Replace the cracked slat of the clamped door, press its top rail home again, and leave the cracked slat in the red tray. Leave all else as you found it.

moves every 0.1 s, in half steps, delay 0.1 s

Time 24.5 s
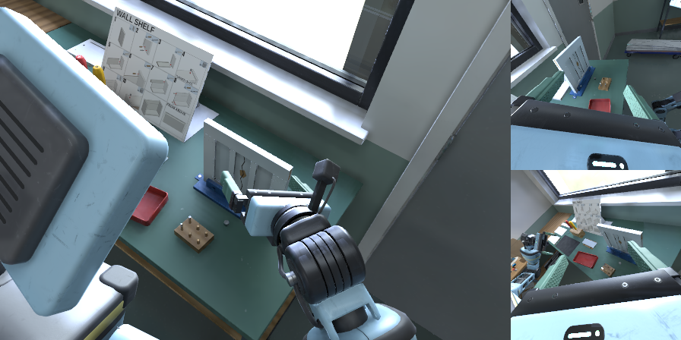C549 R512617344471539587595524521110e556638237 L416653397594528478468543416110e321689371

hold
R500494500 L500494500
R499480497e498480496 L498478499e494476498
R498460496503500499500e496460491 L499460497503500499500e490454496
R498448496e492440486 L499446497e493442496
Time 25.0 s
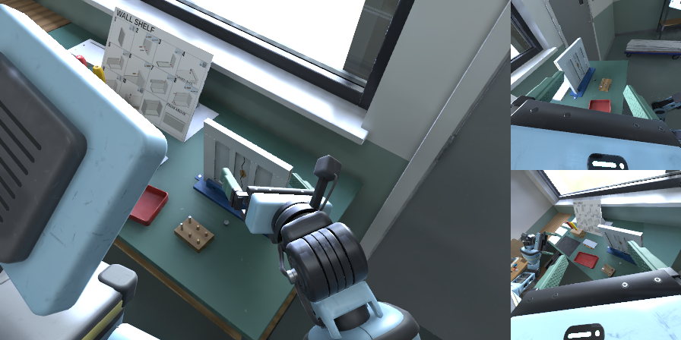C549 R512614343471539588595524521110e556636237 L415649397594528478468543416110e321687371

R499442497e488428481 L500442500e497440498
R499448497e490432482 L500448500500500500500e496442495
R499456497500500500500e490438482 L498456499e496448491
R501460498e490438479 L500460500e496450488
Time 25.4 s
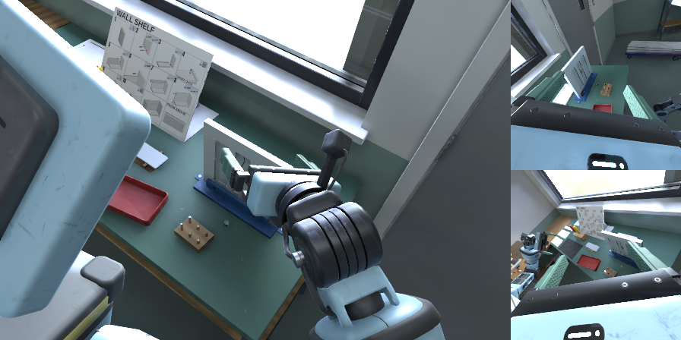C549 R511602342471538588595523521110e554622233 L415637397594528479468544416110e320674371

R500458500e486428477 L500458500e498448489
R501464503e484424476 L500466500e497452486
R502476504e484426476 L501478503e497456482
R503494507497500501500e487442480 L502496504497500501500e497470482
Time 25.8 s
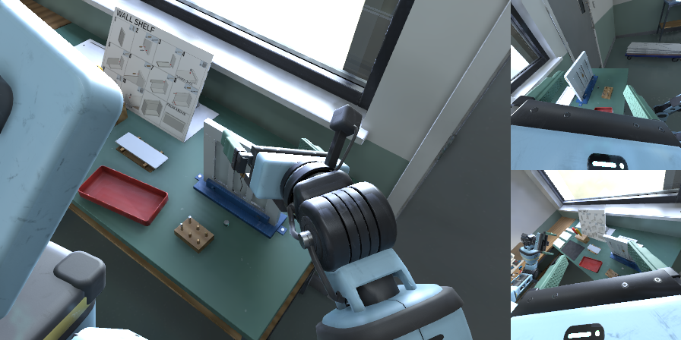C549 R512593343471538588595523522110e551606228 L415629397594528479468544416110e319663368

R503506507e493470496 L502508504
Re498494499
L500498500
R499494497
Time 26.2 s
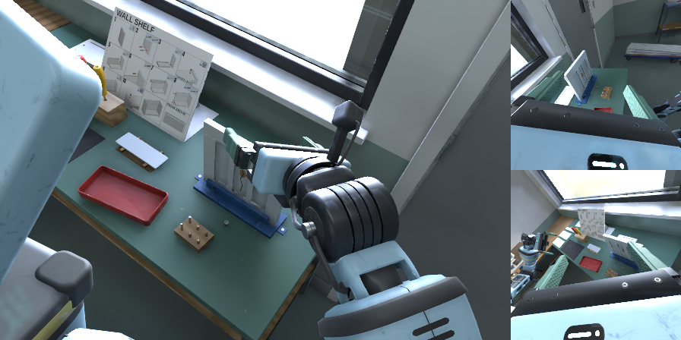C549 R512594344471539587595524521110e549599226 L416630397594528478468543416110e319659366

hold
B502499494
B507497479
B514494462
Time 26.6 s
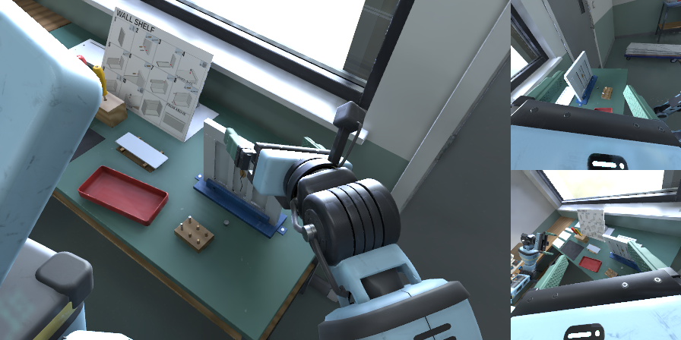C549 R513594343472539588595523520110e549599225 L417630397593528477467543416110e319659367

L505500503499500502500 B519492449
B520491444
B518492449
B514495462
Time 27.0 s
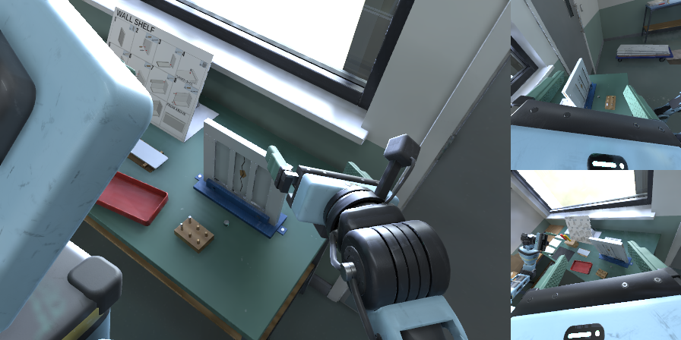C549 R530594333485539591597524506110e547599212 L443630402589528463454542422110e339659384

B507498482
hold
hold
hold
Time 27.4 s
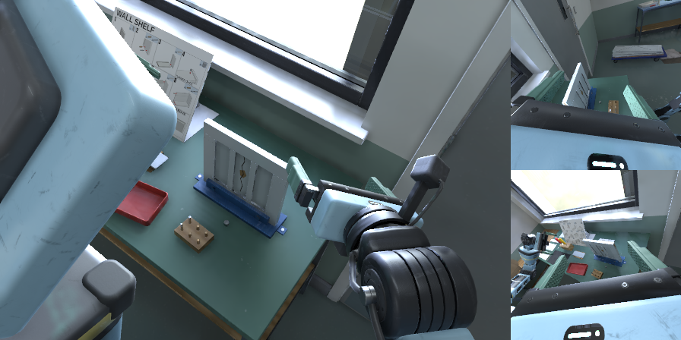C549 R534594329490539592597524501110e545599206 L451630402587528459450542424110e350659392

hold
hold
L500500500
hold
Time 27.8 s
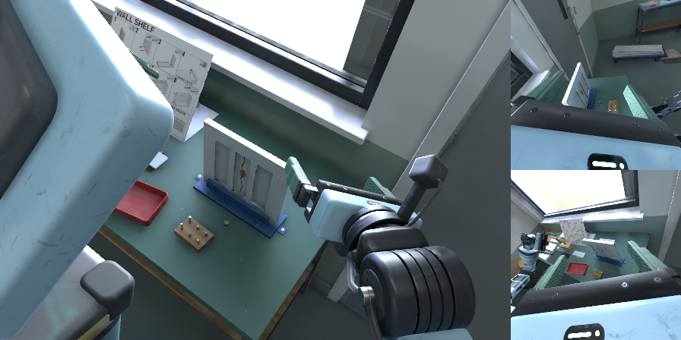C549 R534594329490539592597523501110e545599206 L451630402587528459450542424110e349659392

hold
hold
R498510499503496502494 L502502504498498503497
R494520498507492504485 L504506505496496510493
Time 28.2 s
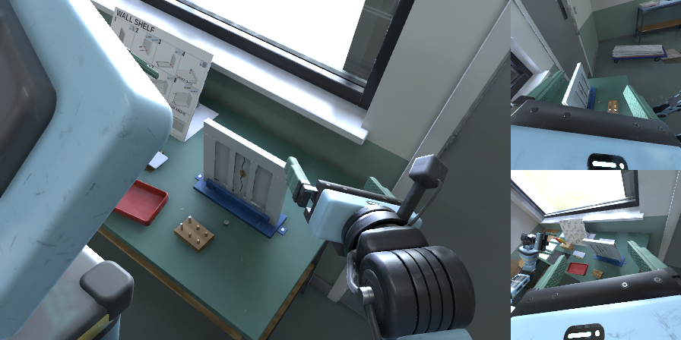C549 R534594329490539592597523501110e545599206 L451630402587528459450542424110e349659392

R489536498510484504500 L506508509492492516500
R487550501512478503491e535650539 L509510513490490520494
R487564513513474506500e523646545 L511514516488488523500
R487574525512470503490e508616540 L512518519488486526492
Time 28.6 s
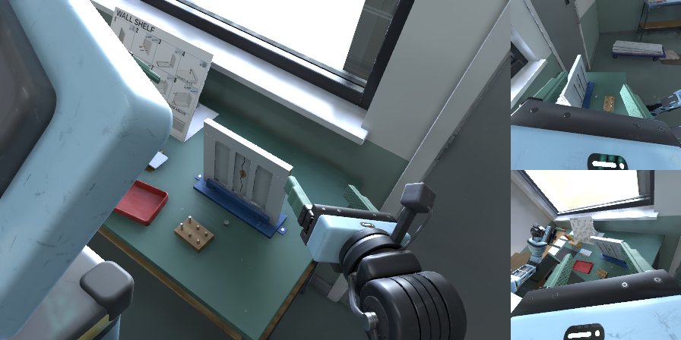C549 R532603329477531592595526516086e551621211 L452632404585537462451531419097e350656394

R485574538508470498500e506588554 L511518524488486526500
R488574552503470495492e512576571 L514522526488486526496
R490568565498470492500e513564591 L520526532490484527500
R491562575495470490492 L524530537490482527500
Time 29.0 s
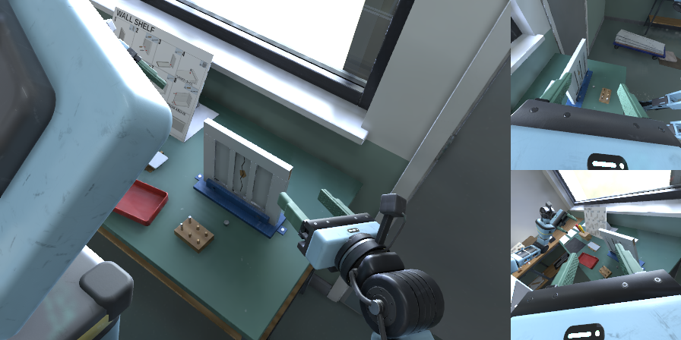C549 R529619338457527586590523538068e553642223 L455637409580550467455514412085e353651397

R487556580494472487500 L525532542493482526500
R485558583492472486495 L525540542494482525500
R485550583491472485500 L520530536498484518500
R484546585491472485500 L513522525500488512500
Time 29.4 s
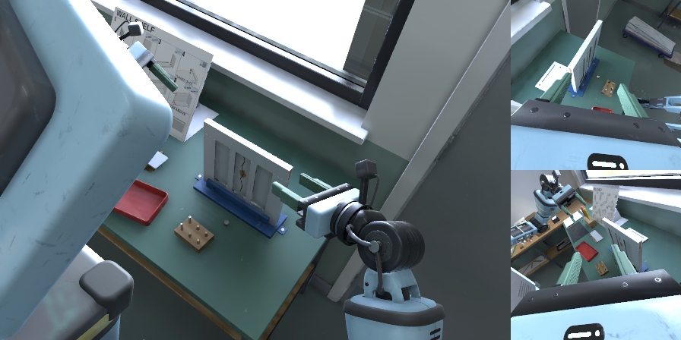C549 R526631356442536573581518556055e555652247 L461644418574563474466502406085e360647400

R482544585492472483500 L508510514498494506500
R479544586493474481500 L504506505
R480542587491476480500
R482542585491476480500
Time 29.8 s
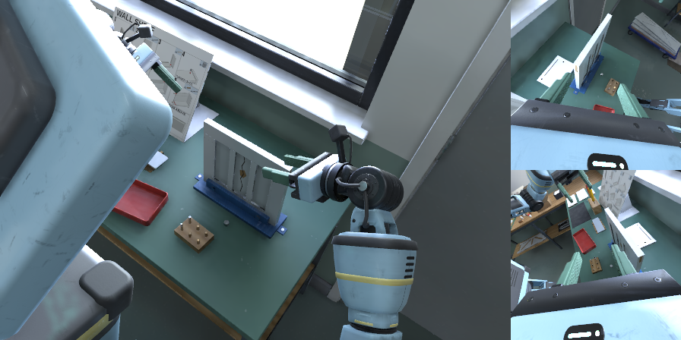C549 R522641375433548557569512571055e552652273 L462646420572565476469500405085e363646401

R482542585494480480500
R480544587495484478500
R484542585496488476500
R486540581496492476500
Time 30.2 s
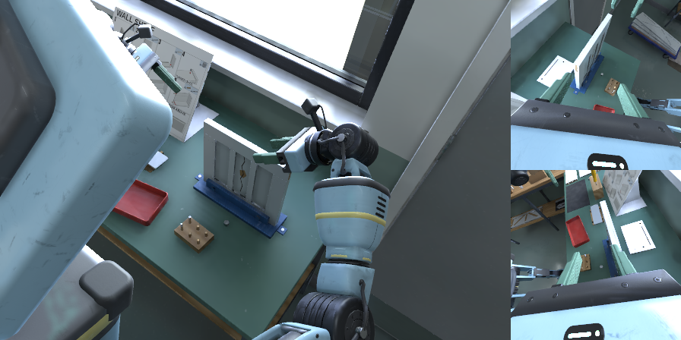C549 R518650393434561544559506581055e544645295 L462646420572565477469500405085e363646401

R491534563497496479500
R495522542498498485500
R499512523
R501506510
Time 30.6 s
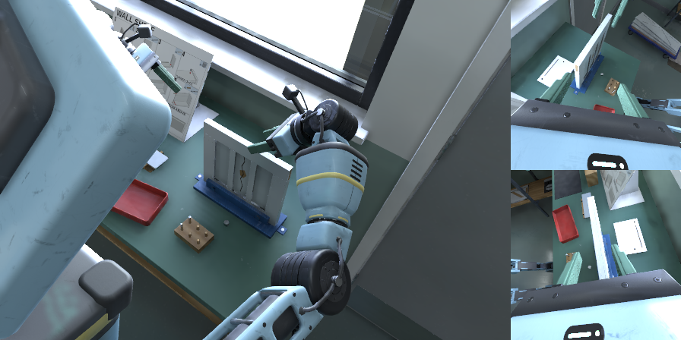C549 R516657405441570539556501583055e535637309 L462646420572565477469500405085e363646401

R502502504501502498500 L500500500
hold
hold
hold
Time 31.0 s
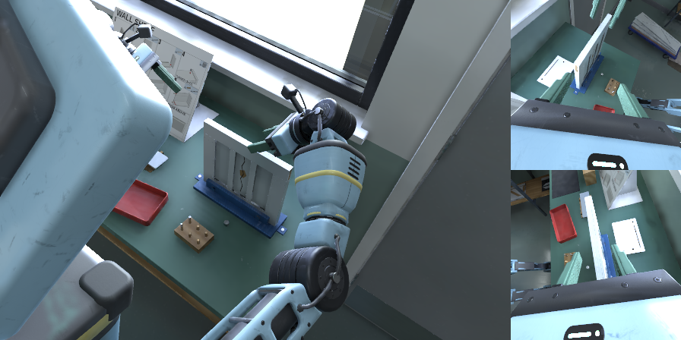C549 R516657406442571540556500583055e534637311 L462646420572565477469500405085e363646400

R493506503
R486516508
R475528513
R469536518500502500500
R470540517
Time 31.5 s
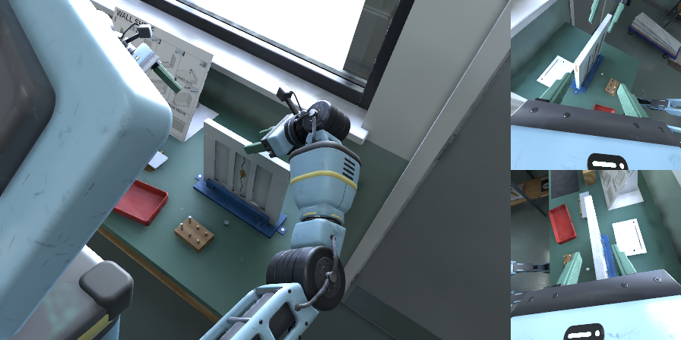C549 R513660408442571540556500583055e532638311 L462646420572565477469500405085e363646400

R474540514
R481534512
R487532509
R491522506
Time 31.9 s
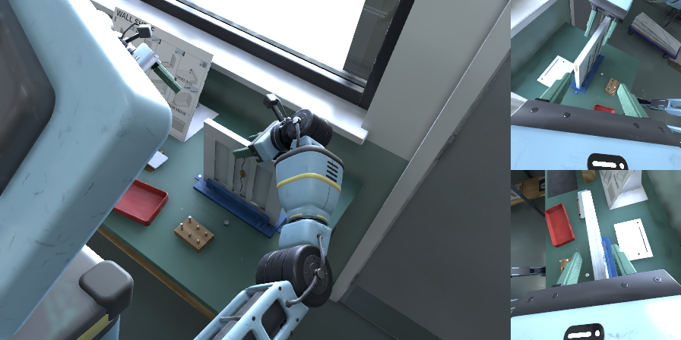C549 R507669411442571540557500582055e529642313 L462646420572565477469500405085e363646400

R492514505
R496508502
hold
R496508502499500502460
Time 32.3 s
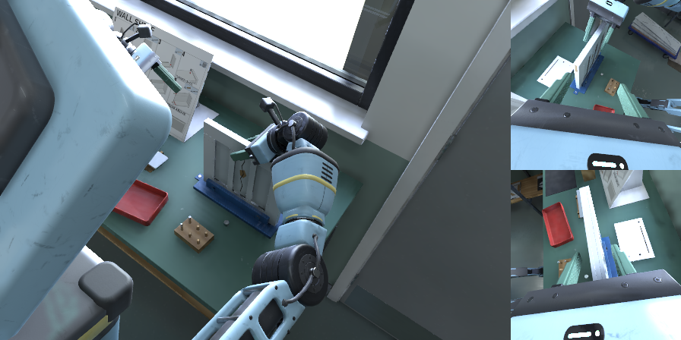C549 R506671412442571541557500582055e527643314 L462646420572565477469500405085e363646400

R496506502501500503460
R496506502501500503460
R496506502501500503463
hold
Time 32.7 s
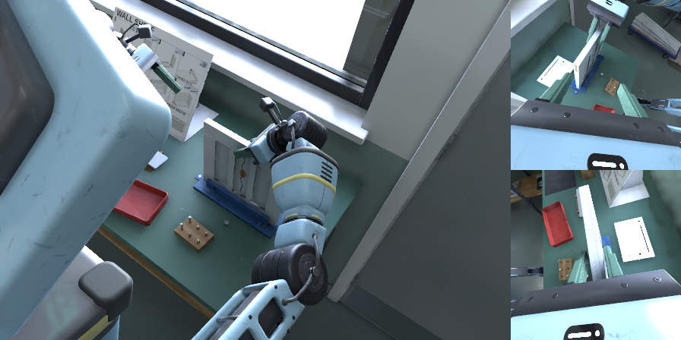C549 R506671412443571540557500582023e527643314 L462646420572565477469500405085e363646400

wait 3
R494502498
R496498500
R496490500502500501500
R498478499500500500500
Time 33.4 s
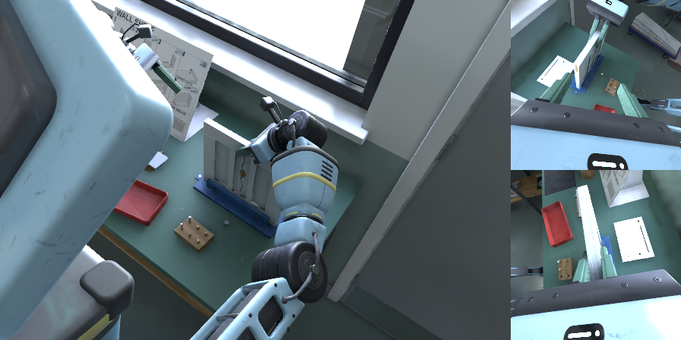C549 R507671412443572540557500582018e527642314 L462646420572565477469500405085e363646400

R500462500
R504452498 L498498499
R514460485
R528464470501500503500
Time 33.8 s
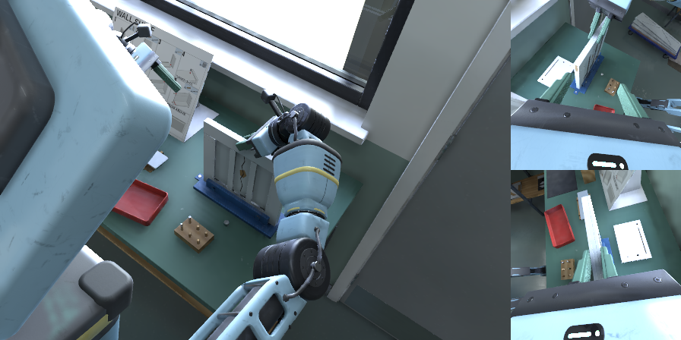C549 R507665412443572540557500582019e528639315 L462646420572565477469500405085e363646400

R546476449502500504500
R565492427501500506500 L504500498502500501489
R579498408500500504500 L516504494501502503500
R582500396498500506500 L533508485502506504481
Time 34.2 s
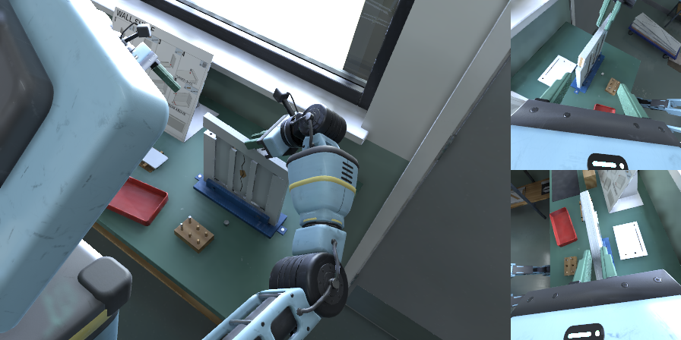C549 R514659405441569543557498582017e536641307 L461646422572565477469500405083e363646401

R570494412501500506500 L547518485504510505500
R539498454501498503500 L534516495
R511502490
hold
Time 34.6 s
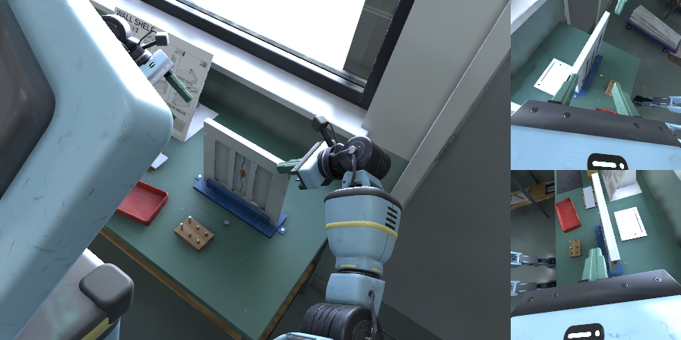C549 R529658387439567543558500582000e546645291 L470649419569568474464501407064e371646401

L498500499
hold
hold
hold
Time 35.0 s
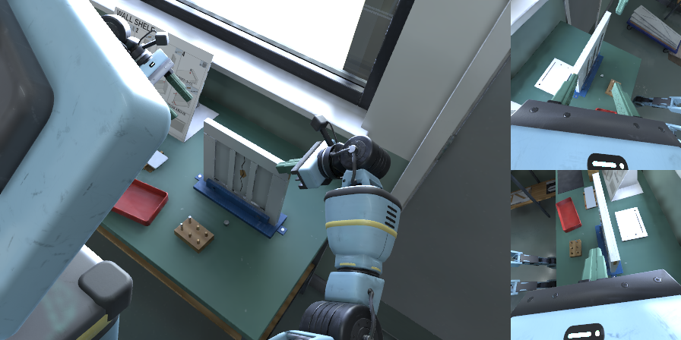C549 R528658387439567543557500582000e546644292 L470649419569568474465501406064e371646401

R496496507500500500540
R488490516498500499540
R474492533498500496540
R461498551498500496540
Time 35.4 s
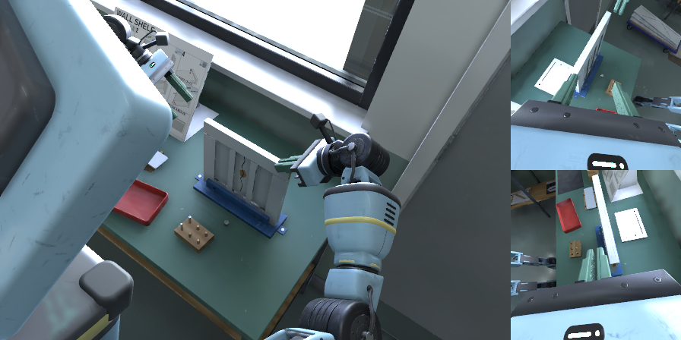C549 R527657389439567542557500582013e545643294 L470649419569568474465501406064e371646401

R453504563498500496527
R453506563496500495500
R465508549
R478504531499502497500
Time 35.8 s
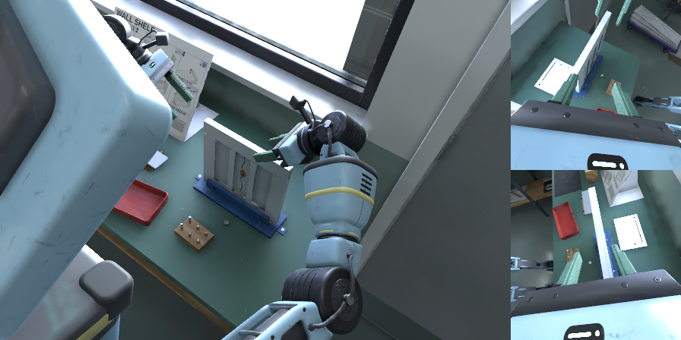C549 R518658401441570540557501582055e538639306 L470649419569568474465501406064e371646401

R490502515
R497500505
hold
hold
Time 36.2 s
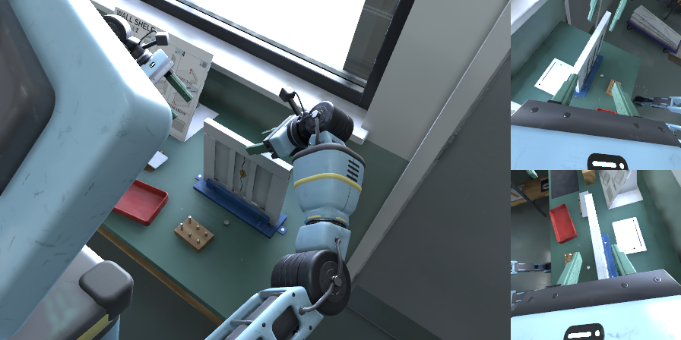C549 R515658406442571540557500582055e535638309 L470649419569568474465501406064e371646401

R494506506
R486514510
R479526518
R473534523
R473536521
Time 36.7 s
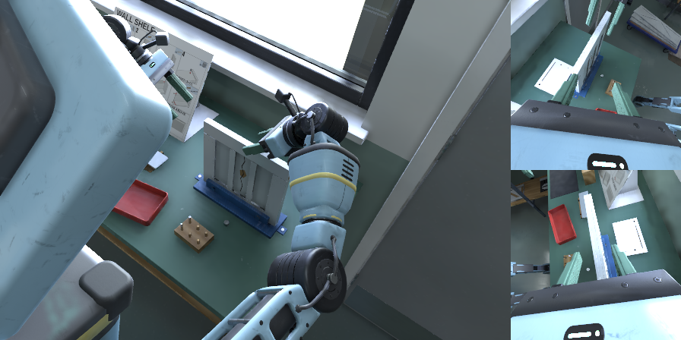C549 R513661408442571541558500582055e533639311 L470649419569568474465501406064e371646401

R478534517
R484532514
R489530510
R491522506
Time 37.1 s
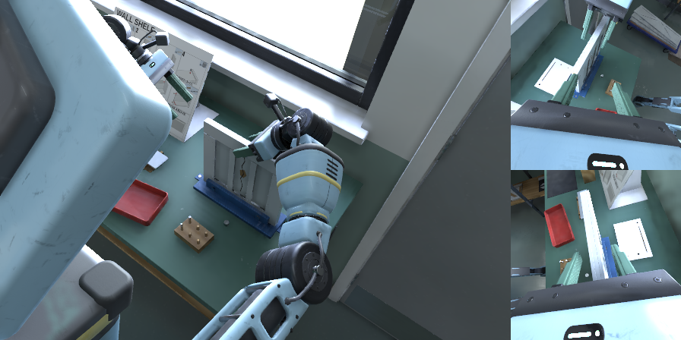C549 R508669412442571540557500582055e528641314 L470649419569568474465501406064e371646401

R495514504
R496510502
hold
R496510502502500501460
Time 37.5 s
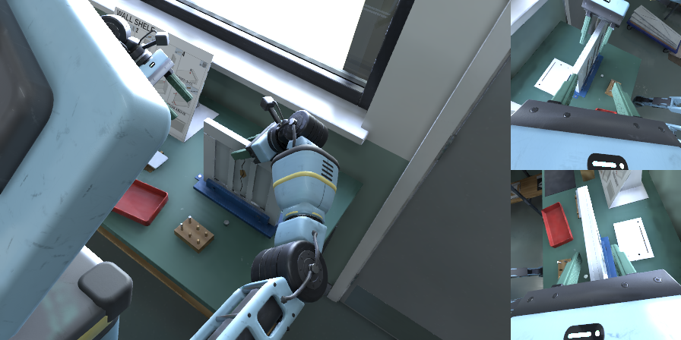C549 R507671412443571540557500582055e527641315 L470649419569568474465501406064e371646401

R496508502502500501460
R494508501501500503460
R494508501501500503460
hold
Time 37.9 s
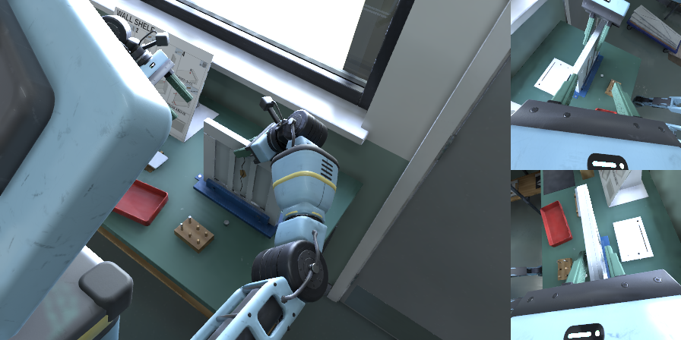C549 R507671412443572540558500582026e527641315 L470649419569568474465501406064e371646401

R495506504502500504500
hold
hold
R496504502 L501500503500500500472
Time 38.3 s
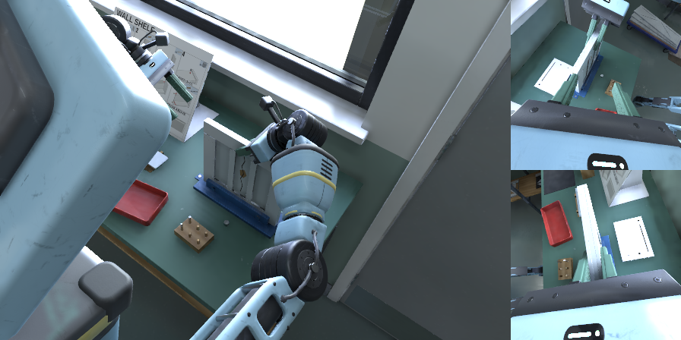C549 R507671412443572540557500582018e527641315 L470649419569568474465501406064e371646401

R496500502
R498490503502500501500
R499480502
R499464502500500500500
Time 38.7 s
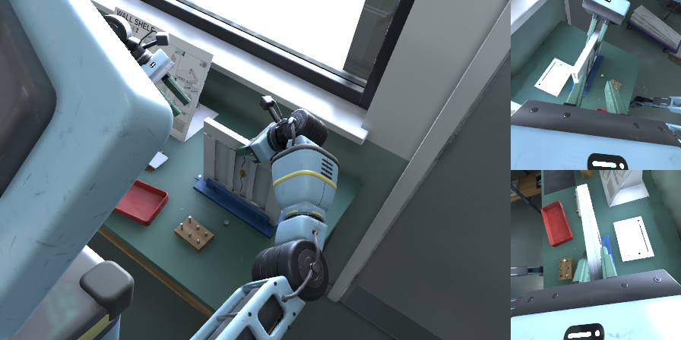C549 R507671412443572540557500582018e527641315 L470649419569568474465501406036e371646401

R501454498
R511456486
R528464468501500503500
R546474449504500505500
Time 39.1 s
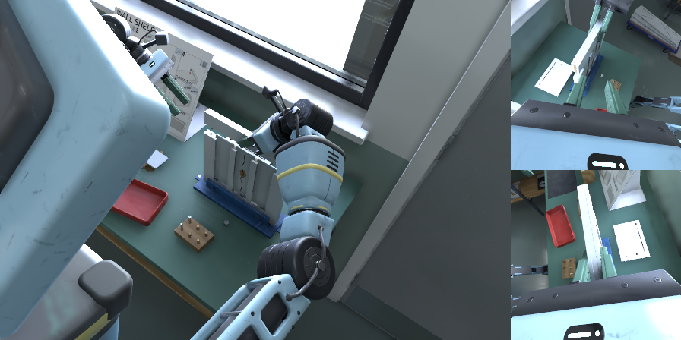C549 R508662410443572540557500582018e529638314 L470649419569568474465501406036e371646401

R561486434504500505500 L501500498
R567494424503498507500
R569494421503498507500 L501502498
R570496419503500507500 L513506499502502501500
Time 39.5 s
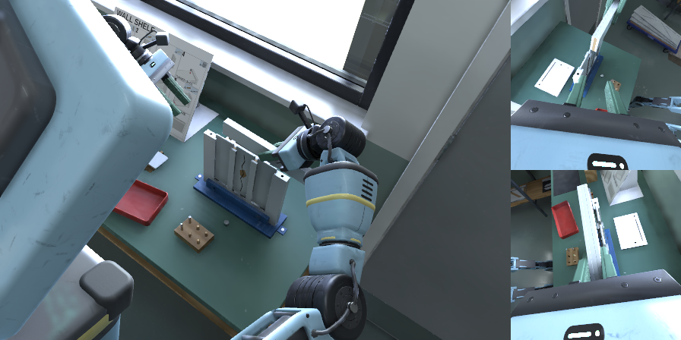C549 R521659396441569542557500582018e541641302 L470649419569568474465501406036e371646401

R572496420503500507500 L529512495501506503500
R574496421503500507500 L554522489501512506500
R571496422503498507500 L573532485505514508500
R570496423504498505500 L586536483505516508500
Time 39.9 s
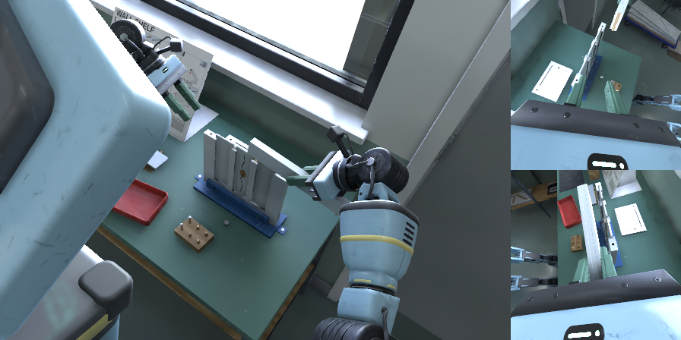C549 R537658379438565544558500582018e550645285 L478652417566570471459501409036e377646401

R563496431504500505500 L589538483504518509500
R546498446502500504500 L586538483504518509500
R531498465501500503500 L579534484505516508500
R515498484 L560526488504512505500
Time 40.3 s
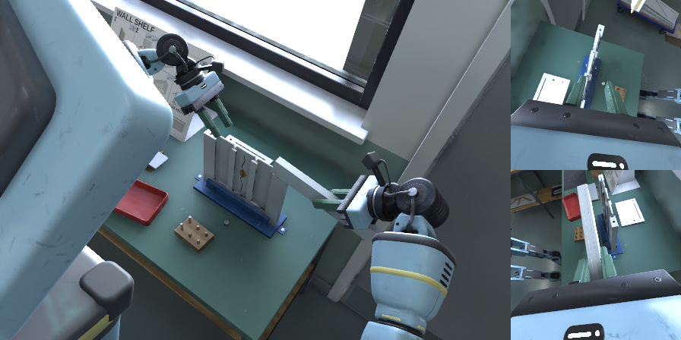C549 R549657365436562545557499582018e554645273 L497660414556575465447500415036e398642399

L539516494504506505500
L518508497
L506502499500500500500
hold
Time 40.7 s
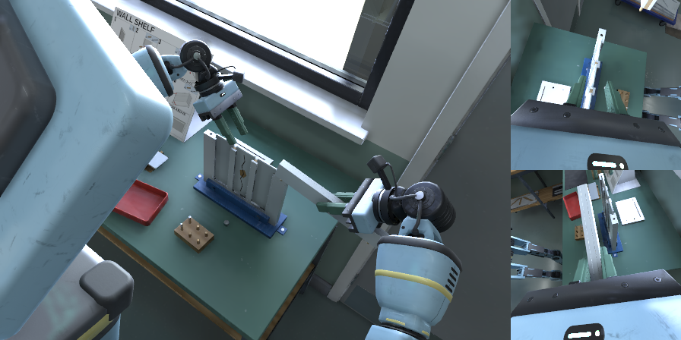C549 R550657364436562545557500582018e555645272 L504663412553577464443500418036e410638395

hold
L505510496
L511520493
L519534488
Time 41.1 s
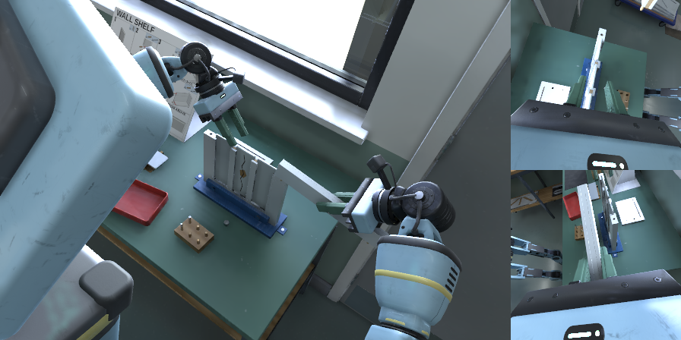C549 R550657364436562545557500582018e555645272 L505665412553577463443500418036e410638395

R500500500 L524544484
L521546485
L515540488
L509528494
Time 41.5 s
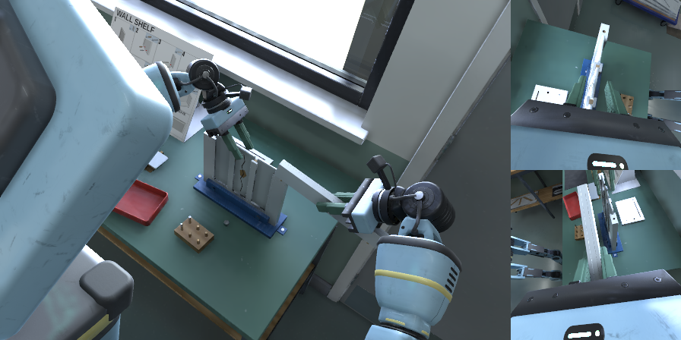C549 R550657364436562545557500582018e555645272 L510674409553576463443499418036e414642392

L504518498
L501510498
hold
hold
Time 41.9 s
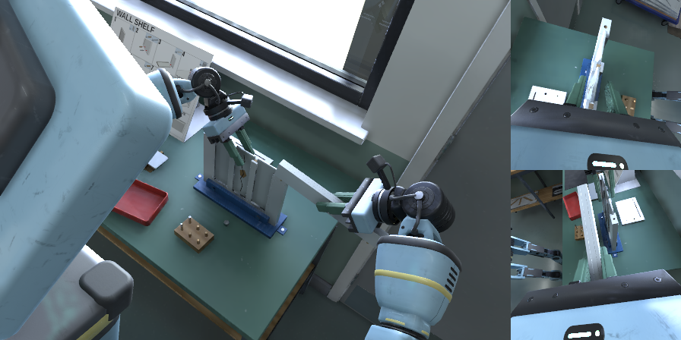C549 R550657364436562545557500582018e555645272 L510677408553576463443500418036e414643391

L500500500500500500464
hold
hold
hold
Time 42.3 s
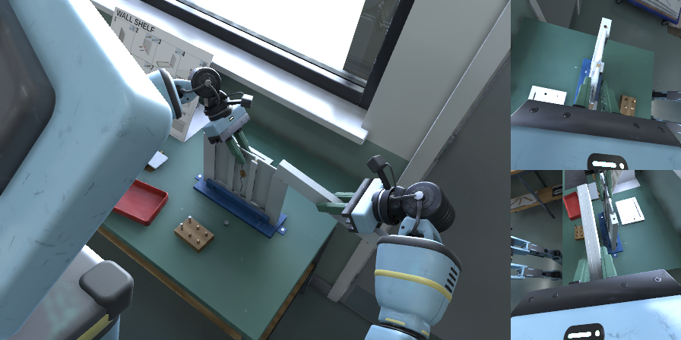C549 R550657364436562545557500582018e555645272 L510677408553576463443500418012e414644391

hold
hold
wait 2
L499492497
L498482499
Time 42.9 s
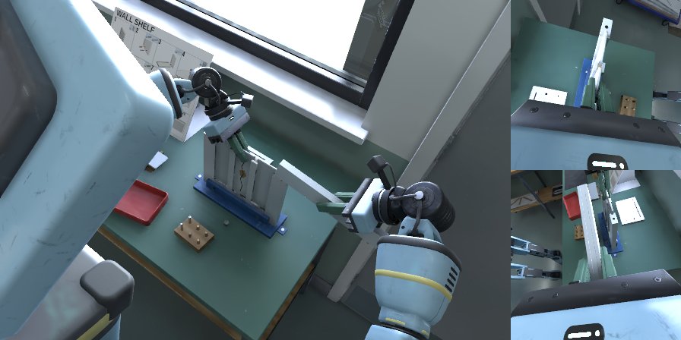C549 R550657364436562545557500582018e555645272 L511677409553576463443500418005e415643391

L500460500
L500442500
L500428500
L500422500
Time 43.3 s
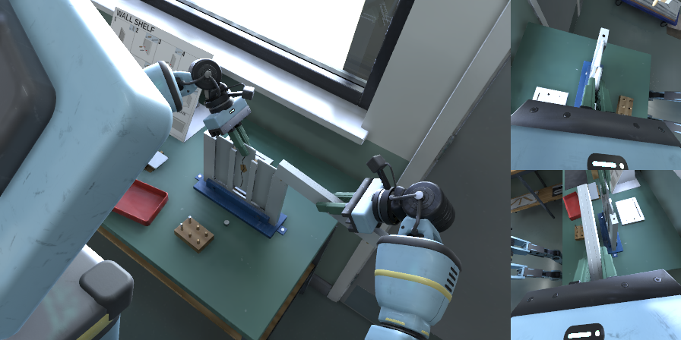C549 R550657364436562545557500582018e555645272 L511670409553576463443500418005e415640392

L500418500
L500418500
L501418498
L501418498
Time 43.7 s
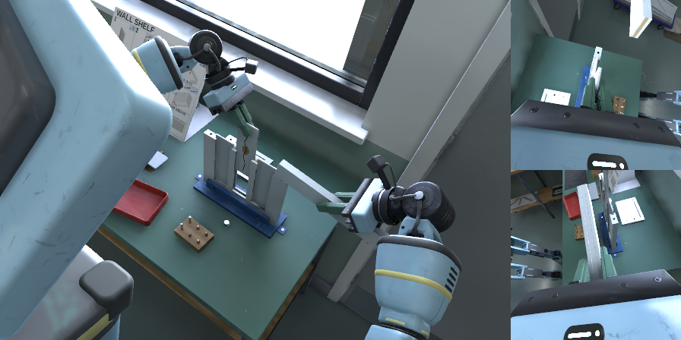C549 R550657364436562545557500582018e555645272 L511653409553577463443500418005e416631393

L500420500
L500428500
L500446500
L498464499
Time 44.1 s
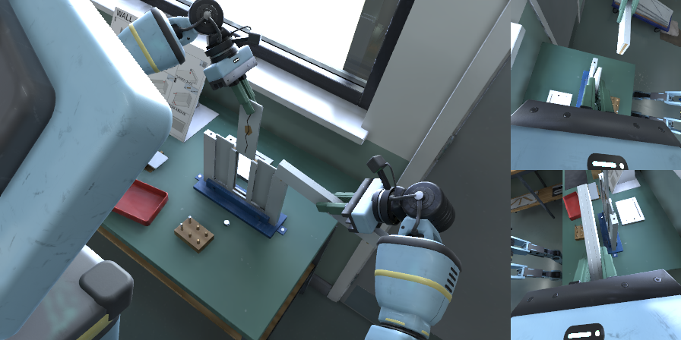C549 R550657364436562545557500582018e555645272 L511636409553577463443500418005e419620392

L500482500
hold
hold
hold
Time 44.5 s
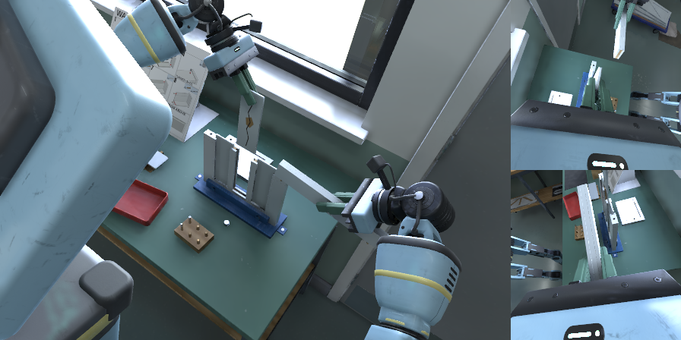C549 R550657364436562545557500582018e554645272 L511631409553577463443500418005e420616391

L496502500498498503500
L491506499493494507500
L486510500490486512500
L480512502484482518500
L478514501480480520500
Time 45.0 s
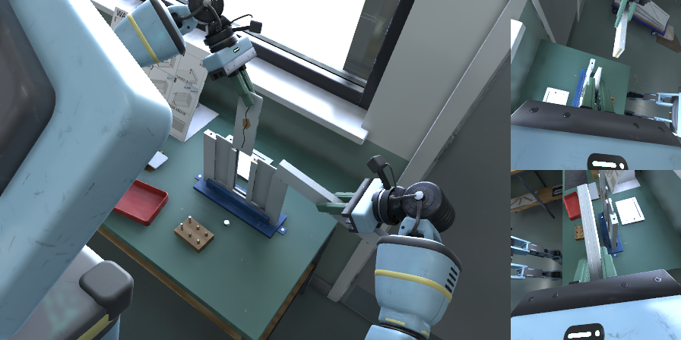C549 R550657364436562545557500582018e555645272 L509632409551578463448493415005e419617392

L478516498479480522500
L478516498481478523500
L477516499481478523500
L477516499482478522500
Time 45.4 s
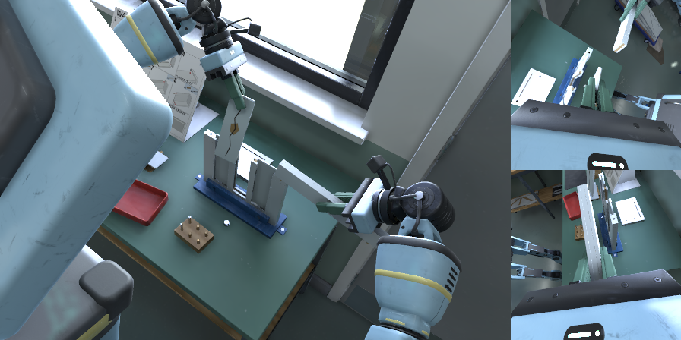C549 R550657364436562545557500582018e555645272 L504635408544579458465473411005e419617392

L475518498482478522500
L474518500482476522500
L474516500482476522500
L475516498482476522500e492518505
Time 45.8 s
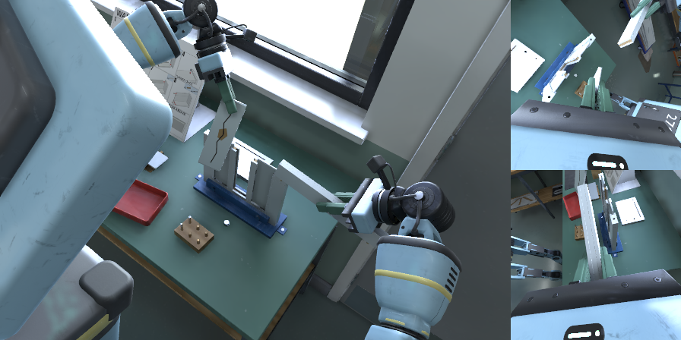C549 R550657364436562545557500582018e555645272 L499639408539580454486456411005e416620394

Re496506502 L472518499482476524500
L474518500483476523500
L474518500483476523500
L472518499483476523500
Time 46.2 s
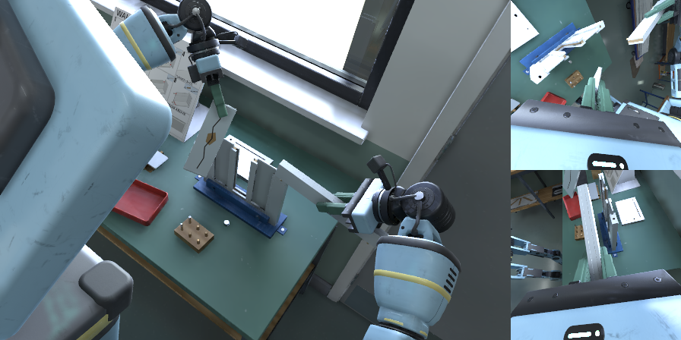C549 R550657364436562545557500582018e554646272 L493643408534580451511445417005e414623395

L471518501483476523500
L471520501483474523500
L471520501484474521500
L471520501486474522500e471512512
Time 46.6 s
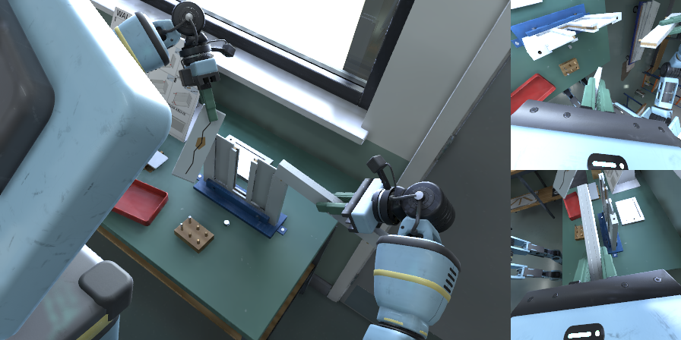C549 R550657364436562545557500582018e554646272 L487647408530579447535439429005e410627397

L471520501484474521500e468508513
L470518502484474521500
L468520501483474523500
L468522501485474524500
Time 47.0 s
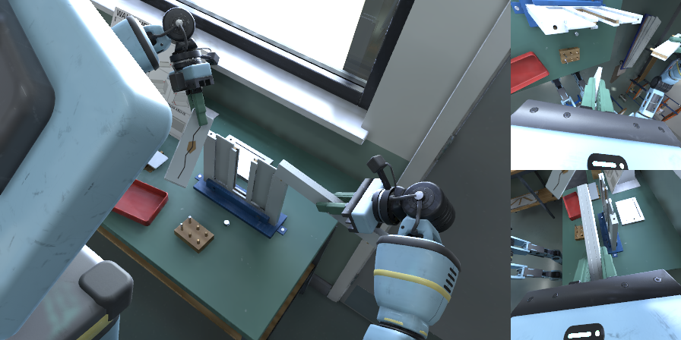C549 R550657364436562545557500582018e554646272 L481652409529578444558439445005e403630399

L469522500486474522500
L468522501487474520500
L468522501484474521500
L468522501484474521500
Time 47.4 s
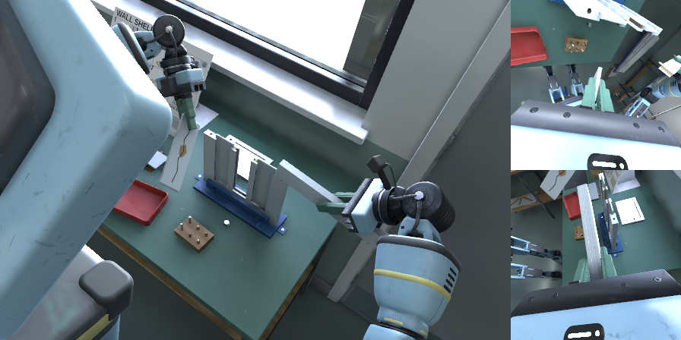C549 R550657364436562545557500582018e554646272 L474656409527576441576446465005e397634401

L467524503484474521500
L466524502486474522500
L466522502486474522500
L466522502484474521500
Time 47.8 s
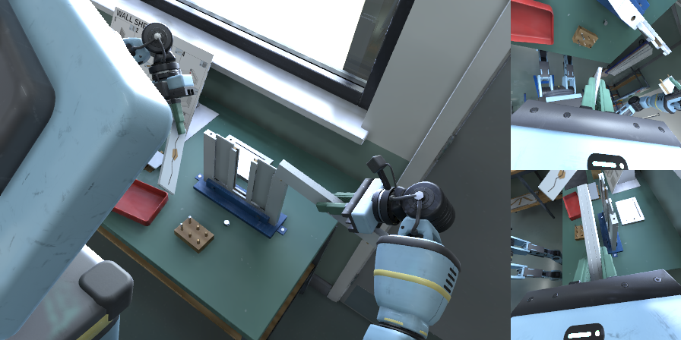C549 R550657364436562545557500582018e554646272 L467662409527574438589457487005e390638402

L466524502484474521500
L466526502484474521500
L466526502484474521500
L466524502483474523500
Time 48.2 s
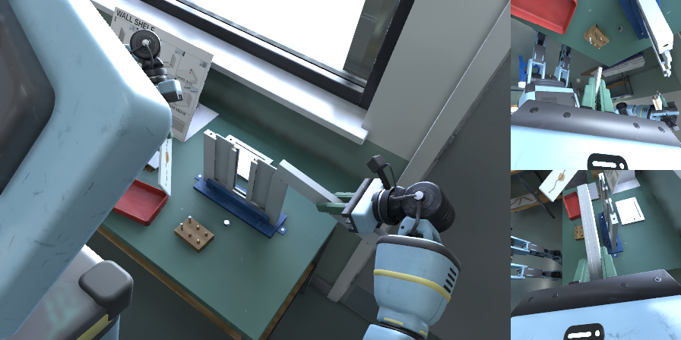C549 R550657364436562545557500582018e554646272 L460667410528571436595471510005e382642402

L464524501483474523500
L463526503483474523500
L463526503484476521500
L466524502484476521500
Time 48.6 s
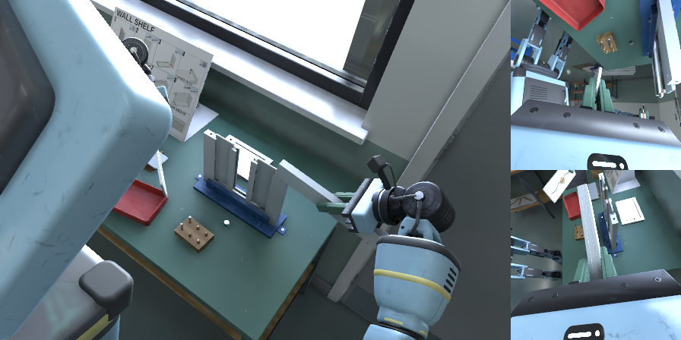C549 R550657364436562545557500582018e554646272 L452672410530568433594490532005e374645402

L464526501483476523500
L463526503483476523500
L463526503483476523500
L463526503483476523500
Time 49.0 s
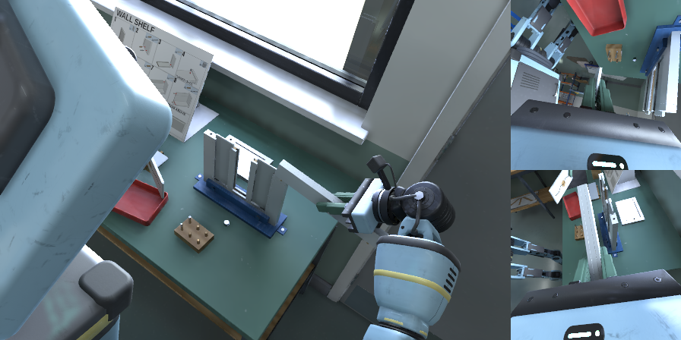C549 R550657364436562545557500582018e554646272 L444678411531565431587510548005e367647401

L463526503483476523500
L463526503482476524500
L466524502483478523500
L478516501490488512500
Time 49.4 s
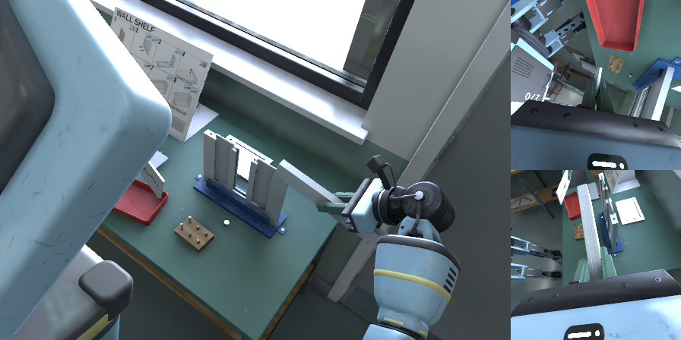C549 R550657364436562545557500582018e554646272 L437683411533562428573531560005e361649399

hold
L500500500500500500500
hold
L497500501499498502500
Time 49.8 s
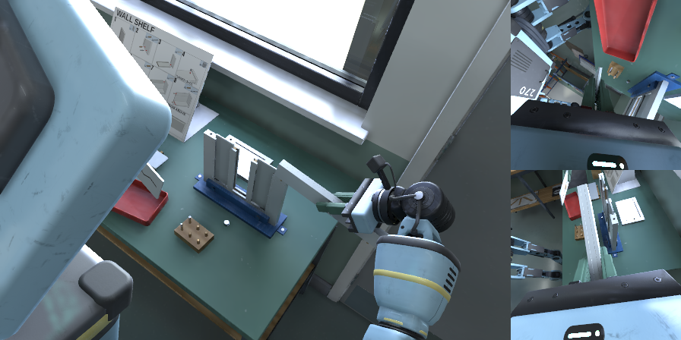C549 R550657364436562545557500582018e554646272 L434686411533560428568538563005e359649399

L485510502492490509500
L470522502485482519500
L463526503483478523500
L463526503483476523500
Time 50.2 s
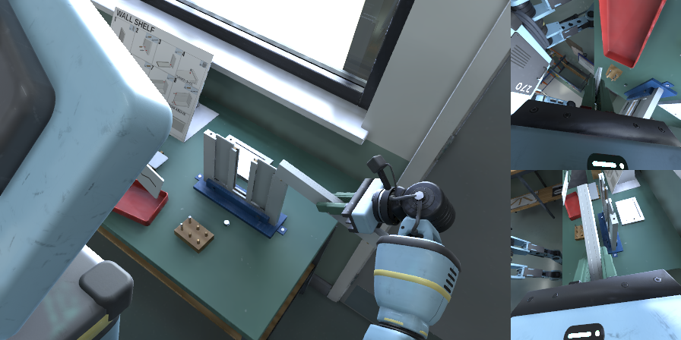C549 R550657364436562545557500582018e554646272 L431688411534559427560546565005e357650398

L463526503482476524500
L463526503482478524500
L462526504481478523500
L462528504482478522500
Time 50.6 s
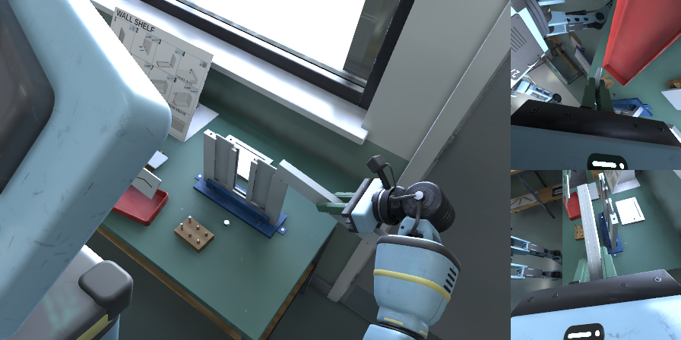C549 R550657364436562545557500582018e554646272 L423693412537556426538564567005e351650396

L463526503483478520500
L466522502485478519500
L475518503488484516500
L485512502492490509500
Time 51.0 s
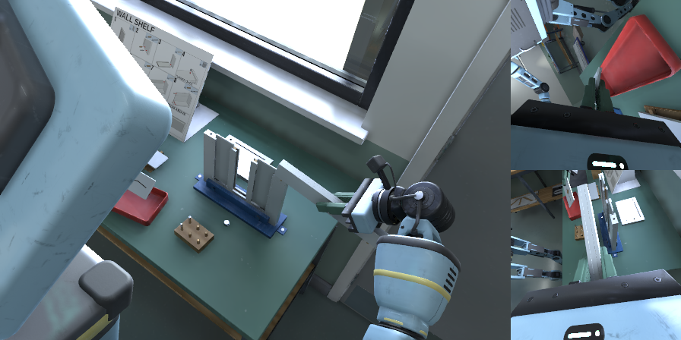C549 R550657364436562545557500582018e554646272 L415699413541552425516576562005e347651394

L493506500495496504500
hold
L500500500500500500500
hold
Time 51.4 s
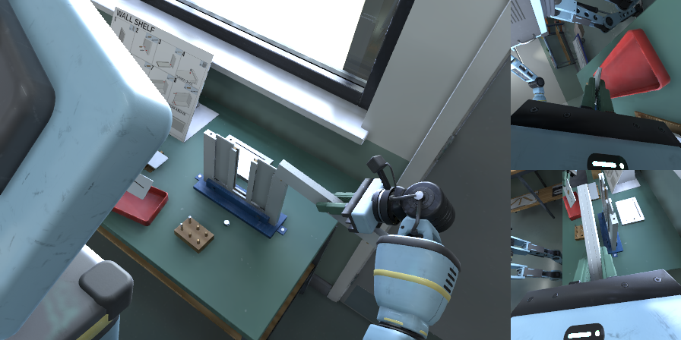C549 R550657364436562545557500582018e554646272 L413701413542551425510579560005e346652394

hold
L500506500
L503516499
L503530499
L504540500
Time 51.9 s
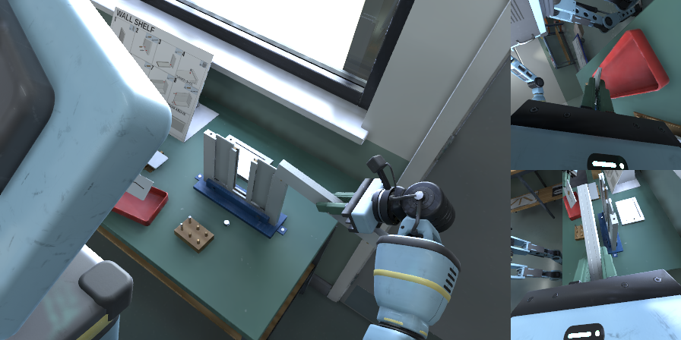C549 R550657364436562545557500582018e554646272 L413702413542551425510579560005e347652394

L506544499
L506544499
L503538499
L501528498
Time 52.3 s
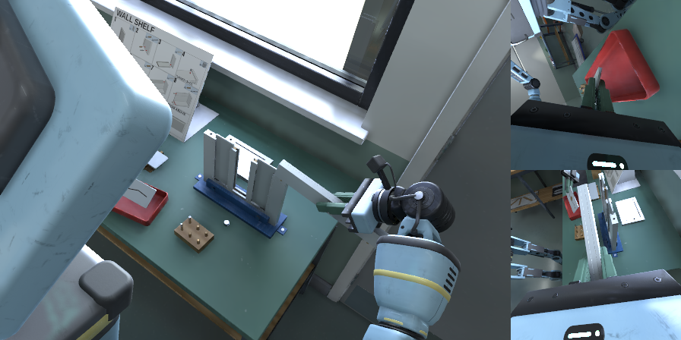C549 R550657364436562545557500582018e554646272 L414711413542551425510580560005e351656394

L500516500
L500508500500500500519
hold
hold
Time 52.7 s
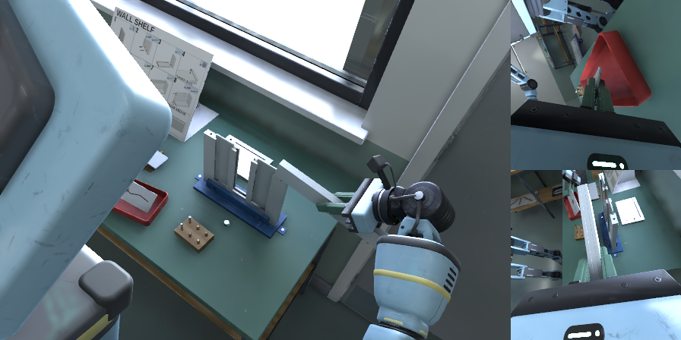C549 R550657364436562545557500582018e554646272 L414716413542551425510579560012e353658393

hold
hold
hold
hold
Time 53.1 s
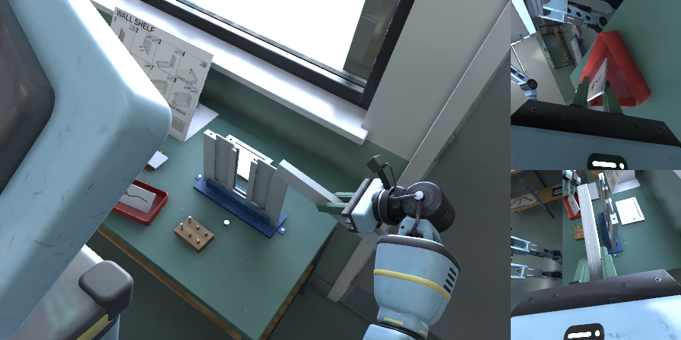C549 R550657364436562545557500582018e554646272 L414716413542551425510580560024e354658393

hold
hold
L496496507
L493488515
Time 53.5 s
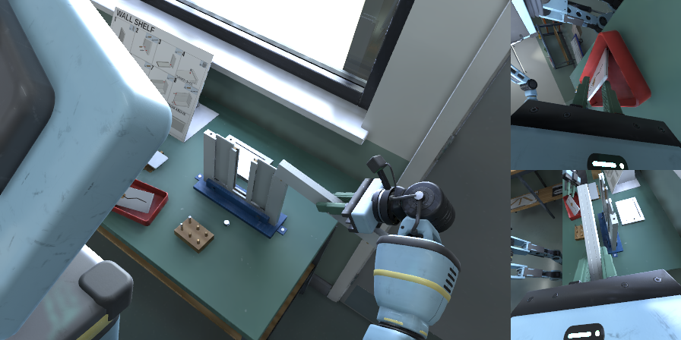C549 R550657364436562545557500582018e554646272 L414716413542551425510580560024e353658393

L488478523
L485470528500500500504
L486458526502500501500
L492448521504502500507
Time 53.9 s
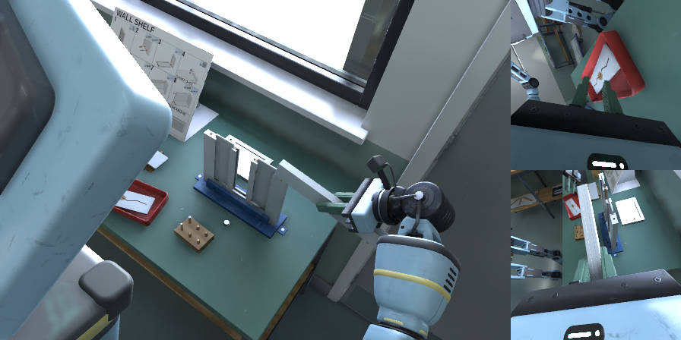C549 R550657364436562545557500582018e554646272 L412711417542551425510579560028e355656395

L501454513512506503500
L514468509518508505510
L523486508525512506500
L532502509529514507513
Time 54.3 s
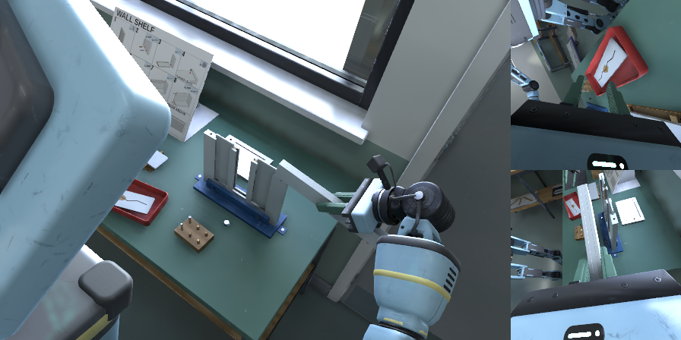C549 R550657364436562545557500582018e554646272 L412702421539558428511574566045e352650397

L539508510530516509500
L544510513530518509512
L549510517530520509500
L555508518528522508510
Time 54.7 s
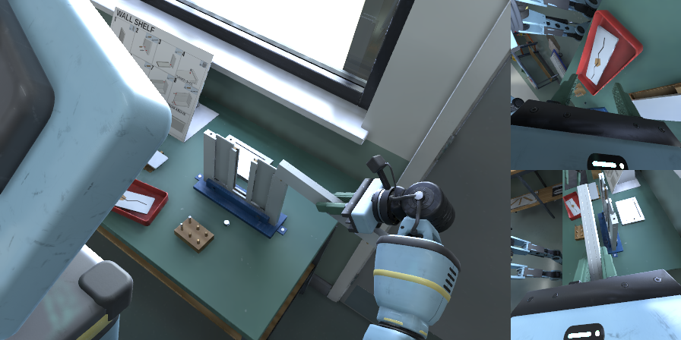C549 R550657364436562545557500582018e554646272 L420703423527575439515559579070e356648399

L557508519527522510500
L554510520527522510500
L549508519528522508500
L544508521528522508500
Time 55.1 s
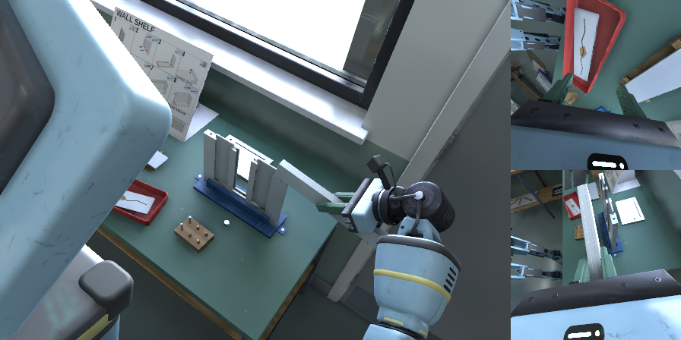C549 R550657364436562545557500582018e554646272 L431705427512587452526544586080e369646401

L539506520530522509500
L534506517530520509500
L530504516530520509500
L528504515530520509500
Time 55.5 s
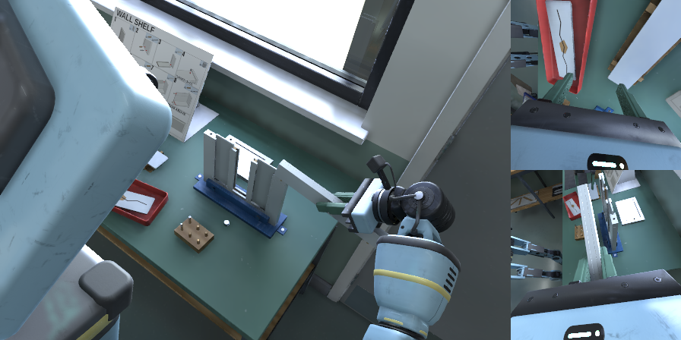C549 R550657364436562545557500582018e554646272 L440707431500596471538527589080e379643402

L525504516530518509500
L524504515528518508500
L521502516528518508500
L520500513526518507500
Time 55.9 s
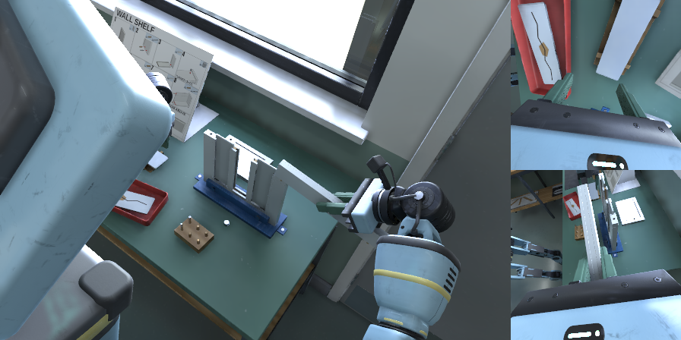C549 R550657364436562545557500582018e554646272 L446708435490599493549511587080e384642402

L514502509520514506500
L507500507511508505500
L504500505506504502500
L502500501
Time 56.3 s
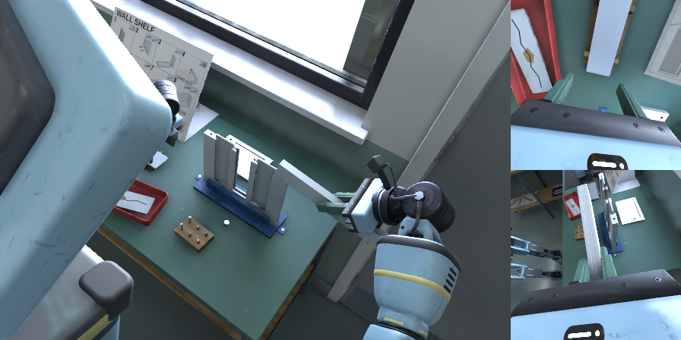C549 R550657364436562545557500582018e554646272 L449708437486599509557501582080e387641402

hold
hold
L499510502
L499522502
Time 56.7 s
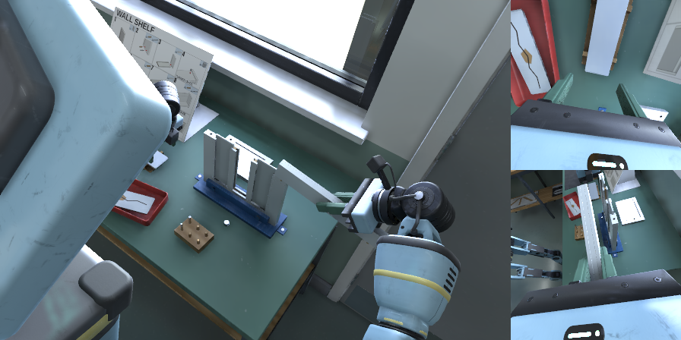C549 R550657364436562545557500582018e554646272 L449708437486599510558500582080e387641402

L500536504
L498546506500498500500
L498550506
L497544505
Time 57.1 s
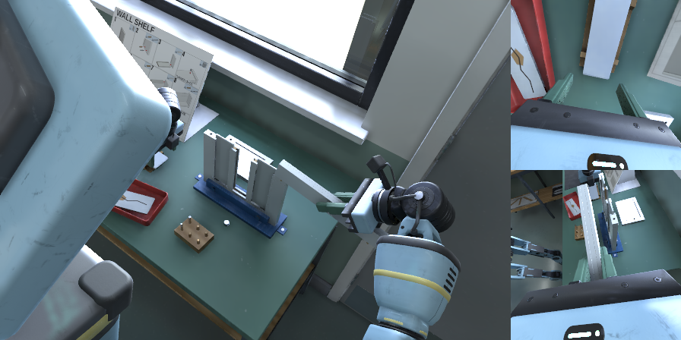C549 R550657364436562545557500582018e554646272 L449715438486599510557500582080e389644400

L498536503
L499526502
L500514500
L500508500
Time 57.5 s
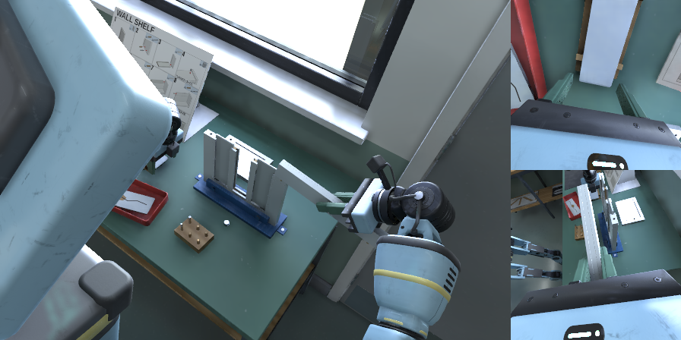C549 R550657364436562545557500582018e554646272 L448723439486599510557500582080e391648399

hold
hold
L500500500500500500460
L500500500500500500460
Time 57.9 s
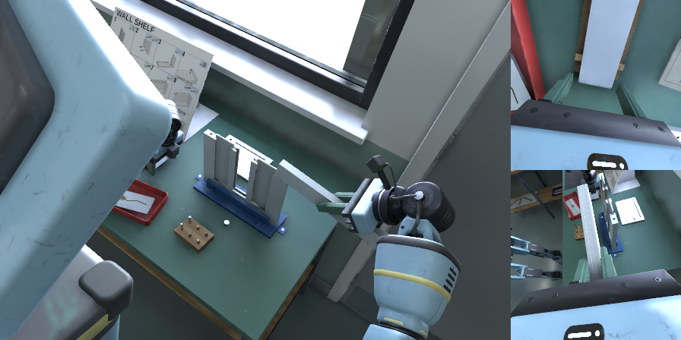C549 R550657364436562545557500582018e554646272 L448724439486599510557500582080e391648399

L500500500500500500460
L500498500500500500460
L500498500500500500490
L500500500500500500490
L500500500500500500490
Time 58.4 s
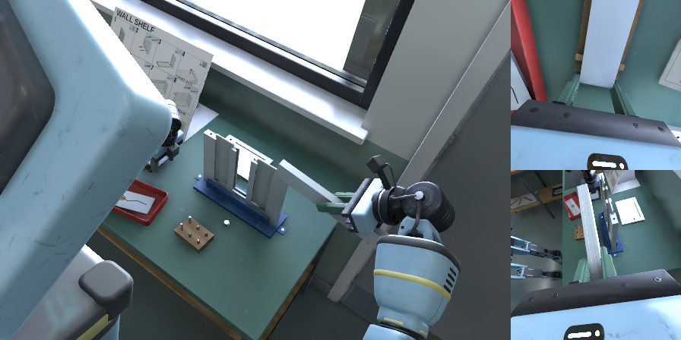C549 R550657364436562545557500582018e554646272 L448724439486599510557500582056e391648399

hold
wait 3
L498490499
L498478499
L497462498500500496500
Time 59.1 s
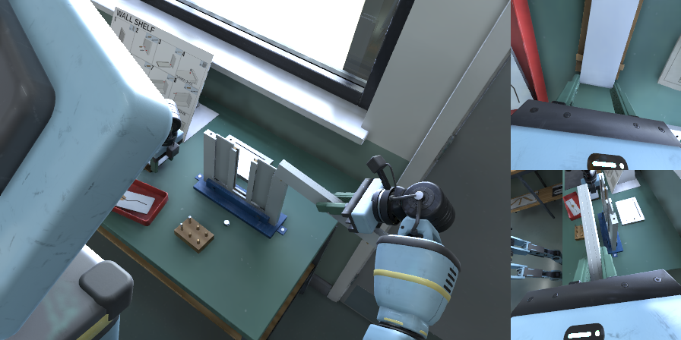C549 R550657364436562545557500582018e554646272 L448723439486599510557500582056e391648399

L490450496502498489500
L483442497503496481500
L477442492503496473500
L473446490501496468500
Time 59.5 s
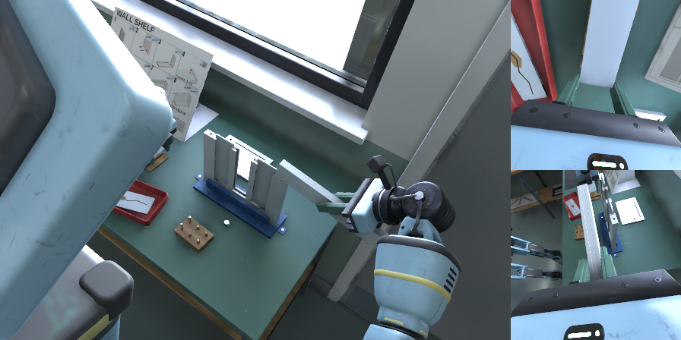C549 R550657364436562545557500582018e554646272 L446712438497599512555492583056e381644402

L471446489502494463500
L473446487502494463500
L475450487502496463500
L478454486499498464500
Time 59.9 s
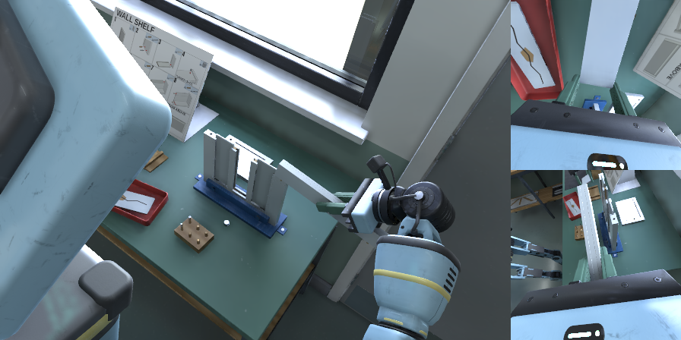C549 R550657364436562545557500582018e554646272 L440700435522597514548477585056e358641401

L478456486499498464500
L481458485500496462500
L484460485500496462500
L486460484499498464500
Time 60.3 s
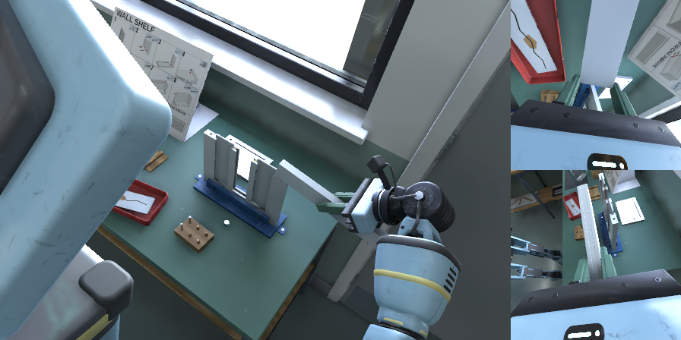C549 R550657364436562545557500582018e554646272 L436691432548587515537464586056e340639396

L489462484499498464500
L492466483497498463500
L495468482497498463500
L500468481496496465500
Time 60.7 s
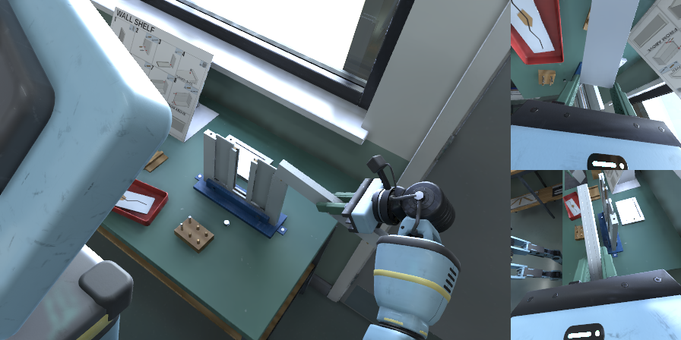C549 R550657364436562545557500582018e554646272 L434683428569571515525457587056e327636390

L504470479495496464500
L509472478495496464500
L516474479497496463500
L522474476496494465500
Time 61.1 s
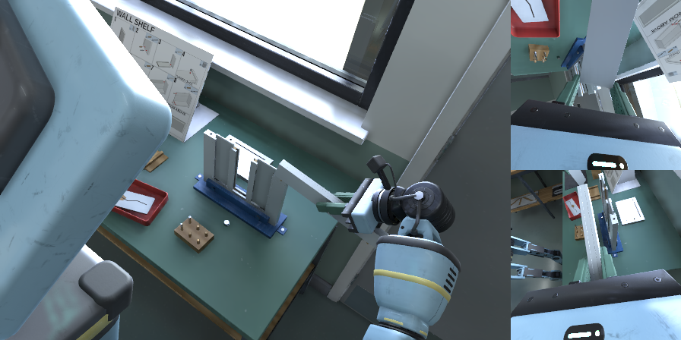C549 R550657364436562545557500582018e554646272 L435676424585550515510455589056e320634384

L527476477494492465500
L535478475492490464500
L542480475493490467500e514516509
L539482475493490474500e522498518
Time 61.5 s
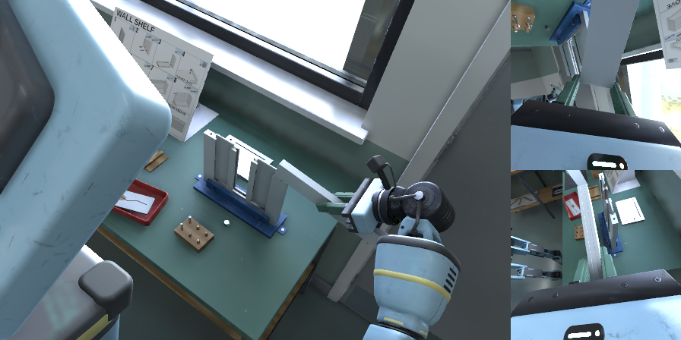C549 R550657364436562545557500582018e554646272 L441671419594527519493459591056e319636383

L535484482494490480500e522494521
L532488483496492483500
L535490482495490485500
L552482478491484480500
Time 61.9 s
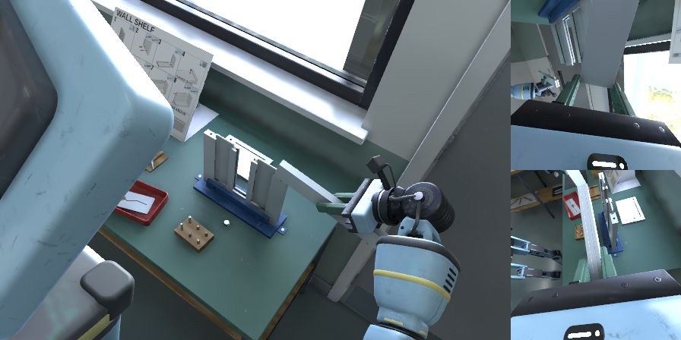C549 R550657364436562545557500582018e554646272 L449668415596514525481465592056e324637387

L568480472488480478500
L579482469487476480500
L581482469485472483500e599542534
L580484470484468488500e613540531
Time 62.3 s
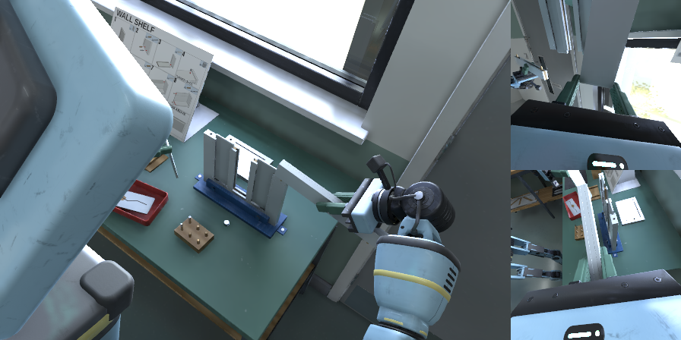C549 R550657364436562545557500582018e554646272 L464664409592503540462478590056e336644393

L579482472485468490500e623542523
L578486474484468495500e629544513
L575486474485466498500e637540501
L573484475484466499500e638532491
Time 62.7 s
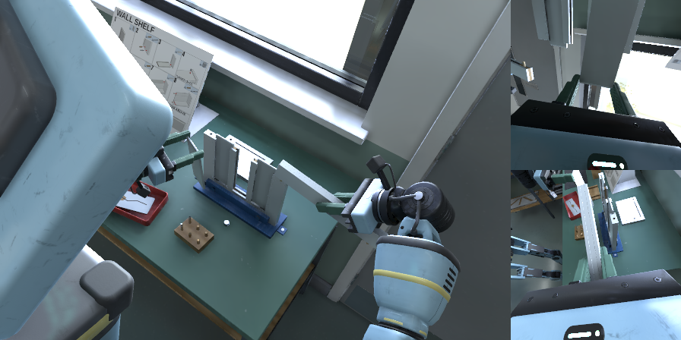C549 R550657364436562545557500582018e554646272 L481661403580504560441491580056e362653398

L570486476485466502500e636526480
L564488477485468505500e630518471
L556488479486470503500e613510467
L537494486491480504500
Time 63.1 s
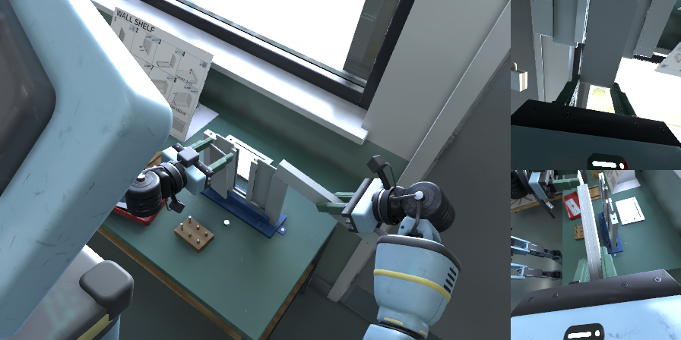C549 R550657364436562545557500582018e554646272 L496658398563513576423497564056e391658394

L520496491494488501500
L509496496497494501500
L506498499
L503498499500498500500
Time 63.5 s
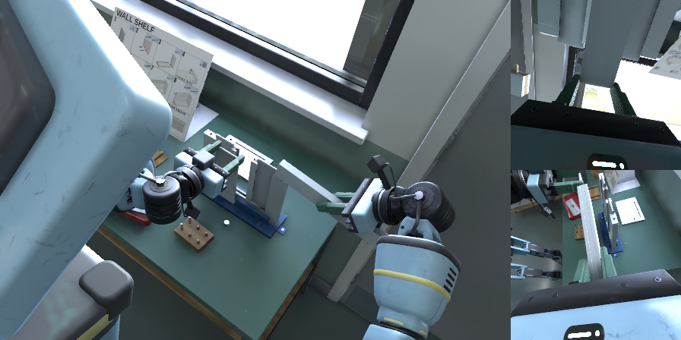C549 R550657364436562545557500582018e554646272 L500658396556517581418498557056e403659390

L501500498
hold
hold
L499498502
L501486503
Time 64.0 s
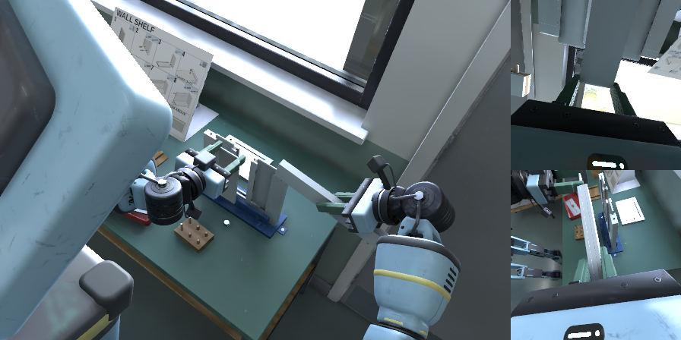C549 R550657364436562545557500582018e554646272 L500658396556517581418498557056e404659389

L504470505
L508450510
L509432515e515462514
L512418519e516452515
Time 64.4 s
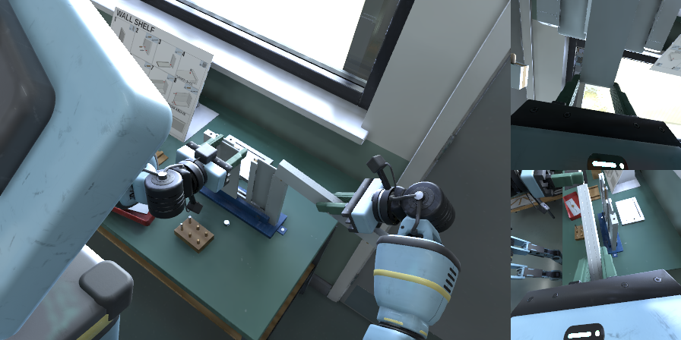C549 R550657364436562545557500582018e554646272 L501652397556517581418498557056e405657390

L512414519e518452513
L513418520e517454511
L515426521e516458508
L520444529e514466504
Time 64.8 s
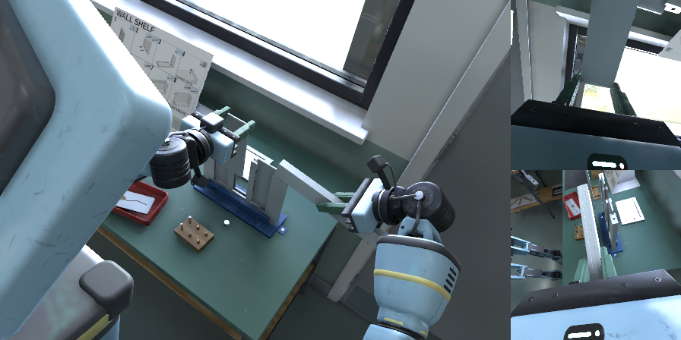C549 R550657364436562545557500582018e554646272 L504634401555517581418498557056e409646393

L524470537e510478504
L524490537e506488502
L521500530
L514502519
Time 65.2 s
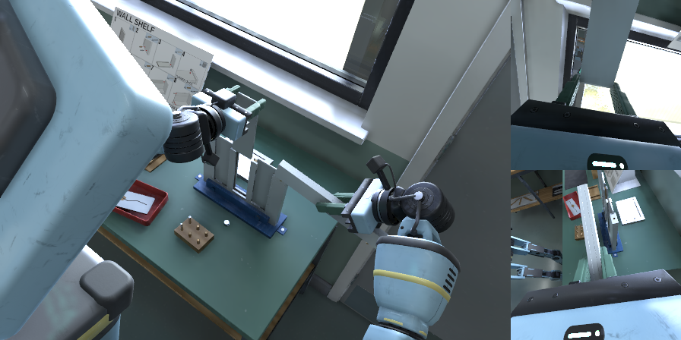C549 R550657364436562545557500582018e554646272 L509626409555517581417498556056e412641394

L506504509
L501502503
hold
hold
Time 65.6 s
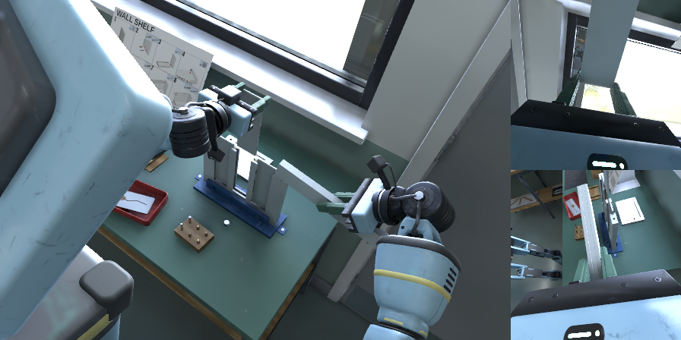C549 R550657364436562545557500582018e554646272 L511627411556517581418498557056e412641393

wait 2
L500504500
L499508497
L499510497
L498510499
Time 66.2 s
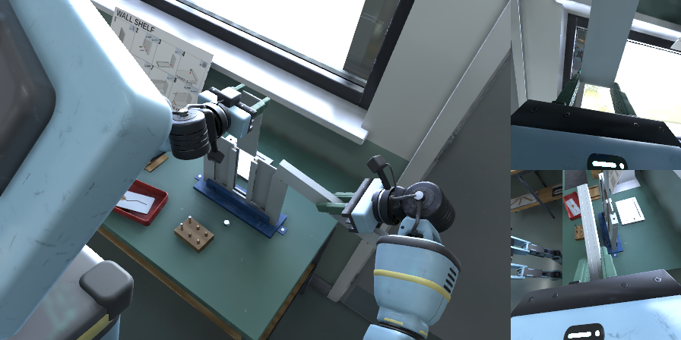C549 R550657364436562545557500582018e554646272 L511628411556517581418498557056e412642393

L500512500
L500512500
L500512500
L500508500
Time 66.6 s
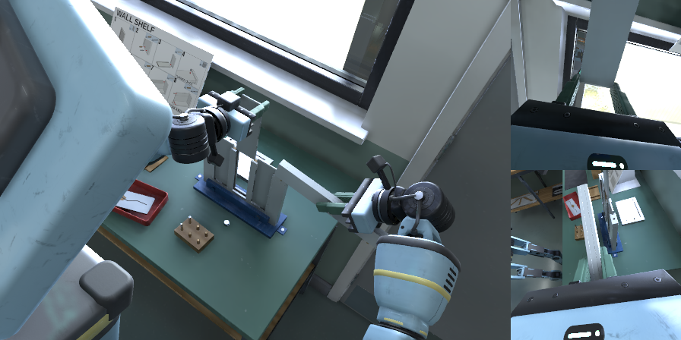C549 R550657364436562545557500582018e554646272 L511630411556517581418498557056e411643393

L500506500
hold
hold
hold
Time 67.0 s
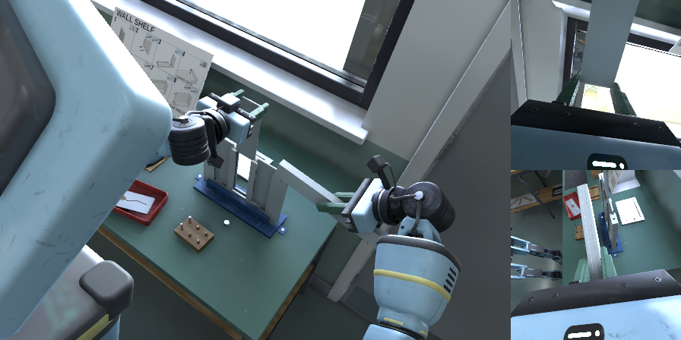C549 R550657364436562545557500582018e554646272 L511632411556517581418498557056e411644393

L500510500
L500524500
L500546500e489520498
L500560500e488526497
L500570500e488534493
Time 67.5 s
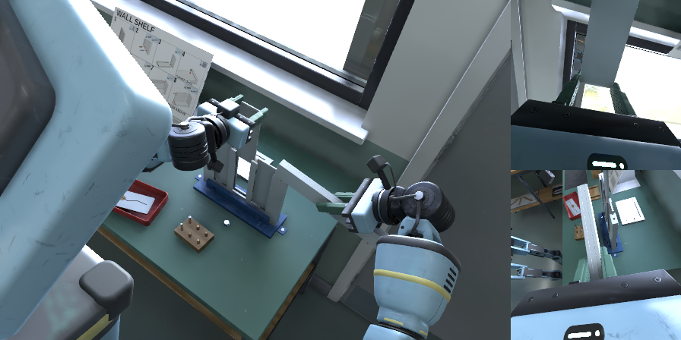C549 R550657364436562545557500582018e554646272 L511637411556517581418498557056e410646392

L500574500e488536490
L500576500e486534489
L498576499e488534490
L498570499e490532489
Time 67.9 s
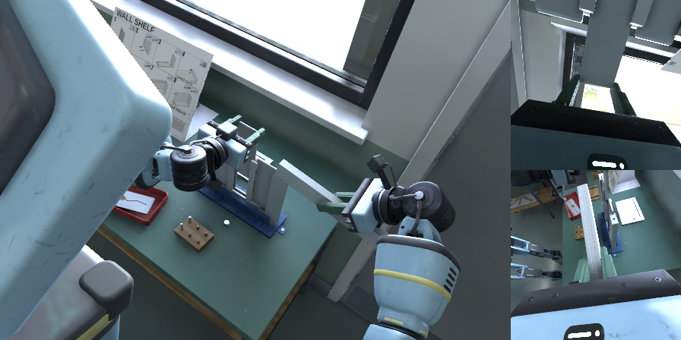C549 R550657364436562545557500582018e554646272 L511652411556517581418498557056e408653390

L500560500e493528489
L500544500e494518491
L500530500
L500516500
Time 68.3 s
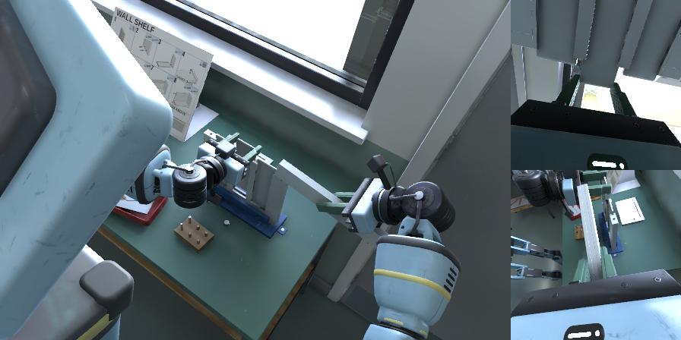C549 R550657364436562545557500582018e554646272 L510665411556517581418498557056e406659388

L500508500500500500510
L500502500500500500508
hold
hold
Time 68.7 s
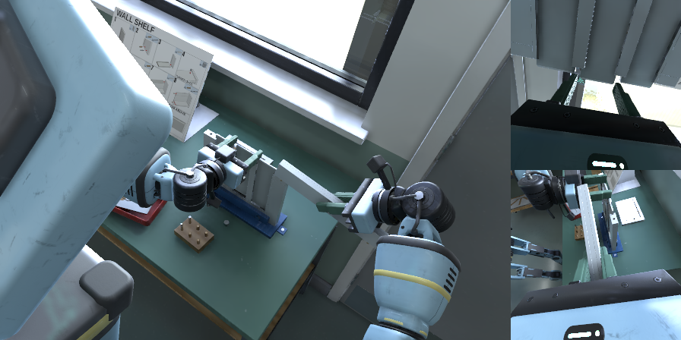C549 R550657364436562545557500582018e554646272 L510668411555517581418498557064e406660388

hold
hold
hold
L494492491
R499500502 L485482483500500500509
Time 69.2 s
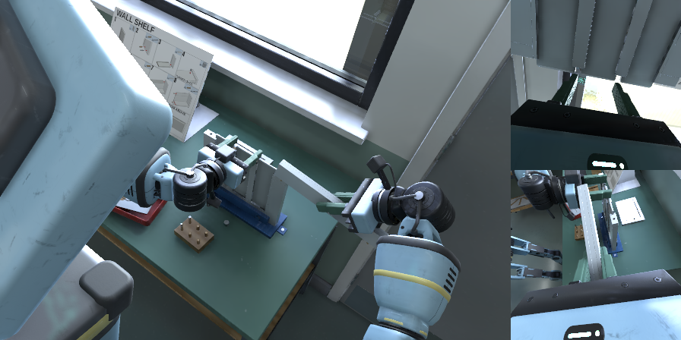C549 R550657364436562545557500582018e554646272 L510668411555517581418498557064e406660388

R489500510 L466472476
R478500524499500497500 L445466475500500500510
R459502545498500496500 L423466480e445494524
R444502562496500495500 L409470487500500500504e431492527
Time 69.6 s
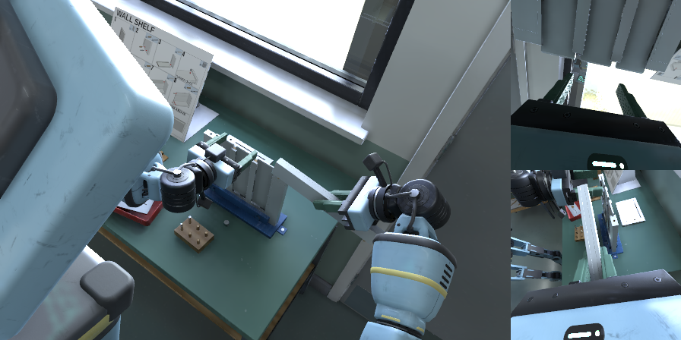C549 R548657366436562545557500582018e554646274 L503662406556517581418498557081e401660390

R435504570494500494500 L405472492e425492526
R432504573497500493500 L410476493e428494521
R432502573497500493500 L432480495
R432502573497502493500 L454488497
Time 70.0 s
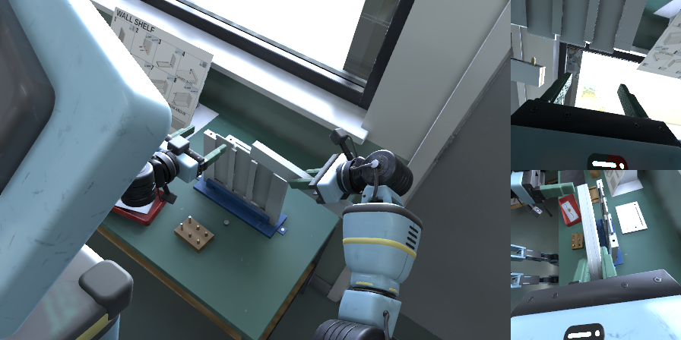C549 R534658381438566543557500582018e549645286 L484656404556517581418499557085e386659395

R433502576495502492500 L477494499
R434504574497500493500
R437508569497500493500
R446512563
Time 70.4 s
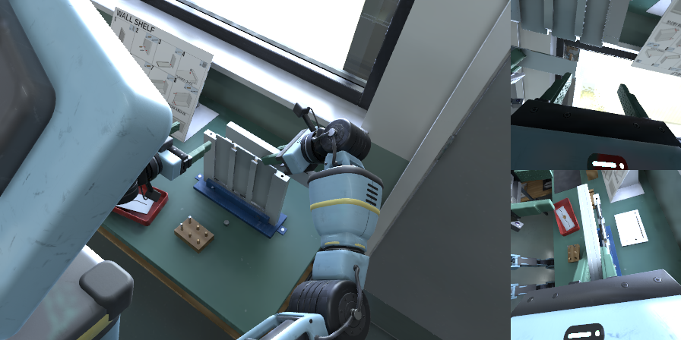C549 R520659397442570540557500582018e541641301 L478654403556517581418498557085e381658396

R454518554
R462524545
R473524535
R483522523
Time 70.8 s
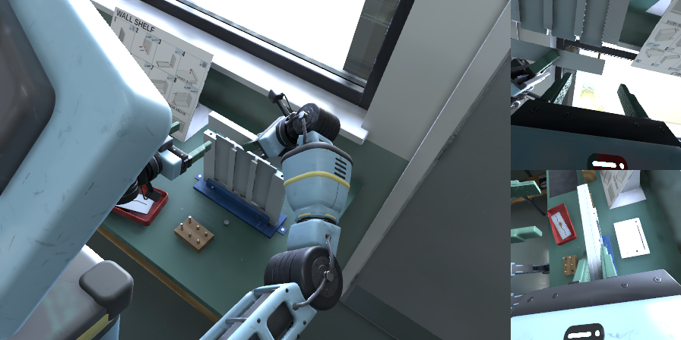C549 R509663409443572540557500582018e531639312 L478655403556517581418498557085e381658396

R491520511
R496520502498500499500
R500518500 L500500500
R500516500500500500500
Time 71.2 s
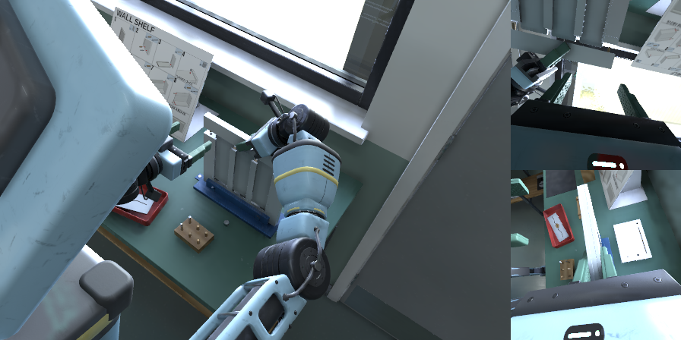C549 R507668412443572540557500582018e528640315 L478655403556517581418498557085e381659396

R500514500
R500510500
R500504500
hold
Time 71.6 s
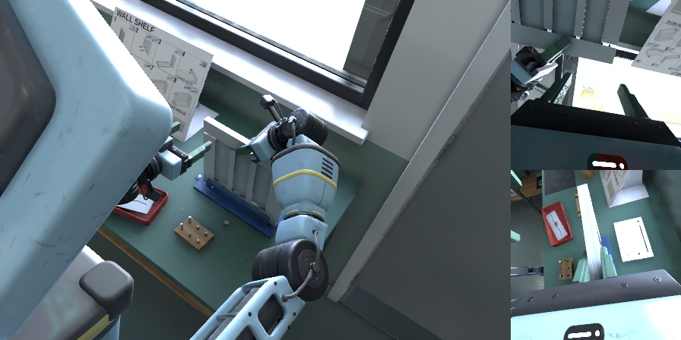C549 R507671412443572540557500582018e527641315 L478655403556517581418498557085e381659396

hold
R500502500
R500506500
R500512500
R500516500
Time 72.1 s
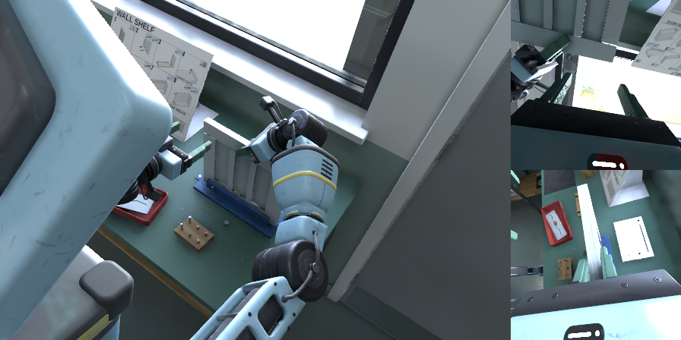C549 R507671412443572540557500582018e527641315 L478655403556517581418498557085e381658396

R500522500
R500530500
R500534500
R499534502
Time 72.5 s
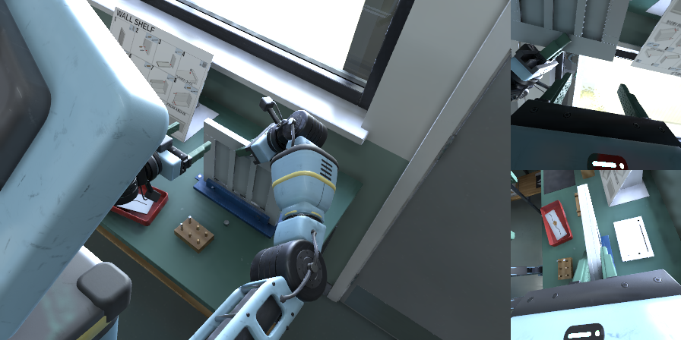C549 R507672412443572540557500582018e527641315 L478654403556517581418498557085e381658396

R499536502
hold
R499532502
R499528502
R499522502
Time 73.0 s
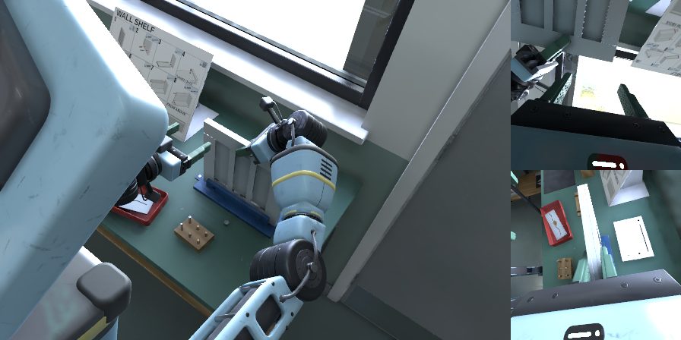C549 R507672412443572540557500582018e527641315 L478655403556517581418498557085e381659396

R499514502
R499506502
R499498502
R499494502
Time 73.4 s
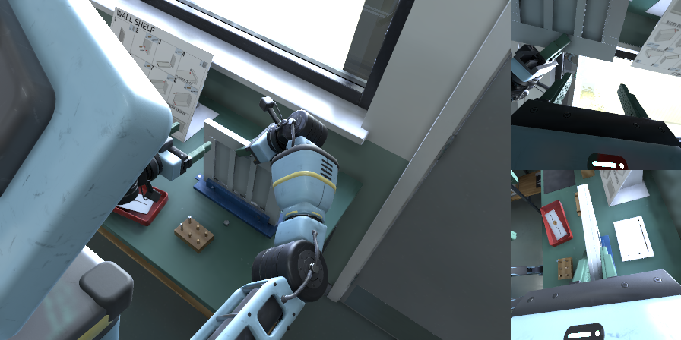C549 R507672412443572540557500582018e527642315 L478655403556517581418498557085e381659396

R499492502
hold
hold
hold
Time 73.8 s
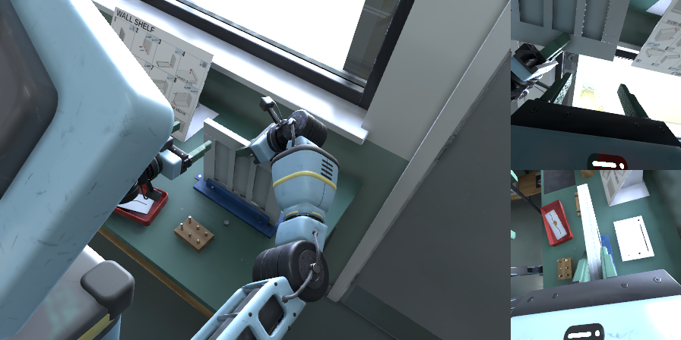C549 R507672412443572539557500582018e528642314 L478654403556517581418498557085e381659396

hold
R499496502500500500532
R500500500500500500537
hold
hold
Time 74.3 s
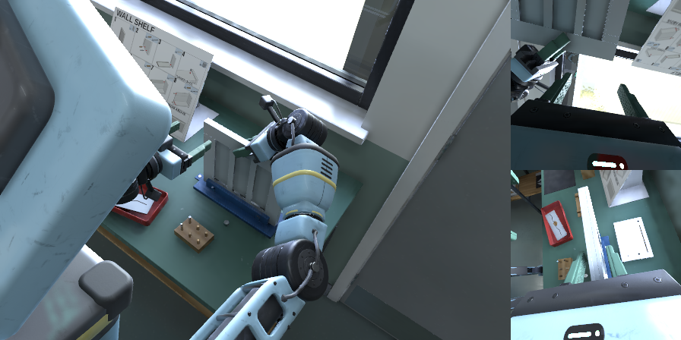C549 R507671412443572540557500582045e527641315 L478654403556517581418498557085e381658396

hold
hold
R505492496
R511482493
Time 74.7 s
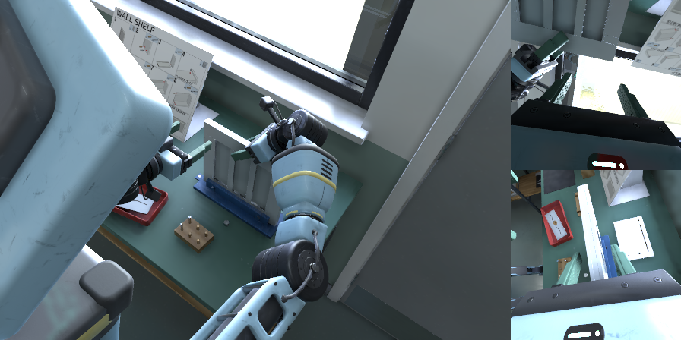C549 R507671412443572539557500582055e527641315 L478654403556517581418498557085e381658396

R520468484
R526458474502500501500
R533454459502500504500
R536458447503500507500
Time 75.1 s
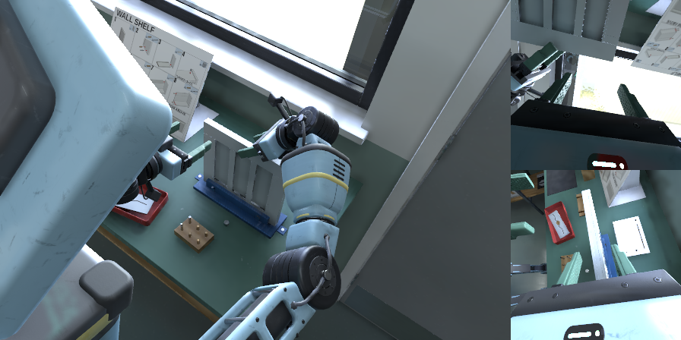C549 R512664408443572540557500582055e532640312 L478654404556517581418498557085e381658396

R534462439505500508500
R534466434505498508500
R533468433505498508500
R531470439505498508500
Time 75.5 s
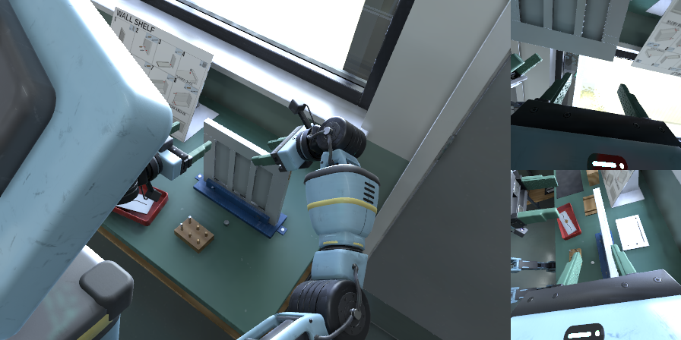C549 R519656394440567543557500582055e542642300 L478654403556517581418498557085e381658396

R523478453
R515484469502500504500
R507494485501500503500
hold
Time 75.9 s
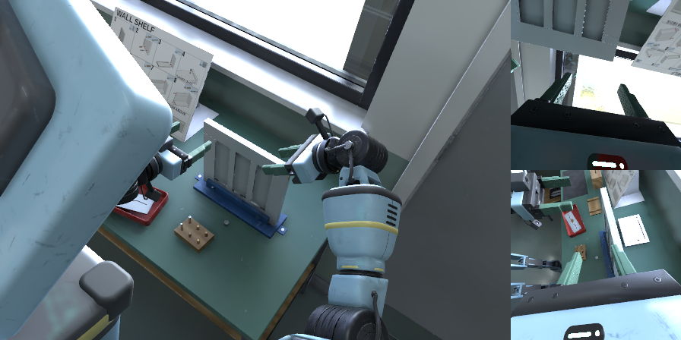C549 R524651385437564544557499582055e548643290 L478654403556517581418498557085e381658396

hold
hold
hold
hold
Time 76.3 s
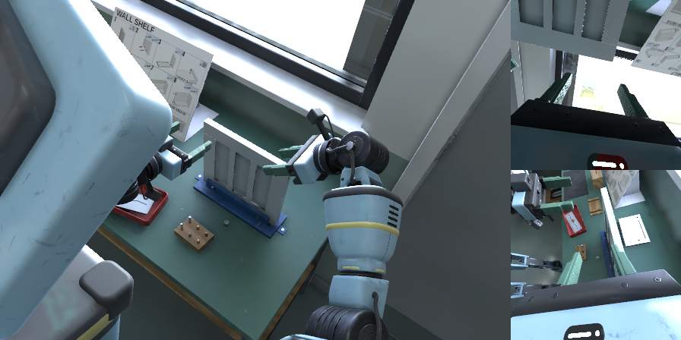C549 R524651385437564544557500582055e548643290 L478655403556517581418498557085e381658396

hold
hold
hold
hold
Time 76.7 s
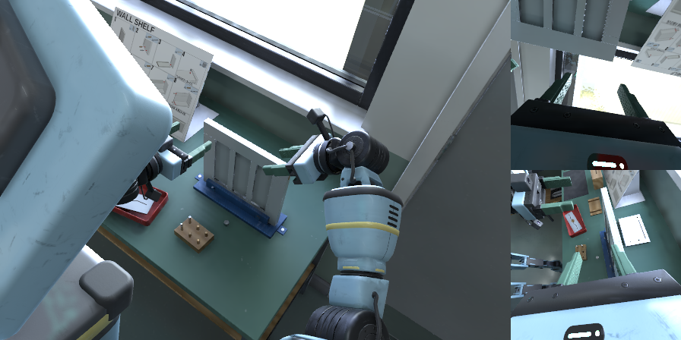C549 R524651385437564544557500582055e548643290 L478654403556517581418498557085e381658396

hold
hold
hold
hold
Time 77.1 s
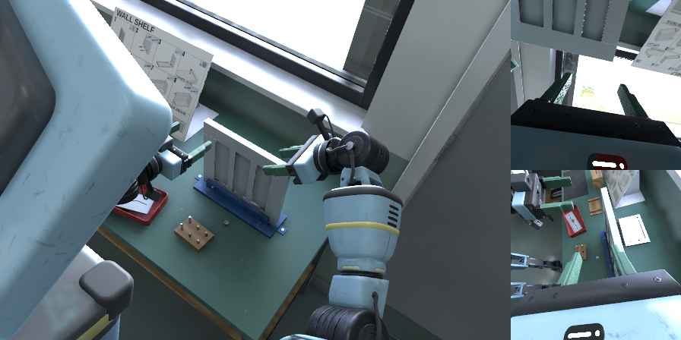C549 R524651385437564544557500582055e548643290 L478654403556517581418498557085e381658396

done
